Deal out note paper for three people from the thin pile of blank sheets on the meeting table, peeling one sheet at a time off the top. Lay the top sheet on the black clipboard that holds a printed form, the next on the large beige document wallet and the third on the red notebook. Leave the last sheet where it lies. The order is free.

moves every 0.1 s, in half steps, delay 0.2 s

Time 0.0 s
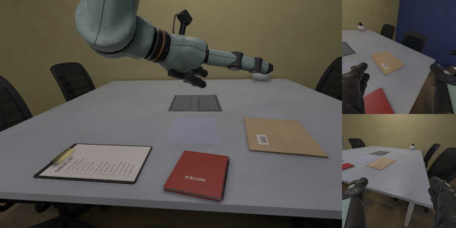C518 R690540307484529594599501516152t500408677i515590678m485590678e698435214 L534516374581535547556478420152t500592677i515409678m485409678e515413322

hold
L496510518497494503500t500496500i500504500m500504500
L492524547491486509500t500493500i500508500m500508500
L490536572487480514500t500490500i500510500m500510500
L487542584486476518500t500489500i500510500m500510500
L485544588485474520500t500490500i500510500m500510500
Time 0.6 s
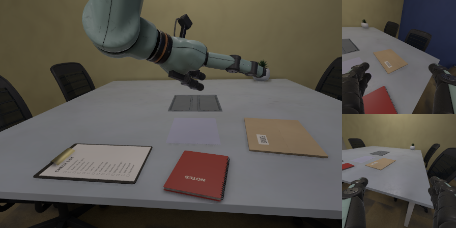C518 R690540307484529594599501516152t500408677i515590678m485590678e698435214 L533521383575542552564477426145t500585677i515417678m485417678e515413324

L487544588484472521500t500492500i500511500m500511500
L487544588484472521500t500494500i500511500m500511500
L487544588485472520500t500495500i500511500m500511500
L485544589487472520500t500494500i500511500m500511500
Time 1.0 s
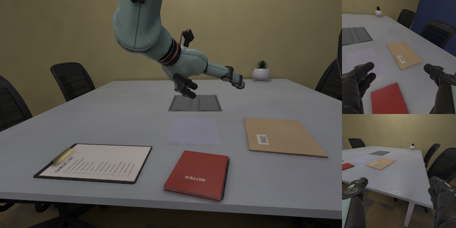C518 R690540307484529594599501516152t500408677i515590678m485590678e698435214 L530531402559557558578479441122t500574677i515430678m485430678e517414327

L485546589486472522500t500493500i500511500m500511500
L486546590484472521500t500492500i500511500m500511500
L488544591484472521500t500492500i500504500m500504500
L488544591485472520500t500491500i500505500m500505500
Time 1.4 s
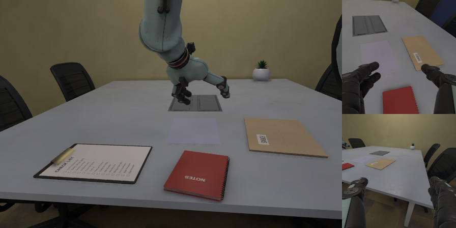C518 R690540307484529594599501516152t500408677i515590678m485590678e698435214 L526541421539570560590485459101t500566677i515443678m485443678e518418334

L486544590487472520500t500491500i500504500m500504500
L487538579487476519500t500495500i500500499m500500499
L490530561489480515500t500500499i500503500m500503500
L493522550493484512500i500501500m500501500
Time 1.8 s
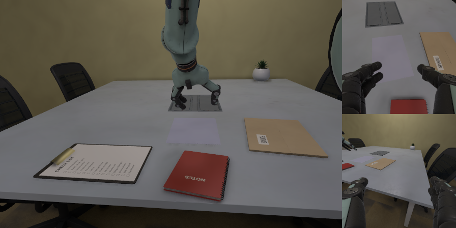C518 R690541307484529594599501516152t500408677i515590678m485590678e698435214 L523551439519580557597493477087t500557677i515447678m485447678e520425345

L493520545493486510500t500499499
L495514537496490509500t500499500e532518532
L497506521t500496500i500503500m500503500e515508515
Lt500498500i500501500m500501500e503502503
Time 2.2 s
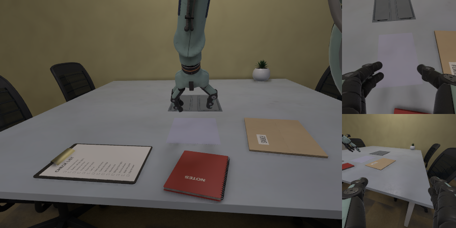C518 R690541307484529594599501516152t500408677i515590678m485590678e698435214 L522556448508584554599499487086t500557676i515448678m485448678e527430353

hold
Lt500498500i500499500m500499500
L502502501
L502512501493500501500
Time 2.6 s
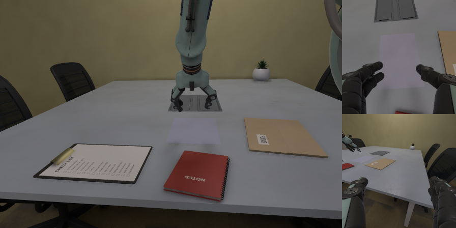C518 R690541307484529594599501516152t500408677i515590678m485590678e698435214 L522556449507584554599500487083t500555676i515450678m485450678e527430354

L501520498486500502500
L502522501483500503500e552518530
L499524497481498503500e544522528
L497534497477498503500e556534538
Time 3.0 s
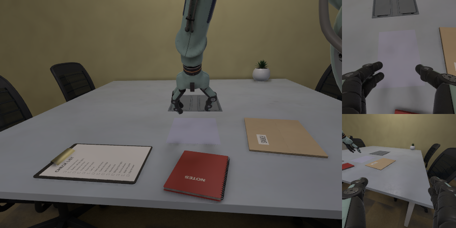C518 R690541307484529594599501516152t500408677i515590678m485590678e698435214 L522559448506588547599500487082t500554676i515449678m485449678e535432358

L501546498470500504500
L502554501464500506500
L500554500462500507500
L499556497463500505500
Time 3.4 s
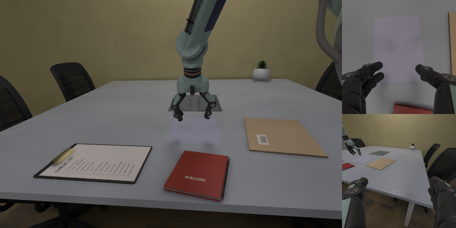C518 R690541307484529594599501516152t500408677i515590678m485590678e698435214 L522568447504596528599500488082t500554676i515449678m485449678e547442368

L499558497463500505500
L499556497472500505500
L501550498483498503500
L501536498493498501500
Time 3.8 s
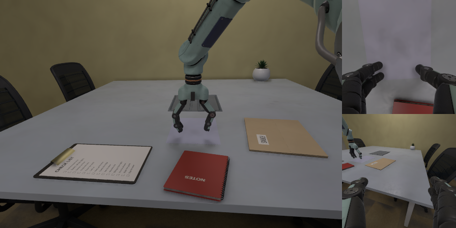C518 R690541307484529594599501516152t500408677i515590678m485590678e698435214 L522580446500600503599501488082t500554676i515449678m485449678e554461378

L500522500
L500512500
hold
hold
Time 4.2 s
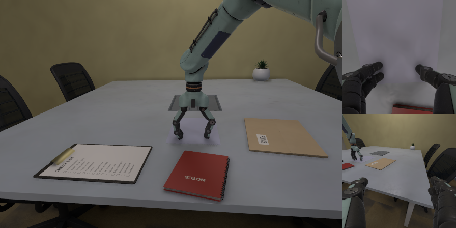C518 R690540307484529594599501516152t500408677i515590678m485590678e698435214 L522585446499600500599501489082t500554676i515449678m485449678e554467380

L500504500
L500502500t500499501i500499500m500499500
hold
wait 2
Lt500491500i500506500m500506500
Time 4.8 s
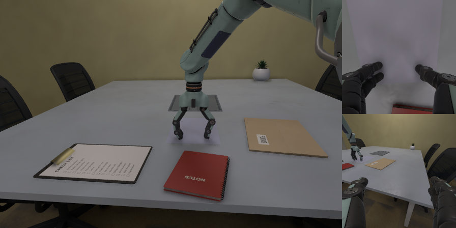C518 R690541307484529594599501516152t500408677i515590678m485590678e698436214 L522585446499600500599501488082t500553677i515449678m485448678e554466380

hold
Li500506500
L498502499t500493500i500506500m500505500
Li500505500m500505500
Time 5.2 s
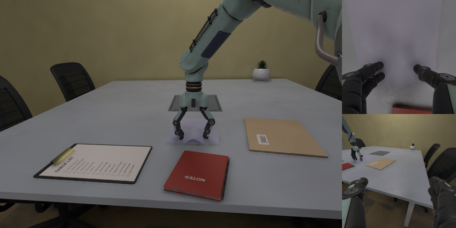C518 R690540307484529594599501516152t500408677i515590678m485590678e698436214 L522585446500600500599500488072t500547677i515453678m485453678e554466380

Li500505500m500505500
Li500504500m500504500
hold
hold
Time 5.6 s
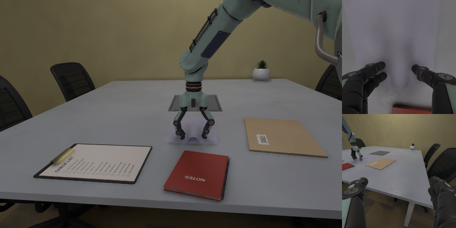C518 R690540307484529594599501516152t500408677i515590678m485590678e698436214 L522585446500600500599500488063t500544677i515458678m485458678e554466380

Li500502500
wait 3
L499500497
hold
hold
L500500500
hold
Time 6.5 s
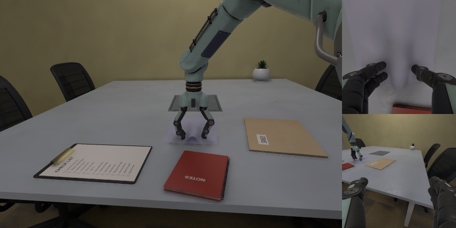C518 R690540307484529594599501516152t500408677i515590678m485590678e698436214 L522585446499600500599501488062t500543677i515459678m485459678e554466379

hold
Lt500497499i500503500m500502500
L500498500t500493499i500506500m500506500
Lt500490500i500509500m500509500
L500498500t500488500i500511500m500511500
L500498500t500488500i500512500m500512500
L500496500t500488500i500513500m500512500
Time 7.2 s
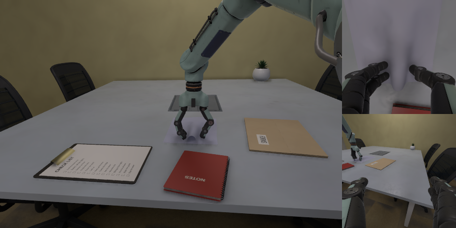C518 R690540307484529594599501516152t500408677i515590678m485590678e698435214 L522585446499600500599501488045t500534677i515466678m485467678e554466379

Lt500488500i500513500m500512500
L500498500t500499500i500502500m500501500
L500498500t500494498i500505498m500504499
Lt500490496i500508497m500508497
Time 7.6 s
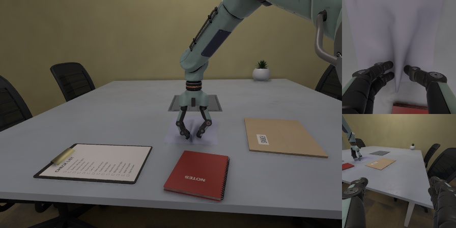C518 R690540307484529594599501516152t500408677i515590678m485590678e698435214 L522584446499600500599501488020t500521677i515479679m485479678e554466379

L500496500t500486496i500511497m500511497
L500490500
L500468500i500505499m500505499
L497444501502496501500t500496499i500505499m500504499
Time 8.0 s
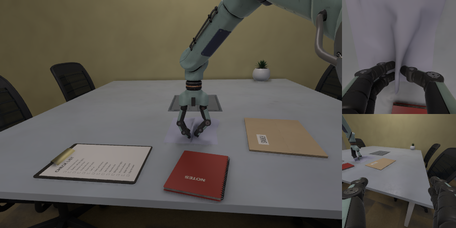C518 R690541307484529594599501516152t500408677i515590678m485590678e698435214 L522583446499600500599501488002t500511673i515486676m485487676e554465379

L493430501506488501500
L487428501508480501500t500498500i500503500m500502500
L479428502512472503500t500500501i500501501m500501501
L477426503514468504500t500502501i500499501m500499501
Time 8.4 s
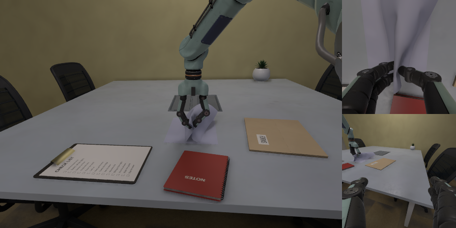C518 R690541307484529594599501516152t500408677i515590678m485590678e698436214 L520570447499600504600502497000t500509673i515489676m485489675e555455375

L477424503514468504500t500502502m500499502
L475426502515466505500t500502501
L472430499515466505500t500502501i500498501m500498501
L467432494515466505500
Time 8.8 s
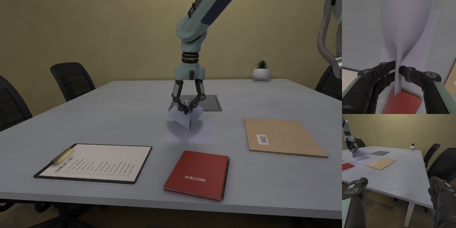C518 R690540307484529594599501516152t500408677i515590678m485590678e698436214 L515554447494599514598503521001t500511675i515488677m485488677e557444369

L459434488515464505500t500501501
L451436483515464505500t500501501
L440438473515466505500t500501501
L432440466515466505500
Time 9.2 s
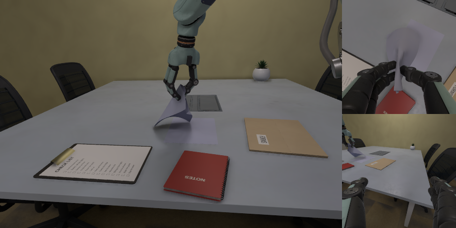C518 R690541307484529594599501516152t500408677i515590678m485590678e698436214 L506540445486596523589502545003t500513676i515487677m485487677e559435362

L425446458514466504500
L418452453513468506500
L413460449513470506500
L412464446512472503500
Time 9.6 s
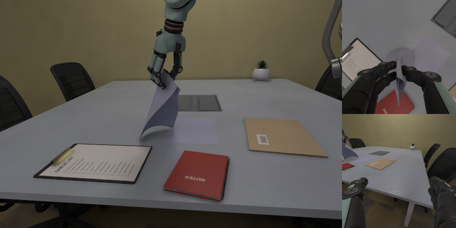C518 R690541307484529594599501516152t500408677i515590678m485590678e698436214 L490528437477593529576498566004t500514676i515487678m485487677e557427354

L411470445512472503500
L408474446511472505500
L407480448511472505500
L407488448512474503500
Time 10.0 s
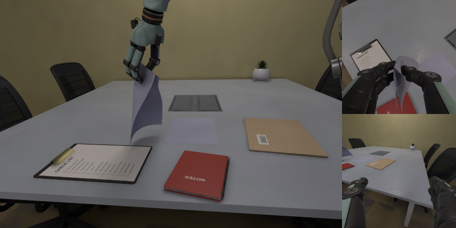C518 R690540307484529594599501516152t500408677i515590678m485590678e698436214 L471522426469590532561493579004t500514676i515487678m485487677e552422349

L405496452512476503500
L403504453511476505500
L406512456509476504500
L407518459509478504500
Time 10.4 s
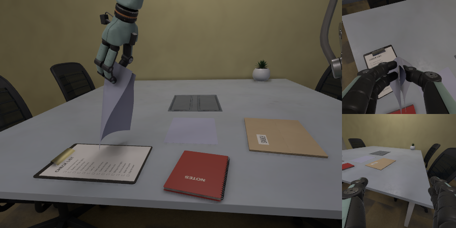C518 R690540307484529594599501516152t500408677i515590678m485590678e698436214 L451521416461586532545487588004t500514676i515487678m485487677e544421348

L409520460510478502500
L415520460510480502500
L447512477507488503500
L482504492
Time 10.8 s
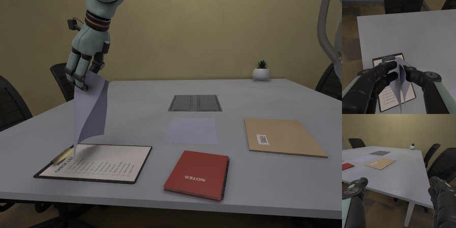C518 R690540307484529594599501516152t500408677i515590678m485590678e698435214 L431525407455583531531482593004t500514676i515487678m485487677e533425350

hold
hold
hold
hold
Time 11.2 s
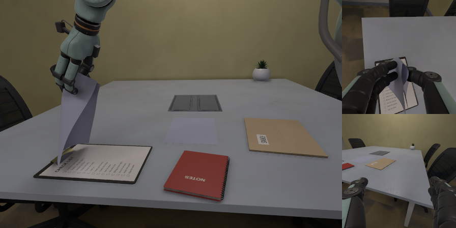C518 R690541307484529594599501516152t500408677i515590678m485590678e698435214 L429525406453582532529481594004t500514676i515487678m485487677e532425350

hold
hold
hold
hold
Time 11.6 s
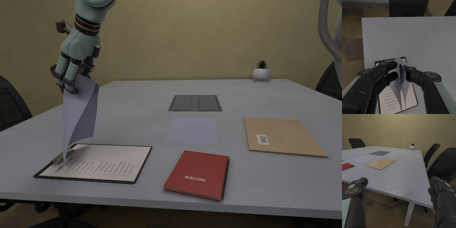C518 R690540307484529594599501516152t500408677i515590678m485590678e698436214 L429525406453582532530481594004t500514676i515487678m485487677e532425350

hold
hold
hold
hold
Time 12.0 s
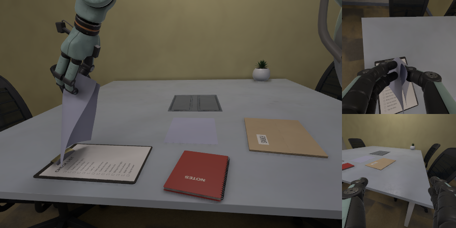C518 R690540307484529594599501516152t500408677i515590678m485590678e698435214 L429525406453582532530481594004t500514676i515487678m485487677e532425350

L500498500
L507504499
L532522497498500499500
L561540492497498501500
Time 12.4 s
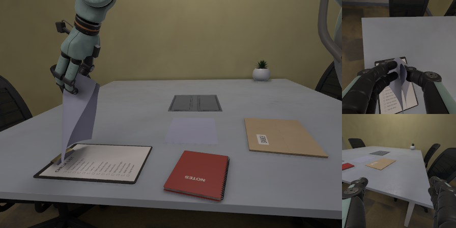C518 R690540307484529594599501516152t500408677i515590678m485590678e698435214 L429525406453582532530481594004t500514676i515487678m485487677e532425350

L579552489
L584560487497500503500
L584566489495500502500
L579570489495498502500
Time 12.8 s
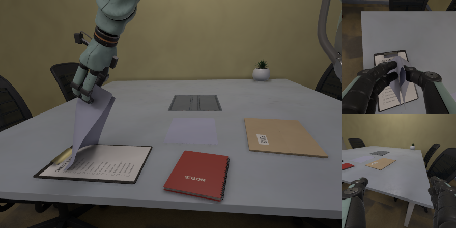C518 R690541307484529594599501516152t500408677i515590678m485590678e698435214 L444536404452582530529483594004t500514676i515487678m485487677e538423349

L572576490494498504500
L563580491494496504500
L556584492492496503500
L551584494493498501500
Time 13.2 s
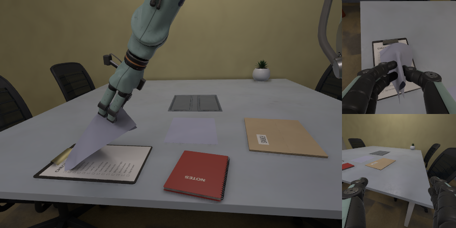C518 R690540307484529594599501516152t500408677i515590678m485590678e698435214 L459551402449582526528487595004t500514676i515487678m485487677e542425353

L542580494495498502500
L531574494495498502500
L526568496
L518560499497500501500
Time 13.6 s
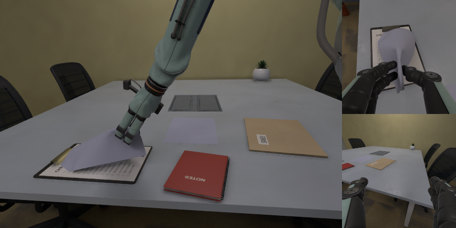C518 R690540307484529594599501516152t500408677i515590678m485590678e698435214 L468568400447582521526492596004t500514676i515487678m485487677e541434361

L512550499
L509540500
L505522498
L501506498
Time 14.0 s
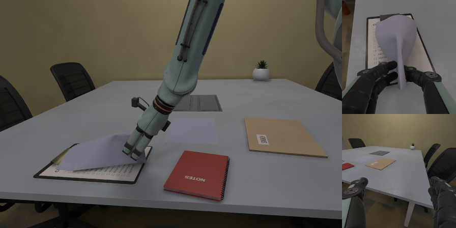C518 R690541307484529594599501516152t500408677i515590678m485590678e698435214 L471580400447582520526494596004t500514676i515487678m485487677e539441366

hold
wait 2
Lt500506501i500494501m500494501
L500498500t500523503i500477503m500477503
L500496500t500534502i500463502m500463502
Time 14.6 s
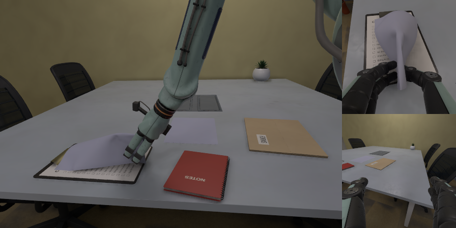C518 R690540307484529594599501516152t500408677i515590678m485590678e698436214 L471581400447582520527493596004t500514676i515487678m485487677e538442366

L500496500t500536500i500461500m500461500
L500494500t500528498i500473498
L501488503
L508464508
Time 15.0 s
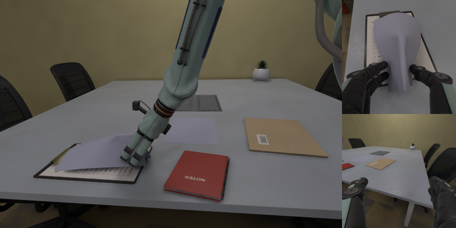C518 R690540307484529594599501516152t500408677i515590678m485590678e698436214 L471580400447582520526493596075t500548678i515451680m485451680e538441366

L515438515e551464479
L525430522500504500500i500499500e553460473
L527438527500508500500e549464474
L532450532497518501500e531468474
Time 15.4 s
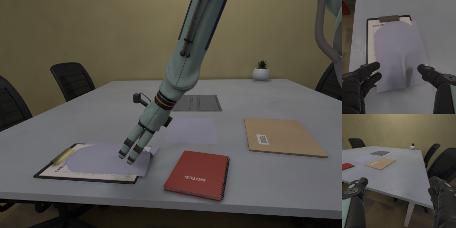C518 R690540307484529594599501516152t500408677i515590678m485590678e698435214 L474571402447582521527493596095t500559677i515442678m485442678e546434361

L539460541497528501500e506468472
L542474543497534501500e484472471
L542484543499536502500e467478475
L542490543499538502500
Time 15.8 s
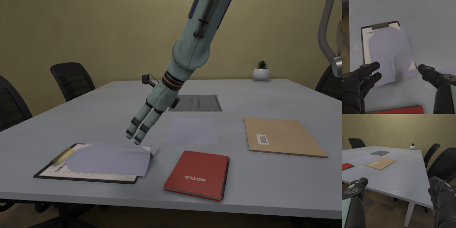C518 R690541307484529594599501516152t500408677i515590678m485590678e698436214 L481561410451583528541494591095t500560677i515442678m485442678e548428356

L542494543499538502500
L540498542500538500500
L541498540500538500500
L539496539500536500500
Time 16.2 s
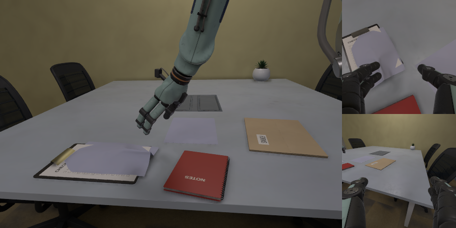C518 R690540307484529594599501516152t500408677i515590678m485590678e698435214 L491559419459582539565496576095t500560677i515442678m485442678e541425353

L541498540500536500500
L539498541498538499500
L539498541498538499500
L539498539498538499500
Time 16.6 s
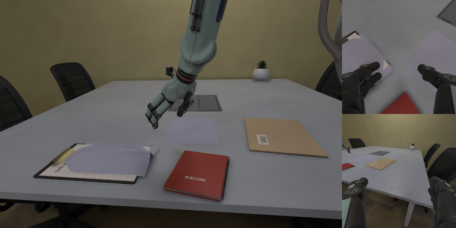C518 R690541307484529594599501516152t500408677i515590678m485590678e698436214 L499559428470582548583497556095t500560677i515442678m485442678e535425352

L541498540500538500500
L539498541500538500500
L539498541500538500500
L540498542497538501500
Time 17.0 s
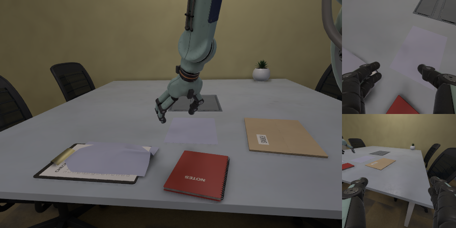C518 R690541307484529594599501516152t500408677i515590678m485590678e698436214 L508559436483583553595499532095t500560677i515442678m485442678e528427352

L540498542497538501500
L540498542498538499500
L539500541500536500500
L529498533500528500500
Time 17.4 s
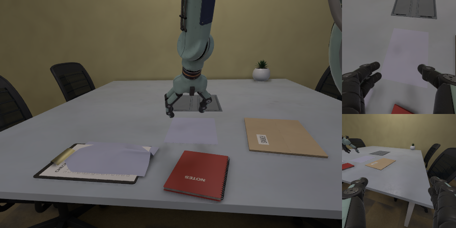C518 R690541307484529594599501516152t500408677i515590678m485590678e698435214 L517559445497584554600500504095t500560677i515442678m485442678e522431353

hold
L503500503501504498500
hold
hold
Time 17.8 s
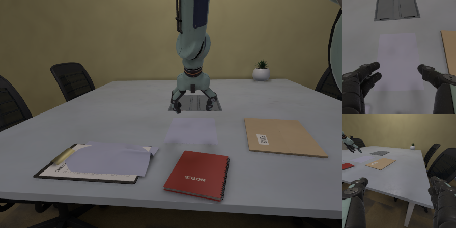C518 R690541307484529594599501516152t500408677i515590678m485590678e698435214 L522558451506584554599501488095t500560677i515442678m485442678e518434354

L499518497487500501500
L497534497472500503500
L496542498465502504500
L493546495464502506500e541542546
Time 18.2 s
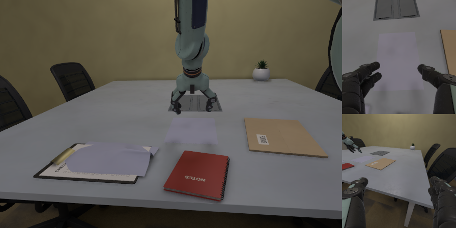C518 R690540307484529594599501516152t500408677i515590678m485590678e698435214 L522561450506587549599500488095t500560677i515442678m485442678e522436357

L494546493463500505500
L493546495462500507500
L495548496462500507500
L495550496464502506500
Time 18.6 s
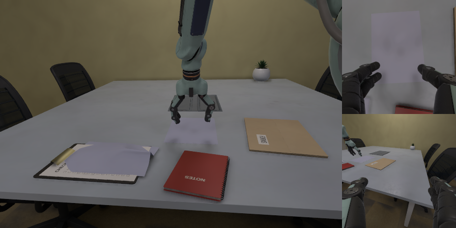C518 R690540307484529594599501516152t500408677i515590678m485590678e698435214 L520571448503597524599500487095t500560677i515442678m485442678e530446367

L497548497472502503500
L497544497483500503500
L499534497
L500522500497500501500
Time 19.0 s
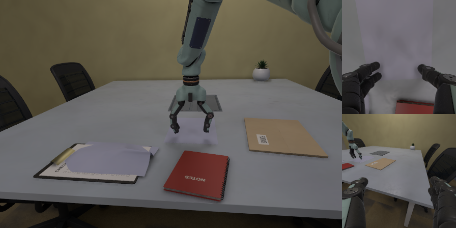C518 R690540307484529594599501516152t500408677i515590678m485590678e698435214 L519581447500600502599500486095t500560677i515442678m485442678e534460376

L500510500
hold
hold
L500500500
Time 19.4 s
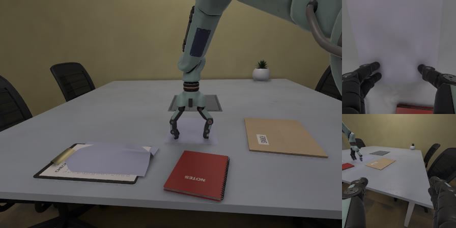C518 R690540307484529594599501516152t500408677i515590678m485590678e698436214 L519585447499600500599501486095t500560677i515442678m485442678e534463377

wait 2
Lt500493500i500505500m500505500
Lt500491500i500507500m500507500
Lt500491500
Lt500493500i500507500m500507500
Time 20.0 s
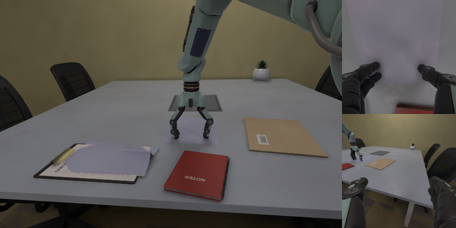C518 R690541307484529594599501516152t500408677i515590678m485590678e698436214 L519585447499600500599501486091t500557677i515443678m485444678e534463377

Li500507500m500506500
hold
hold
hold
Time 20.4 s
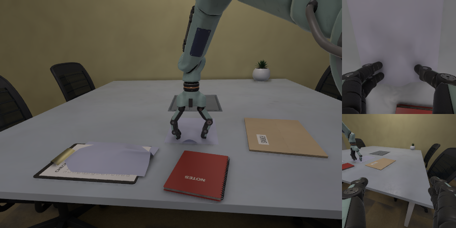C518 R690540307484529594599501516152t500408677i515590678m485590678e698436214 L519585447499600500599501486076t500550677i515450678m485451678e534463377

hold
hold
hold
L500500500
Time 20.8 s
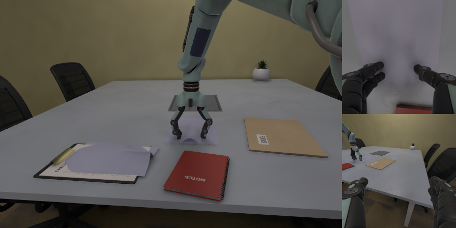C518 R690540307484529594599501516152t500408677i515590678m485590678e698436214 L519585447499600500599501486074t500549677i515453678m485452678e534463377

hold
hold
hold
Lt500495500i500505500m500505500
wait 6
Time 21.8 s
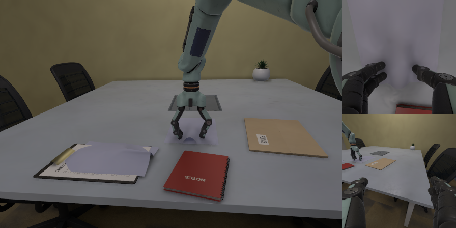C518 R690540307484529594599501516152t500408677i515590678m485590678e698436214 L519585447499600500599501486066t500545677i515456678m485457678e534463377

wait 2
L500498500t500496500i500504500m500504500
Lt500493500i500507500m500507500
L500498500t500490500i500510500m500510500
L501498498t500489500i500512500m500512500
Lt500488500i500512500m500512500
L500498500t500488500i500512500m500512500
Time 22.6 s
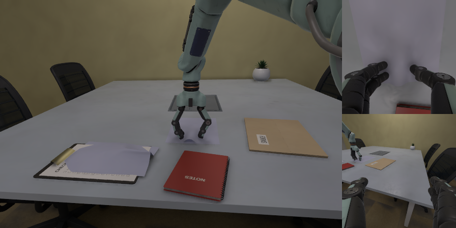C518 R690541307484529594599501516152t500408677i515590678m485590678e698436214 L519585447499600500599501486048t500536677i515465679m485466679e534463377

Lt500488500i500512500m500512500
L500498500t500495500i500508500m500508500
Lt500494498i500505498m500505498
L500496500t500498499i500502499m500502499
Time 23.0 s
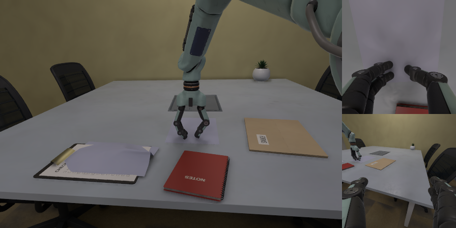C518 R690540307484529594599501516152t500408677i515590678m485590678e698436214 L519584447499600500599501486021t500522677i515479679m485479679e534463377

Lt500495500i500504500m500504500
L500496500t500497499i500503500m500503500
L500496500t500493497i500506498m500506498
L500490500t500499500i500501500m500501500
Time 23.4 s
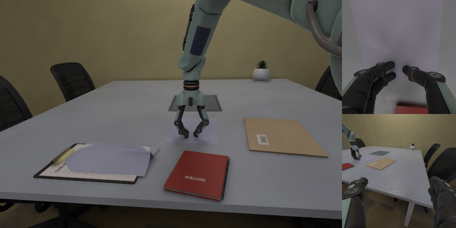C518 R690540307484529594599501516152t500408677i515590678m485590678e698436214 L519584447499600500599501486013t500518676i515482678m485483678e534462377

L500470500t500499500i500501500m500501500
L502446501503500499500t500496499i500503499m500503499
L508432506505502498500t500502501i500499501m500499501
L517432512508504497500t500499500i500502500m500502500
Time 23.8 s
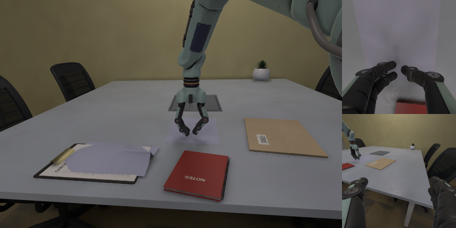C518 R690541307484529594599501516152t500408677i515590678m485590678e698436214 L519578447500600500599500486008t500516675i515485677m485485677e534458375

L521434516510504498500t500503502i500498501m500498501
L523430517512504497500t500502501
L525426518513504495500
L528424521513506495500
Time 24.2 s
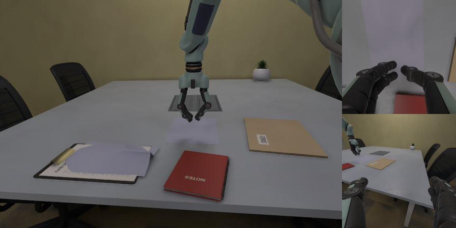C518 R690541307484529594599501516152t500408677i515590678m485590678e698436214 L524563450502600508599500484009t500517676i515485678m485485678e535448370

L534424522515506496500
L541424520515506496500
L551422518518508495500e500454465
L561424516518508495500e502456466
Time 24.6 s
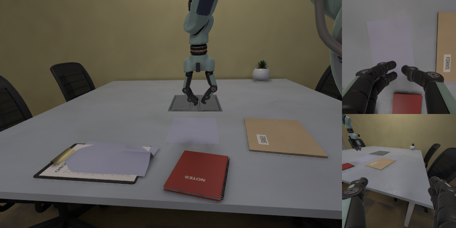C518 R690541307484529594599501516152t500408677i515590678m485590678e698436214 L531547455505598518598498479011t500517676i515484678m485484678e536438363

L569430513516506494500
L579436509516506494500
L587440506515506496500
L591446503515506496500
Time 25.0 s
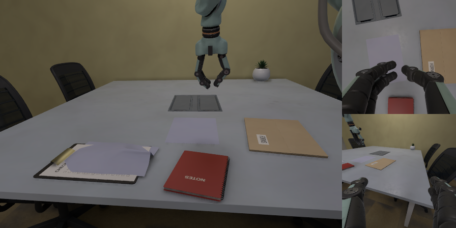C518 R690541307484529594599501516152t500408677i515590678m485590678e698436214 L545532458511595530597497474011t500518676i515484678m485484678e537430356

L595454503513506495500
L600462502513506495500
L601472505513506495500
L602480508512504497500
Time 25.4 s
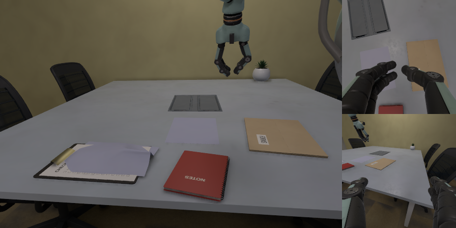C518 R690540307484529594599501516152t500408677i515590678m485590678e698436214 L565522459515591539595497470011t500518676i515484678m485484678e542424351

L603492510512504497500
L603500515512504497500
L600510516511504496500
L597518519511504496500
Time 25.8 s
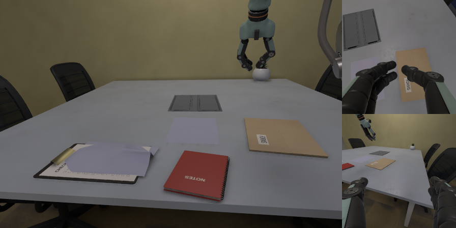C518 R690541307484529594599501516152t500408677i515590678m485590678e698435214 L587520461518587546594498467011t500518676i515484678m485484678e550424351

L594522520511504496500
L589522517510504498500
L557512510507502499500
L521504503
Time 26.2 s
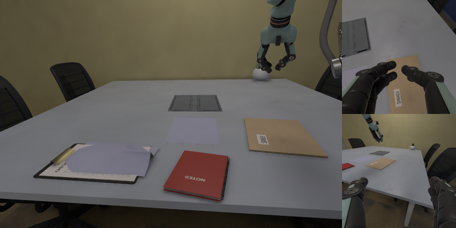C518 R690541307484529594599501516152t500408677i515590678m485590678e698435214 L607524465522583551593498464011t500518676i515484678m485484678e561428355

L500498500
hold
hold
L467512494500498500500t500504500i500496500m500495500
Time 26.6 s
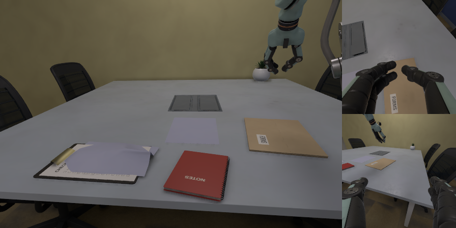C518 R690540307484529594599501516152t500408677i515590678m485590678e698435214 L610524466522582553593498464011t500518676i515484678m485484678e563428355

L432524490500496500500t500507500i500492500m500492500
L410534486500494500500t500510500i500489500m500489500
L406536485498492499500t500511500i500488500m500488500
L404536484497492501500t500512500i500488500m500488500
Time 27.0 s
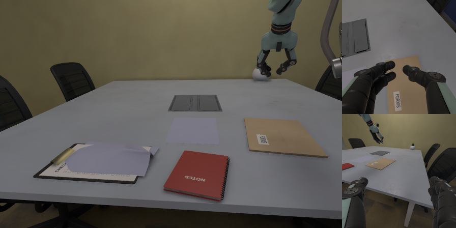C518 R690540307484529594599501516152t500408677i515590678m485590678e698436214 L598529464521582553594498466023t500524676i515478678m485478678e558427355

L404534484499494502500t500512500i500488500m500488500
L404536484499494502500t500512500i500488500m500488500
L404536484499492502500t500512500i500488500m500488500
L404536484497492501500t500512500i500488500m500488500
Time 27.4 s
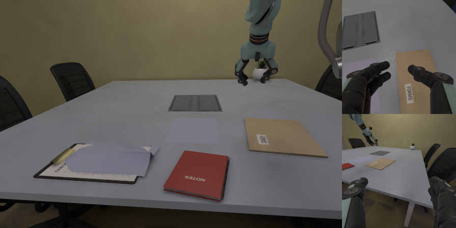C518 R690540307484529594599501516152t500408677i515590678m485590678e698436214 L578536461517583554596499471051t500538677i515464678m485464678e548426354

L404536484498492499500t500512500i500488500m500488500
L404536484500492500500t500512500i500488500m500488500
L404536484499494502500t500512500i500488500m500488500
L404536484499494502500t500508500
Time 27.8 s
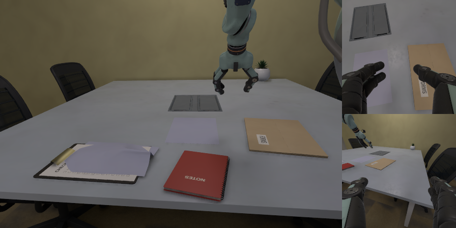C518 R690540307484529594599501516152t500408677i515590678m485590678e698436214 L558544457514583554597499477079t500552677i515450678m485450678e538427354

L404536484500492500500
L405538482498492499500
L404536484497492501500
L404536486499492502500
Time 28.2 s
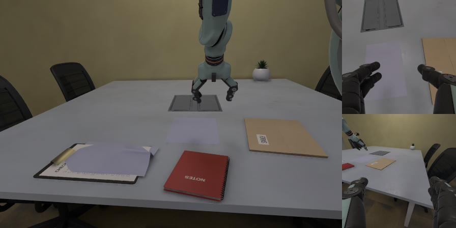C518 R690540307484529594599501516152t500408677i515590678m485590678e698436214 L537552454510584554598499482095t500560677i515442678m485442678e525431354

L412534485500494500500
L443522490500496500500
hold
hold
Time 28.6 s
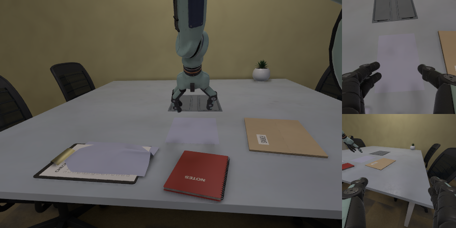C518 R689540307484529594599501516152t500408677i515590678m485590678e698436214 L520559451507584554599500487095t500560677i515442678m485442678e514435353

L503500499
hold
L501510498493500501500e505506509
L502528496477500503500
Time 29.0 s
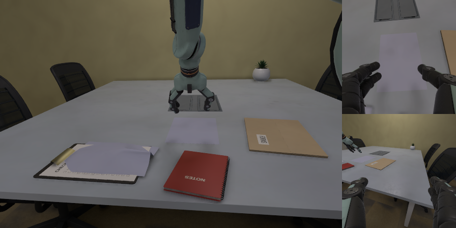C518 R690540307484529594599501516152t500408677i515590678m485590678e698436214 L520559451507584554599500487095t500560677i515442678m485442678e515435353

L502542495467500505500
L502546495463500505500
L501546492463500505500
L501546492463500505500
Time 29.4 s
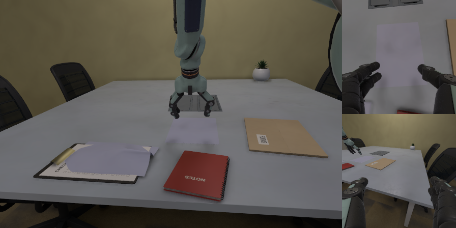C518 R690541307484529594599501516152t500408677i515590678m485590678e698435214 L520566450505593536599500486095t500560677i515442678m485442678e520440360

L502548495462500507500
L502550495462500507500
L504550495469500506500
L502548496481500505500
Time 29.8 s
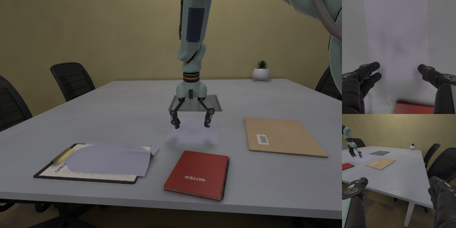C518 R690541307484529594599501516152t500408677i515590678m485590678e698435214 L520577448501600509599500486095t500560677i515442678m485442678e526454371

L501538498490500502500
L501524498
L501512498
hold
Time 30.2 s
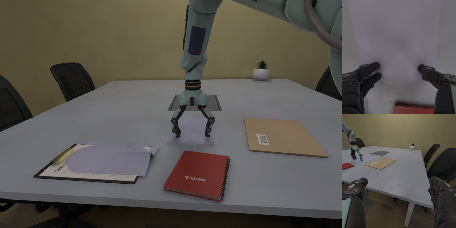C518 R690541307484529594599501516152t500408677i515590678m485590678e698435214 L521585447499600499599500486095t500560677i515442678m485442678e528463376

hold
L500500500
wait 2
Lt500491500i500507500m500507500
hold
Lt500491500i500507500m500507500
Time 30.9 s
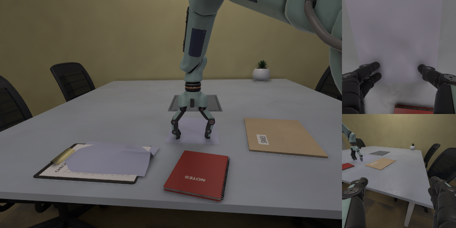C518 R690541307484529594599501516152t500408677i515590678m485590678e698435214 L521585447499600500599501486094t500559677i515442678m485443678e528463376

Lt500494500i500506500m500506500
Li500506500m500506500
hold
hold
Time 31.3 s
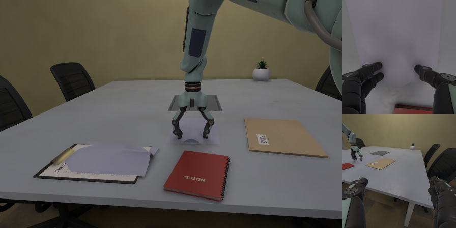C518 R690540307484529594599501516152t500408677i515590678m485590678e698435214 L521585447499600500599501486077t500550677i515450678m485450678e528463376

L500500500
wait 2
Lt500493500i500505500m500505500
hold
Li500505500m500505500
Li500505500m500504500
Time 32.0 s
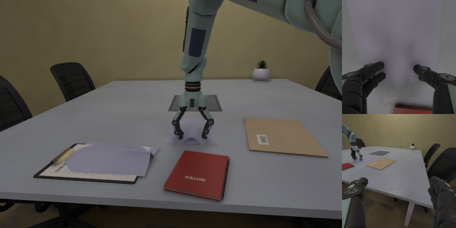C518 R690540307484529594599501516152t500408677i515590678m485590678e698435214 L521585447499600500599501486067t500545677i515455678m485456678e528463376

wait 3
Li500501500
hold
hold
L500500500
hold
L500498500
hold
hold
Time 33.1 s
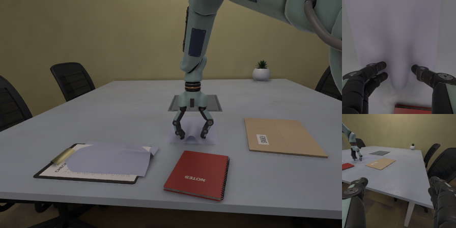C518 R690540307484529594599501516152t500408677i515590678m485590678e698435214 L521585447499600500599501486061t500543677i515459678m485459678e528463376

hold
Lt500497500i500502500m500502500
L500498500t500494500i500506500m500506500
Lt500491500i500509500m500509500
L500498500t500489500i500512500m500511500
L500498500t500488500i500512500m500512500
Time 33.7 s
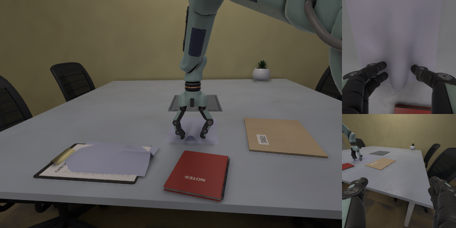C518 R690540307484529594599501516152t500408677i515590678m485590678e698435214 L521585447499600500599501486055t500539677i515461678m485462678e528463376

L500496500t500488500i500512500m500512500
Lt500488500i500512500m500512500
Lt500498500i500501500m500501500
L500498500t500494498i500505499m500504499
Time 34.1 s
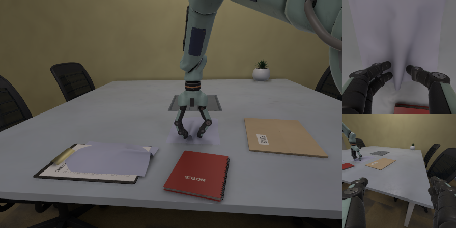C518 R690540307484529594599501516152t500408677i515590678m485590678e698435214 L521584447499600500599501486028t500526677i515475678m485476678e528462375

L500496500t500489496i500508497m500508497
L500494500t500486495i500512497m500511497
hold
L500496500m500505499
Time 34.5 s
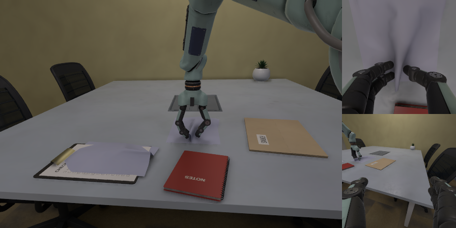C518 R690540307484529594599501516152t500408677i515590678m485590678e698435214 L521584447499600500599501486012t500517675i515482677m485483677e528462375

Lt500496499i500504499m500504499
Lt500497500
hold
Li500502500m500502500
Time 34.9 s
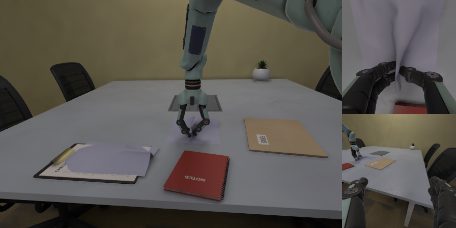C518 R690540307484529594599501516152t500408677i515590678m485590678e698435214 L521583447499600500599501486000t500510672i515488675m485489675e528462375

Lt500499500
Lt500501501i500500501m500500501
L500498500t500503502i500498501m500498501
L500476500t500503502i500498501m500498501
L502450501503500499500t500503502m500498501
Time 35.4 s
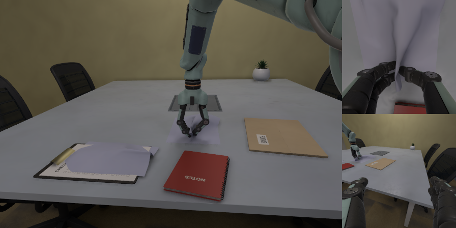C518 R690540307484529594599501516152t500408677i515590678m485590678e698435214 L521583447499600500599501486000t500510674i515488676m485489676e528462375

L508434506505500498500t500502501i500499501m500498501
L516432509507502499500t500502501i500499501
L520434513508504497500
L523432517511506496500
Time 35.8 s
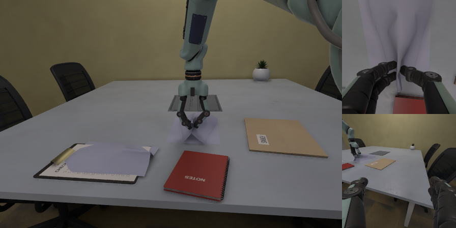C518 R690540307484529594599501516152t500408677i515590678m485590678e698436214 L522571448500600503599500486004t500513676i515486678m485487677e529453371

L525428518513506495500
L528424521515506496500
L532424521515506496500e498458471
L539424521515506496500e498460471
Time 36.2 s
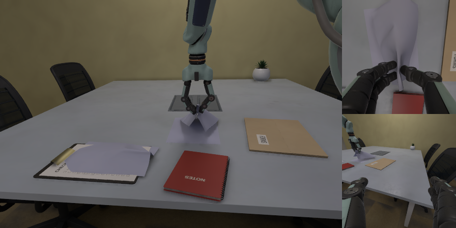C518 R690540307484529594599501516152t500408677i515590678m485590678e698436214 L528556452503599513598499481005t500514676i515486678m485487677e530444366

L547422518516506494500
L556424516516506494500m500499501
L567428512516506494500
L577434510516506494500
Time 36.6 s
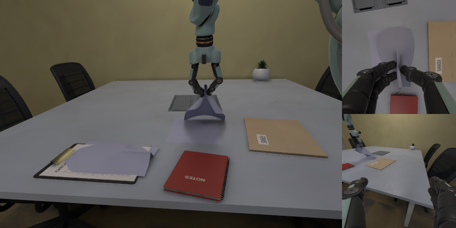C518 R690540307484529594599501516152t500408677i515590678m485590678e698435214 L537540457508597524597498477005t500514676i515486678m485487677e530435359

L584440507515506496500
L591446503515506496500m500501500
L595454503515506496500
L595460503515506496500
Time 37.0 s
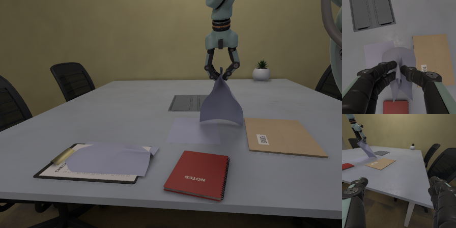C518 R690541307484529594599501516152t500408677i515590678m485590678e698435214 L555527458512593534596497472006t500514676i515486678m485486678e535427354

L599468504513506495500
L602478508513506495500
L603490510512506497500
L601500514512504497500
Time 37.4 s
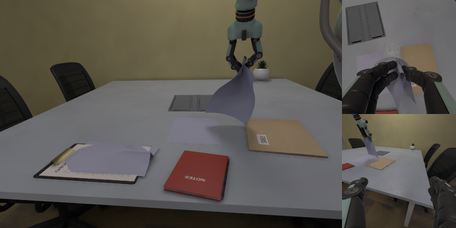C518 R690540307484529594599501516152t500408677i515590678m485590678e698435214 L576520459517589542595497468006t500514676i515486678m485486678e541424351

L599510518512504497500
L597518519511504496500e540520522
L594522520511504496500e544524524
L590522518511504496500e548524521
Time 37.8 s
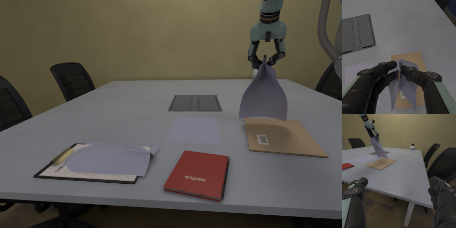C518 R690541307484529594599501516152t500408677i515590678m485590678e698435214 L597521463520585549594498465006t500514676i515486678m485486678e550427355

L561512511e534514513
L523504503e514504504
Le501500498
hold
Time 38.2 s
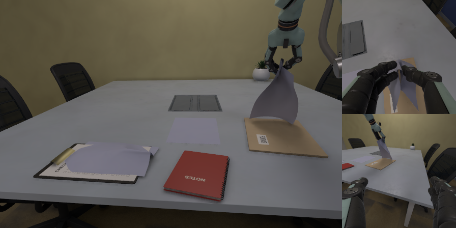C518 R690541307484529594599501516152t500408677i515590678m485590678e698435214 L610524466522582552593498463006t500514676i515486678m485486678e557430358

hold
hold
hold
hold
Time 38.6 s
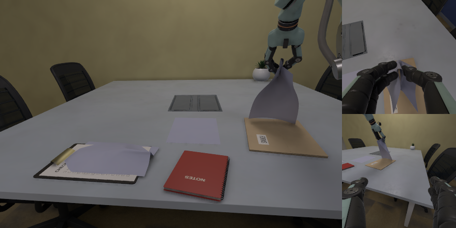C518 R690540307484529594599501516152t500408677i515590678m485590678e698436214 L610524466523582552593498463006t500514676i515486678m485486678e557430358

hold
hold
hold
hold
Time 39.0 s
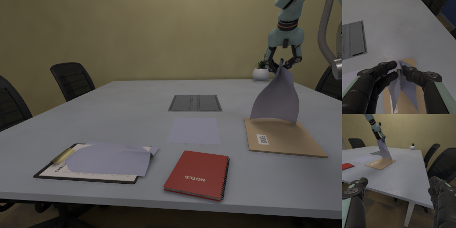C518 R690540307484529594599501516152t500408677i515590678m485590678e698436214 L610524466523582552593498463006t500514676i515486678m485486678e557430358

hold
hold
hold
L493520471
L484542443
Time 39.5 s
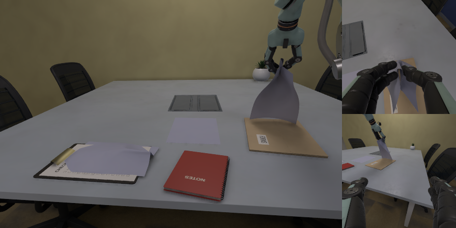C518 R690541307484529594599501516152t500408677i515590678m485590678e698436214 L610524466523582552593498463006t500514676i515486678m485486678e557430358

L478556422
L477560418
L479568419499500502500
L480570426
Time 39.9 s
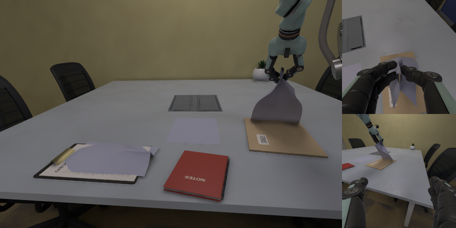C518 R690540307484529594599501516152t500408677i515590678m485590678e698436214 L606535451523582552593498463006t500514676i515486678m485486678e557425352

L483572434
L485574441
L487578446e586516499
L486580452501498503500e588528504
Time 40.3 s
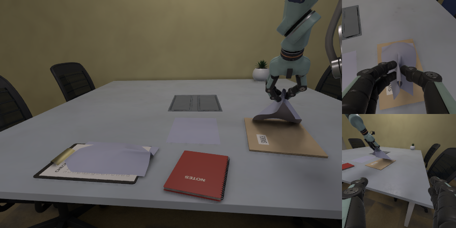C518 R690540307484529594599501516152t500408677i515590678m485590678e698436214 L602550437522582552593498463006t500514676i515486678m485486678e568423348

L490580458e578538511
L489578467e564546518
L492570474e554546522
L495564482e545546522
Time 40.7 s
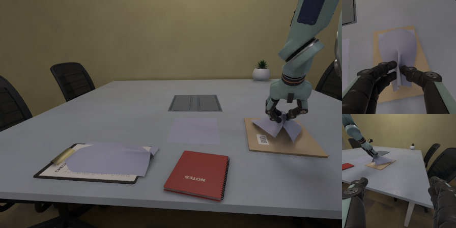C518 R690540307484529594599501516152t500408677i515590678m485590678e698435214 L600567428521582553593499464006t500514676i515486678m485486678e584431351

L497554488e535542520
L497546492
L498528495
L501512498
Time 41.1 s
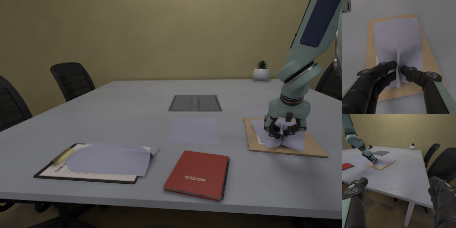C518 R690541307484529594599501516152t500408677i515590678m485590678e698435214 L599579425521582553593499464006t500514676i515486678m485486678e591439355

hold
hold
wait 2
Le474494508
Le459492514
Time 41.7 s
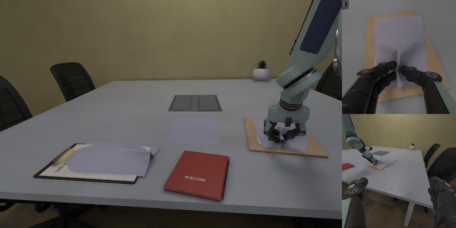C518 R690541307484529594599501516152t500408677i515590678m485590678e698435214 L599580425521582553593499464006t500514676i515486678m485486678e592441355

Le453492517
Le456494516
Le457494514
Le459496514
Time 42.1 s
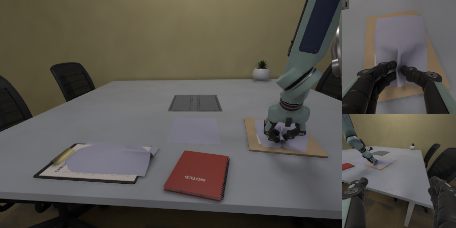C518 R690540307484529594599501516152t500408677i515590678m485590678e698435214 L599580425521582553593500464006t500514676i515486678m485486678e584439358

Le459498513
Le459500513
Le459500513
Le462500512
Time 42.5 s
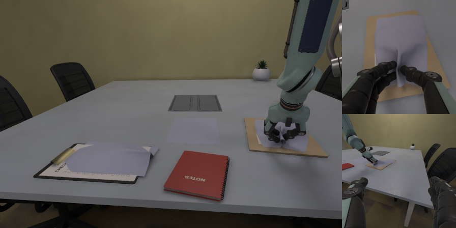C518 R690541307484529594599501516152t500408677i515590678m485590678e698436214 L599580425521582553593500464006t500514676i515486678m485486678e576439361

Le462502512
Le460504511
Le460504511
Le462506512
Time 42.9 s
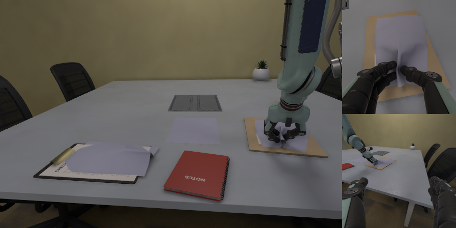C518 R690541307484529594599501516152t500408677i515590678m485590678e698436214 L599580425521582553593500464006t500514676i515486678m485486678e568439364

Lt500502500i500498500m500498500e465506511
Lt500515502i500486502m500485502
L500498500t500534502i500473502m500468502
L501496498t500540500i500467501m500464500
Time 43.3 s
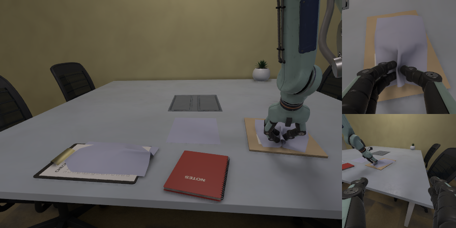C518 R690541307484529594599501516152t500408677i515590678m485590678e698436214 L599580425521582553593500464007t500515676i515485678m485486678e562440365

L501496498t500531499i500467499m500473499
L500494500t500518498m500480498
L497482503
L485456504i500495499
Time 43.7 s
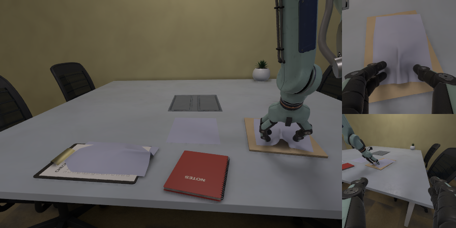C518 R690540307484529594599501516152t500408677i515590678m485590678e698436214 L599579425521582553593499464082t500555677i515450679m485450679e561439365

L472434509
L459426513
L449432517500498500500
L436448522498496499500
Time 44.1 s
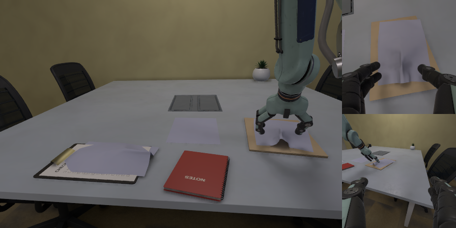C518 R690540307484529594599501516152t500408677i515590678m485590678e698436214 L595569426521582553593499464095t500560677i515442678m485442678e556430358

L425464526497494501500
L417480529499492502500
L413492529499492502500
L409496532500492500500
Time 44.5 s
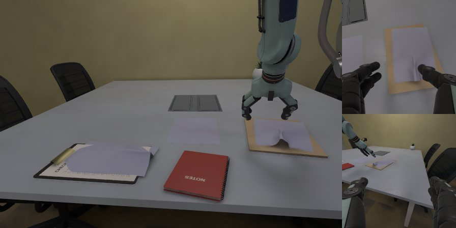C518 R690540307484529594599501516152t500408677i515590678m485590678e698436214 L580559431519583553594500467096t500560677i515442678m485442678e546425353

L409498532498490499500
L407500531498490499500
L407500531499490502500
L405500532499490502500
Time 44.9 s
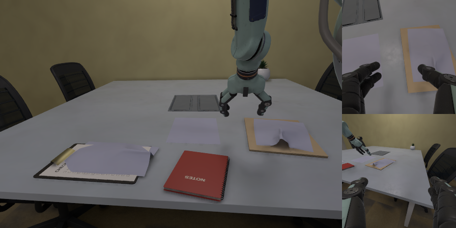C518 R690540307484529594599501516152t500408677i515590678m485590678e698435214 L562559438515583553596499473096t500560677i515442678m485442678e535427353

L405498532500492500500
L401498531500492500500
L400498532500490500500
L402500533497490501500
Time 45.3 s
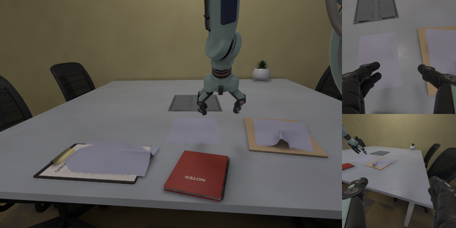C518 R690541307484529594599501516152t500408677i515590678m485590678e698436214 L541559445511583554598500480096t500560677i515442678m485442678e524431353

L412500531499492502500
L448500519500494500500
hold
hold
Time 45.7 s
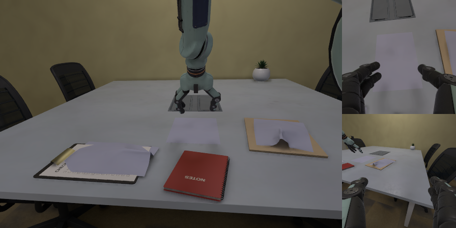C518 R690540307484529594599501516152t500408677i515590678m485590678e698436214 L522559451507584553599500486096t500560677i515442678m485442678e516435354

hold
L500520496486500502500
L501538494470500504500e537522536
L504546495463500505500
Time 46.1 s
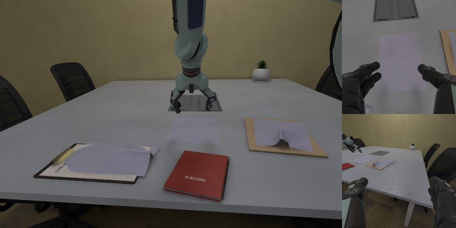C518 R690540307484529594599501516152t500408677i515590678m485590678e698435214 L521559451507585553599500487096t500560677i515442678m485442678e517435355

L501546494463500505500
L501546492463500505500
L501548494464500508500
L502550495464500508500
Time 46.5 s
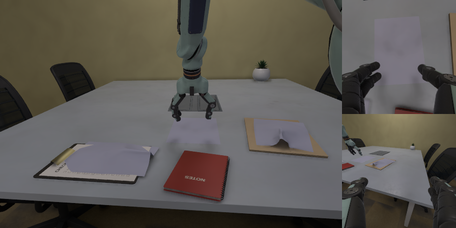C518 R690540307484529594599501516152t500408677i515590678m485590678e698435214 L522569449505596529599499487096t500560677i515442678m485442678e524444365

L502550495464500506500
L501548494474500504500
L502544496486500502500
L501532498
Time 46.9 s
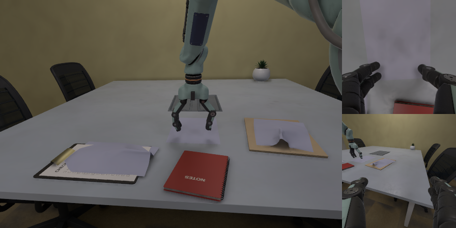C518 R690541307484529594599501516152t500408677i515590678m485590678e698435214 L522579447500600504599500486096t500560677i515442678m485442678e530458374

L500518500497500501500
L500508500
L500502500
hold
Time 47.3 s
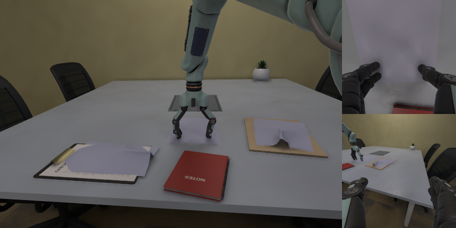C518 R690540307484529594599501516152t500408677i515590678m485590678e698435214 L522585447499600499599501487096t500560677i515442678m485442678e531463376

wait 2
Lt500491500i500507500m500507500
hold
Lt500491500i500507500m500507500
Li500506500m500506500
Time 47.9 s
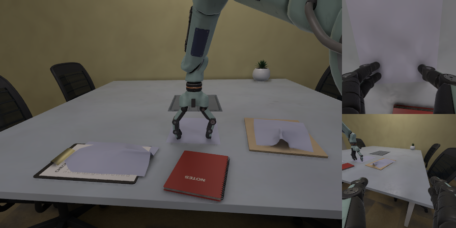C518 R690541307484529594599501516152t500408677i515590678m485590678e698436214 L522585447499600500599501487090t500556677i515444678m485444678e531463376

hold
L500500500
hold
hold
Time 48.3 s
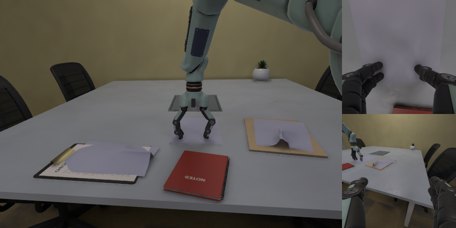C518 R690540307484529594599501516152t500408677i515590678m485590678e698436214 L522585447499600500599501487077t500550677i515451678m485450678e531463376

hold
Lt500494500i500506500m500506500
hold
Lm500506500
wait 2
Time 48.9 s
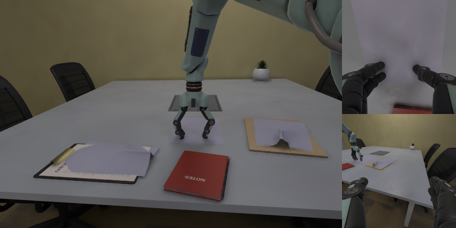C518 R690540307484529594599501516152t500408677i515590678m485590678e698435214 L522585447499600500599501487067t500545677i515456678m485455678e531463376

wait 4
Lt500495500i500505500m500505500
hold
hold
hold
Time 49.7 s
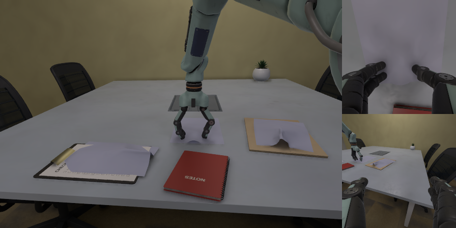C518 R690540307484529594599501516152t500408677i515590678m485590678e698435214 L522585447499600500599501487061t500542677i515459678m485459678e531463376

hold
hold
hold
hold
hold
L500500500
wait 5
Lt500494500i500505500m500505500
hold
Lt500494500m500505500
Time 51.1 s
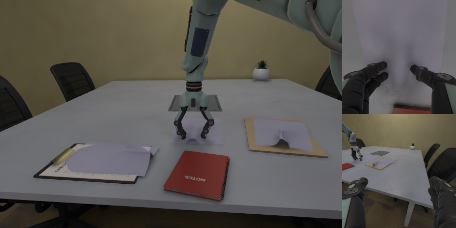C518 R690540307484529594599501516152t500408677i515590678m485590678e698435214 L522585447499600500599501487056t500540677i515461678m485461678e531463376

Lt500495500i500505500m500505500
Li500505500m500505500
hold
hold
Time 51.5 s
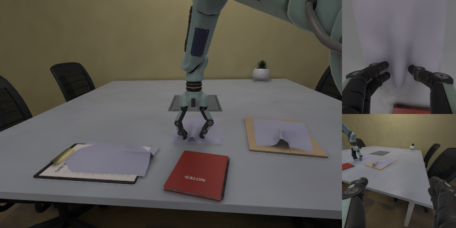C518 R690540307484529594599501516152t500408677i515590678m485590678e698435214 L522585447499600500599501487044t500534677i515466678m485467678e531463376

hold
hold
L500500500
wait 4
L500498500t500496500i500504500m500504500
Lt500493500i500507500m500508500
L500496500t500490500i500511500m500511500
Lt500488500i500512500m500512500
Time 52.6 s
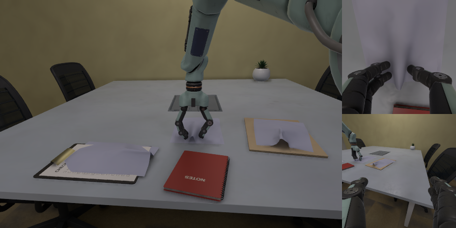C518 R690540307484529594599501516152t500408677i515590678m485590678e698435214 L522585447499600500599501487036t500530677i515471678m485472678e531463376

Lt500494500i500506500m500506500
L501498498t500494500i500506500m500505500
Lt500497499i500503499m500503499
L500498500t500492497i500507498m500506498
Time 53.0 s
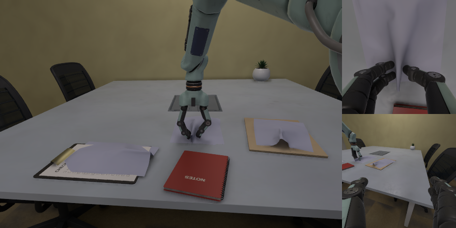C518 R690540307484529594599501516152t500408677i515590678m485590678e698435214 L522584447499600499599501487017t500520677i515480679m485482679e531462376

L500498500t500489495i500510496m500510496
L500496500t500491496i500508497m500508497
L500494500t500495499i500505499m500504499
L500494500t500500501i500501501m500500501
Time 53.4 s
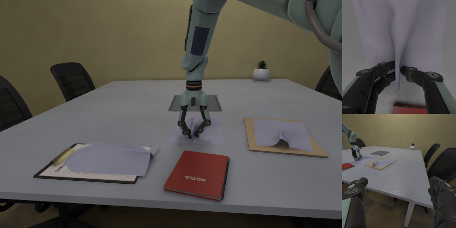C518 R690540307484529594599501516152t500408677i515590678m485590678e698435214 L522584447499600500599501487000t500511673i515488676m485490676e531462376

Lt500501501i500499501m500499501
Lt500502501m500499501
hold
Li500499501m500499501
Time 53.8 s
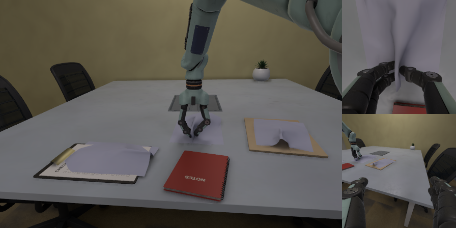C518 R690540307484529594599501516152t500408677i515590678m485590678e698435214 L522583447499600500599501487001t500512675i515487677m485490677e531461376

Lt500502501
hold
Lm500499500
hold
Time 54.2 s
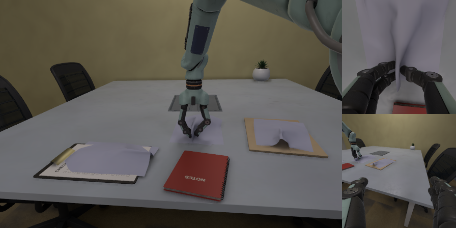C518 R690540307484529594599501516152t500408677i515590678m485590678e698435214 L522583447499600500599501487004t500514676i515486678m485488678e531461376

hold
hold
L500472500
L500444500503500499500
L502426501505502498500
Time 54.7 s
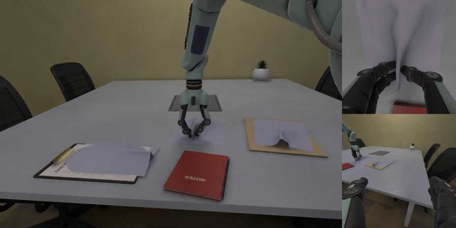C518 R690541307484529594599501516152t500408677i515590678m485590678e698436214 L522583447499600499599501487005t500515676i515486678m485488678e531460375

L503428499507504499500i500499500
L501426503510506498500
L502424501511508496500
L502416501513508495500
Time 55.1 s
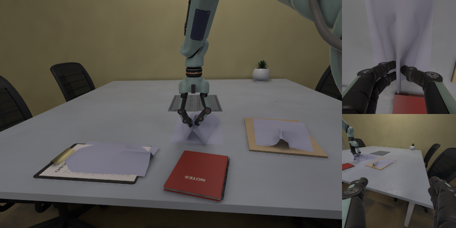C518 R690541307484529594599501516152t500408677i515590678m485590678e698436214 L522568447500600504599500485005t500515676i515486678m485488678e531449369

L503414499515508496500e480440452
L501410492516510494500e479436443
L502406481516510494500e483432434
L503406464518510495500
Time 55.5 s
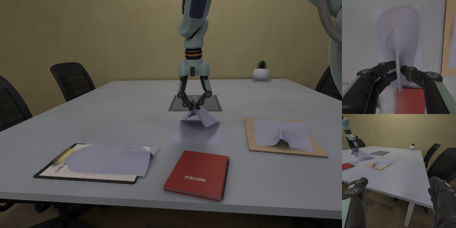C518 R690541307484529594599501516152t500408677i515590678m485590678e698436214 L523551447504599514598499478006t500515676i515485678m485488678e527436359

L501412448518510495500
L501420433517510492500
L500428421516510494500
L500438410516510494500
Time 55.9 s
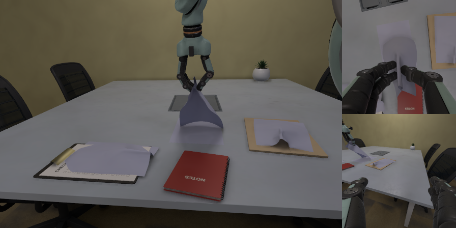C518 R690541307484529594599501516152t500408677i515590678m485590678e698436214 L523531439509596527596499471006t500515676i515485678m485488678e525420340

L499450403516510494500
L501470400514510493500
L501490398513510495500
L502512407513510495500
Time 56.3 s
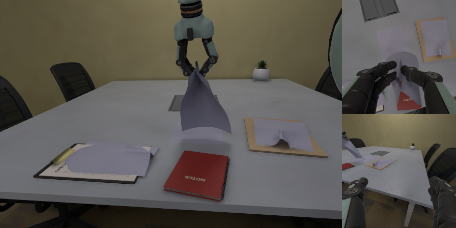C518 R690540307484529594599501516152t500408677i515590678m485590678e698436214 L523519420515591538593499464006t500515676i515485678m485488678e528407318

L500528415513510495500
L500526441509506495500
L501512474
L502502496500502500500
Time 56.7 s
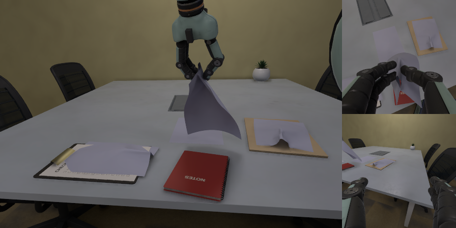C518 R690540307484529594599501516152t500408677i515590678m485590678e698436214 L524522401521586546591500458006t500515676i515485678m485488678e529403306

hold
L500500500
hold
hold
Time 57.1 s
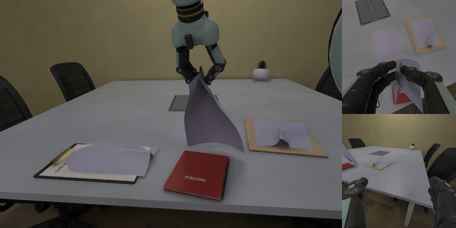C518 R690540307484529594599501516152t500408677i515590678m485590678e698436214 L524523400522586546590500457006t500515676i515485678m485488678e529403305

hold
hold
hold
hold
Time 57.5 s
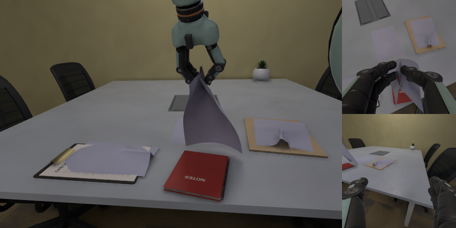C518 R690540307484529594599501516152t500408677i515590678m485590678e698436214 L524523400522586546590500457006t500515676i515485678m485488678e529403305

hold
hold
hold
hold
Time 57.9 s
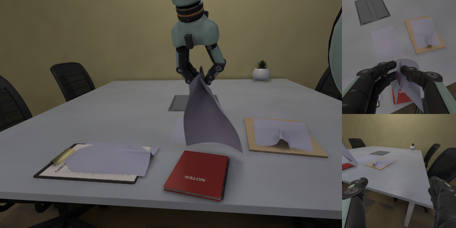C518 R690540307484529594599501516152t500408677i515590678m485590678e698436214 L524523400522586546590500457006t500515676i515485678m485488678e529403305

hold
hold
hold
L488522473497500501500
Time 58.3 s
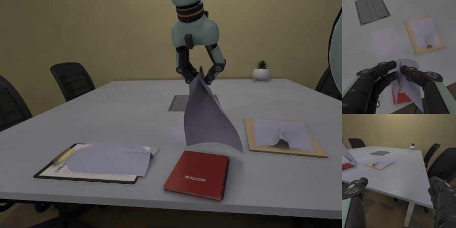C518 R690540307484529594599501516152t500408677i515590678m485590678e698436214 L524523400522586546590500457006t500515676i515485678m485488678e529403305

L474544445495500502500
L464556427492500503500
L462560422491500505500
L464568423491500505500
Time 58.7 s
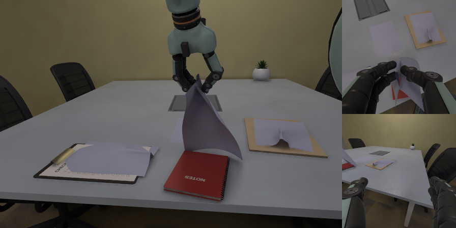C518 R690540307484529594599501516152t500408677i515590678m485590678e698436214 L519530390521588543590500457006t500515676i515485678m485488678e528403305

L469574427491500505500
L472580435489500504500
L477582439489500504500
L482584446492500503500
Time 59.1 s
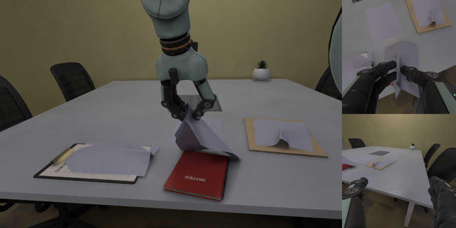C518 R690540307484529594599501516152t500408677i515590678m485590678e698436214 L512545375518591538590500457006t500515676i515485678m485488678e525405312

L483584453494500504500
L486580463494500504500
L489576471
L492568479497500503500e468550567
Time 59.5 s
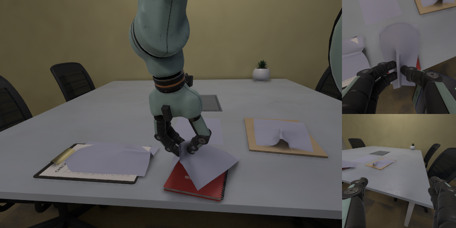C518 R690540307484529594599501516152t500408677i515590678m485590678e698435214 L509563365516593533591500457006t500515676i515485678m485488678e520414328

L494560484
L496550489
L499540493
L499522497
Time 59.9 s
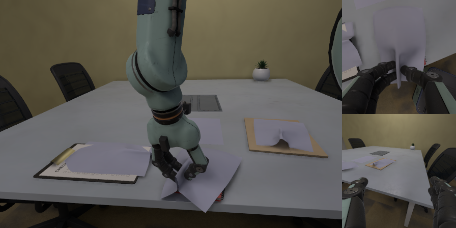C518 R690540307484529594599501516152t500408677i515590678m485590678e698435214 L507576361515594532591500457006t500515676i515485678m485488678e514424341

hold
hold
hold
hold
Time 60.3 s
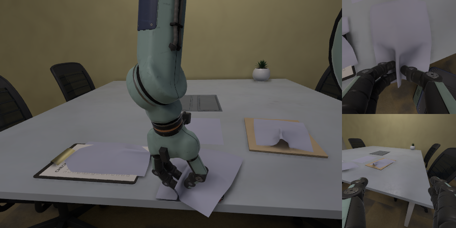C518 R690540307484529594599501516152t500408677i515590678m485590678e698435214 L507579361515594532591500457006t500515676i515485678m485488678e513427344

Lt500504501i500497500m500496501
Lt500518502i500484501m500482502
L500498500t500529502i500475501m500475502
Lt500529500i500469500m500471500
Lt500524499i500476499m500475499
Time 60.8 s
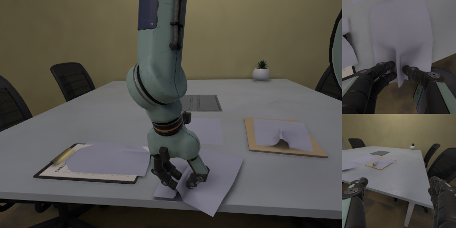C518 R690541307484529594599501516152t500408677i515590678m485590678e698435214 L507579361515594532591500457033t500529678i515473679m485474679e513427344

Li500485499m500483499
Lm500490499
hold
hold
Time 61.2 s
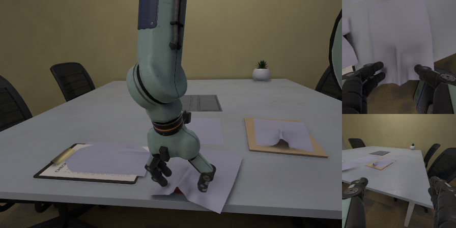C518 R690540307484529594599501516152t500408677i515590678m485590678e698435214 L507579361515594532591500457080t500552677i515450678m485450679e513426344

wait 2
L500498500
L500496500
L501492498
L501474498
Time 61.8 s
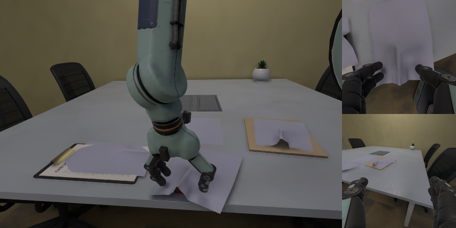C518 R690540307484529594599501516152t500408677i515590678m485590678e698435214 L507578361515594532591500458082t500553677i515449678m485448678e513426343

L500444500
L501424503
L502420505
L505426509
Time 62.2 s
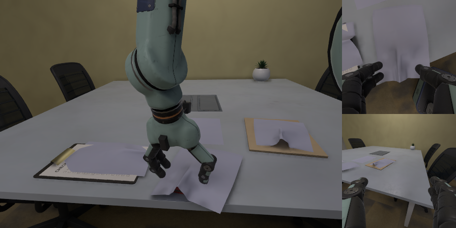C518 R690540307484529594599501516152t500408677i515590678m485590678e698436214 L507568361515594532591500458082t500553677i515449678m485448678e517417333

L505430513
L506432516
L505430518
L505428518e535472435
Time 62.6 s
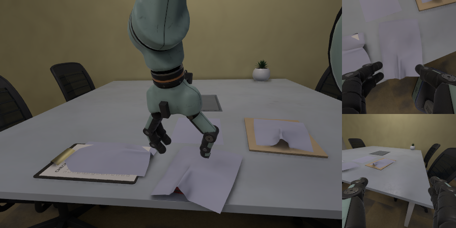C518 R690540307484529594599501516152t500408677i515590678m485590678e698436214 L508553364515594532591501457082t500553677i515449678m485448678e524407315

L505428518e542478444
L503448512e531486464
hold
hold
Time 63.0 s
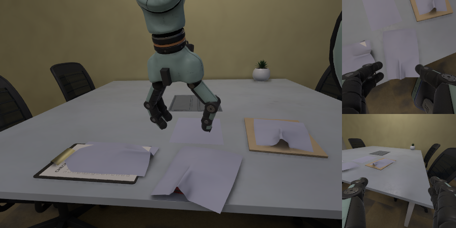C518 R690541307484529594599501516152t500408677i515590678m485590678e698436214 L509539367514594532591501458082t500553677i515449678m485448678e531402303

hold
hold
hold
hold
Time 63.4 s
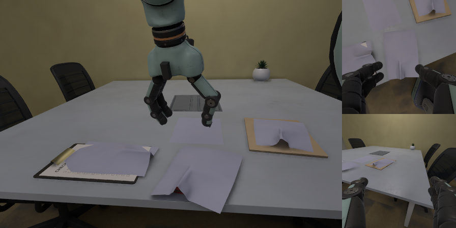C518 R690540307484529594599501516152t500408677i515590678m485590678e698435214 L509539367515594532591500457082t500553677i515449678m485448678e531402303

hold
hold
hold
hold
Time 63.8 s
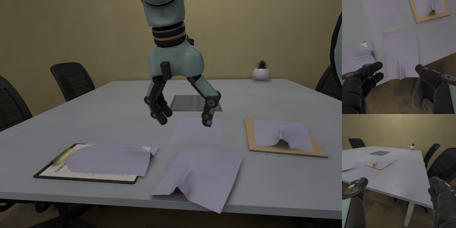C518 R690540307484529594599501516152t500408677i515590678m485590678e698436214 L509539367515594532591500457082t500553677i515449678m485448678e531402303

hold
hold
hold
hold
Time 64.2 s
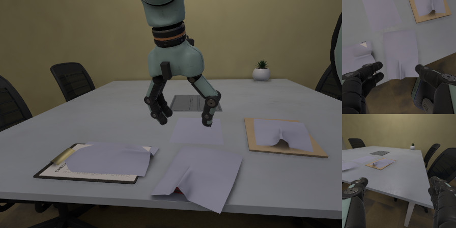C518 R690540307484529594599501516152t500408677i515590678m485590678e698436214 L509539367515594532591500457082t500553677i515449678m485448678e531402303

done
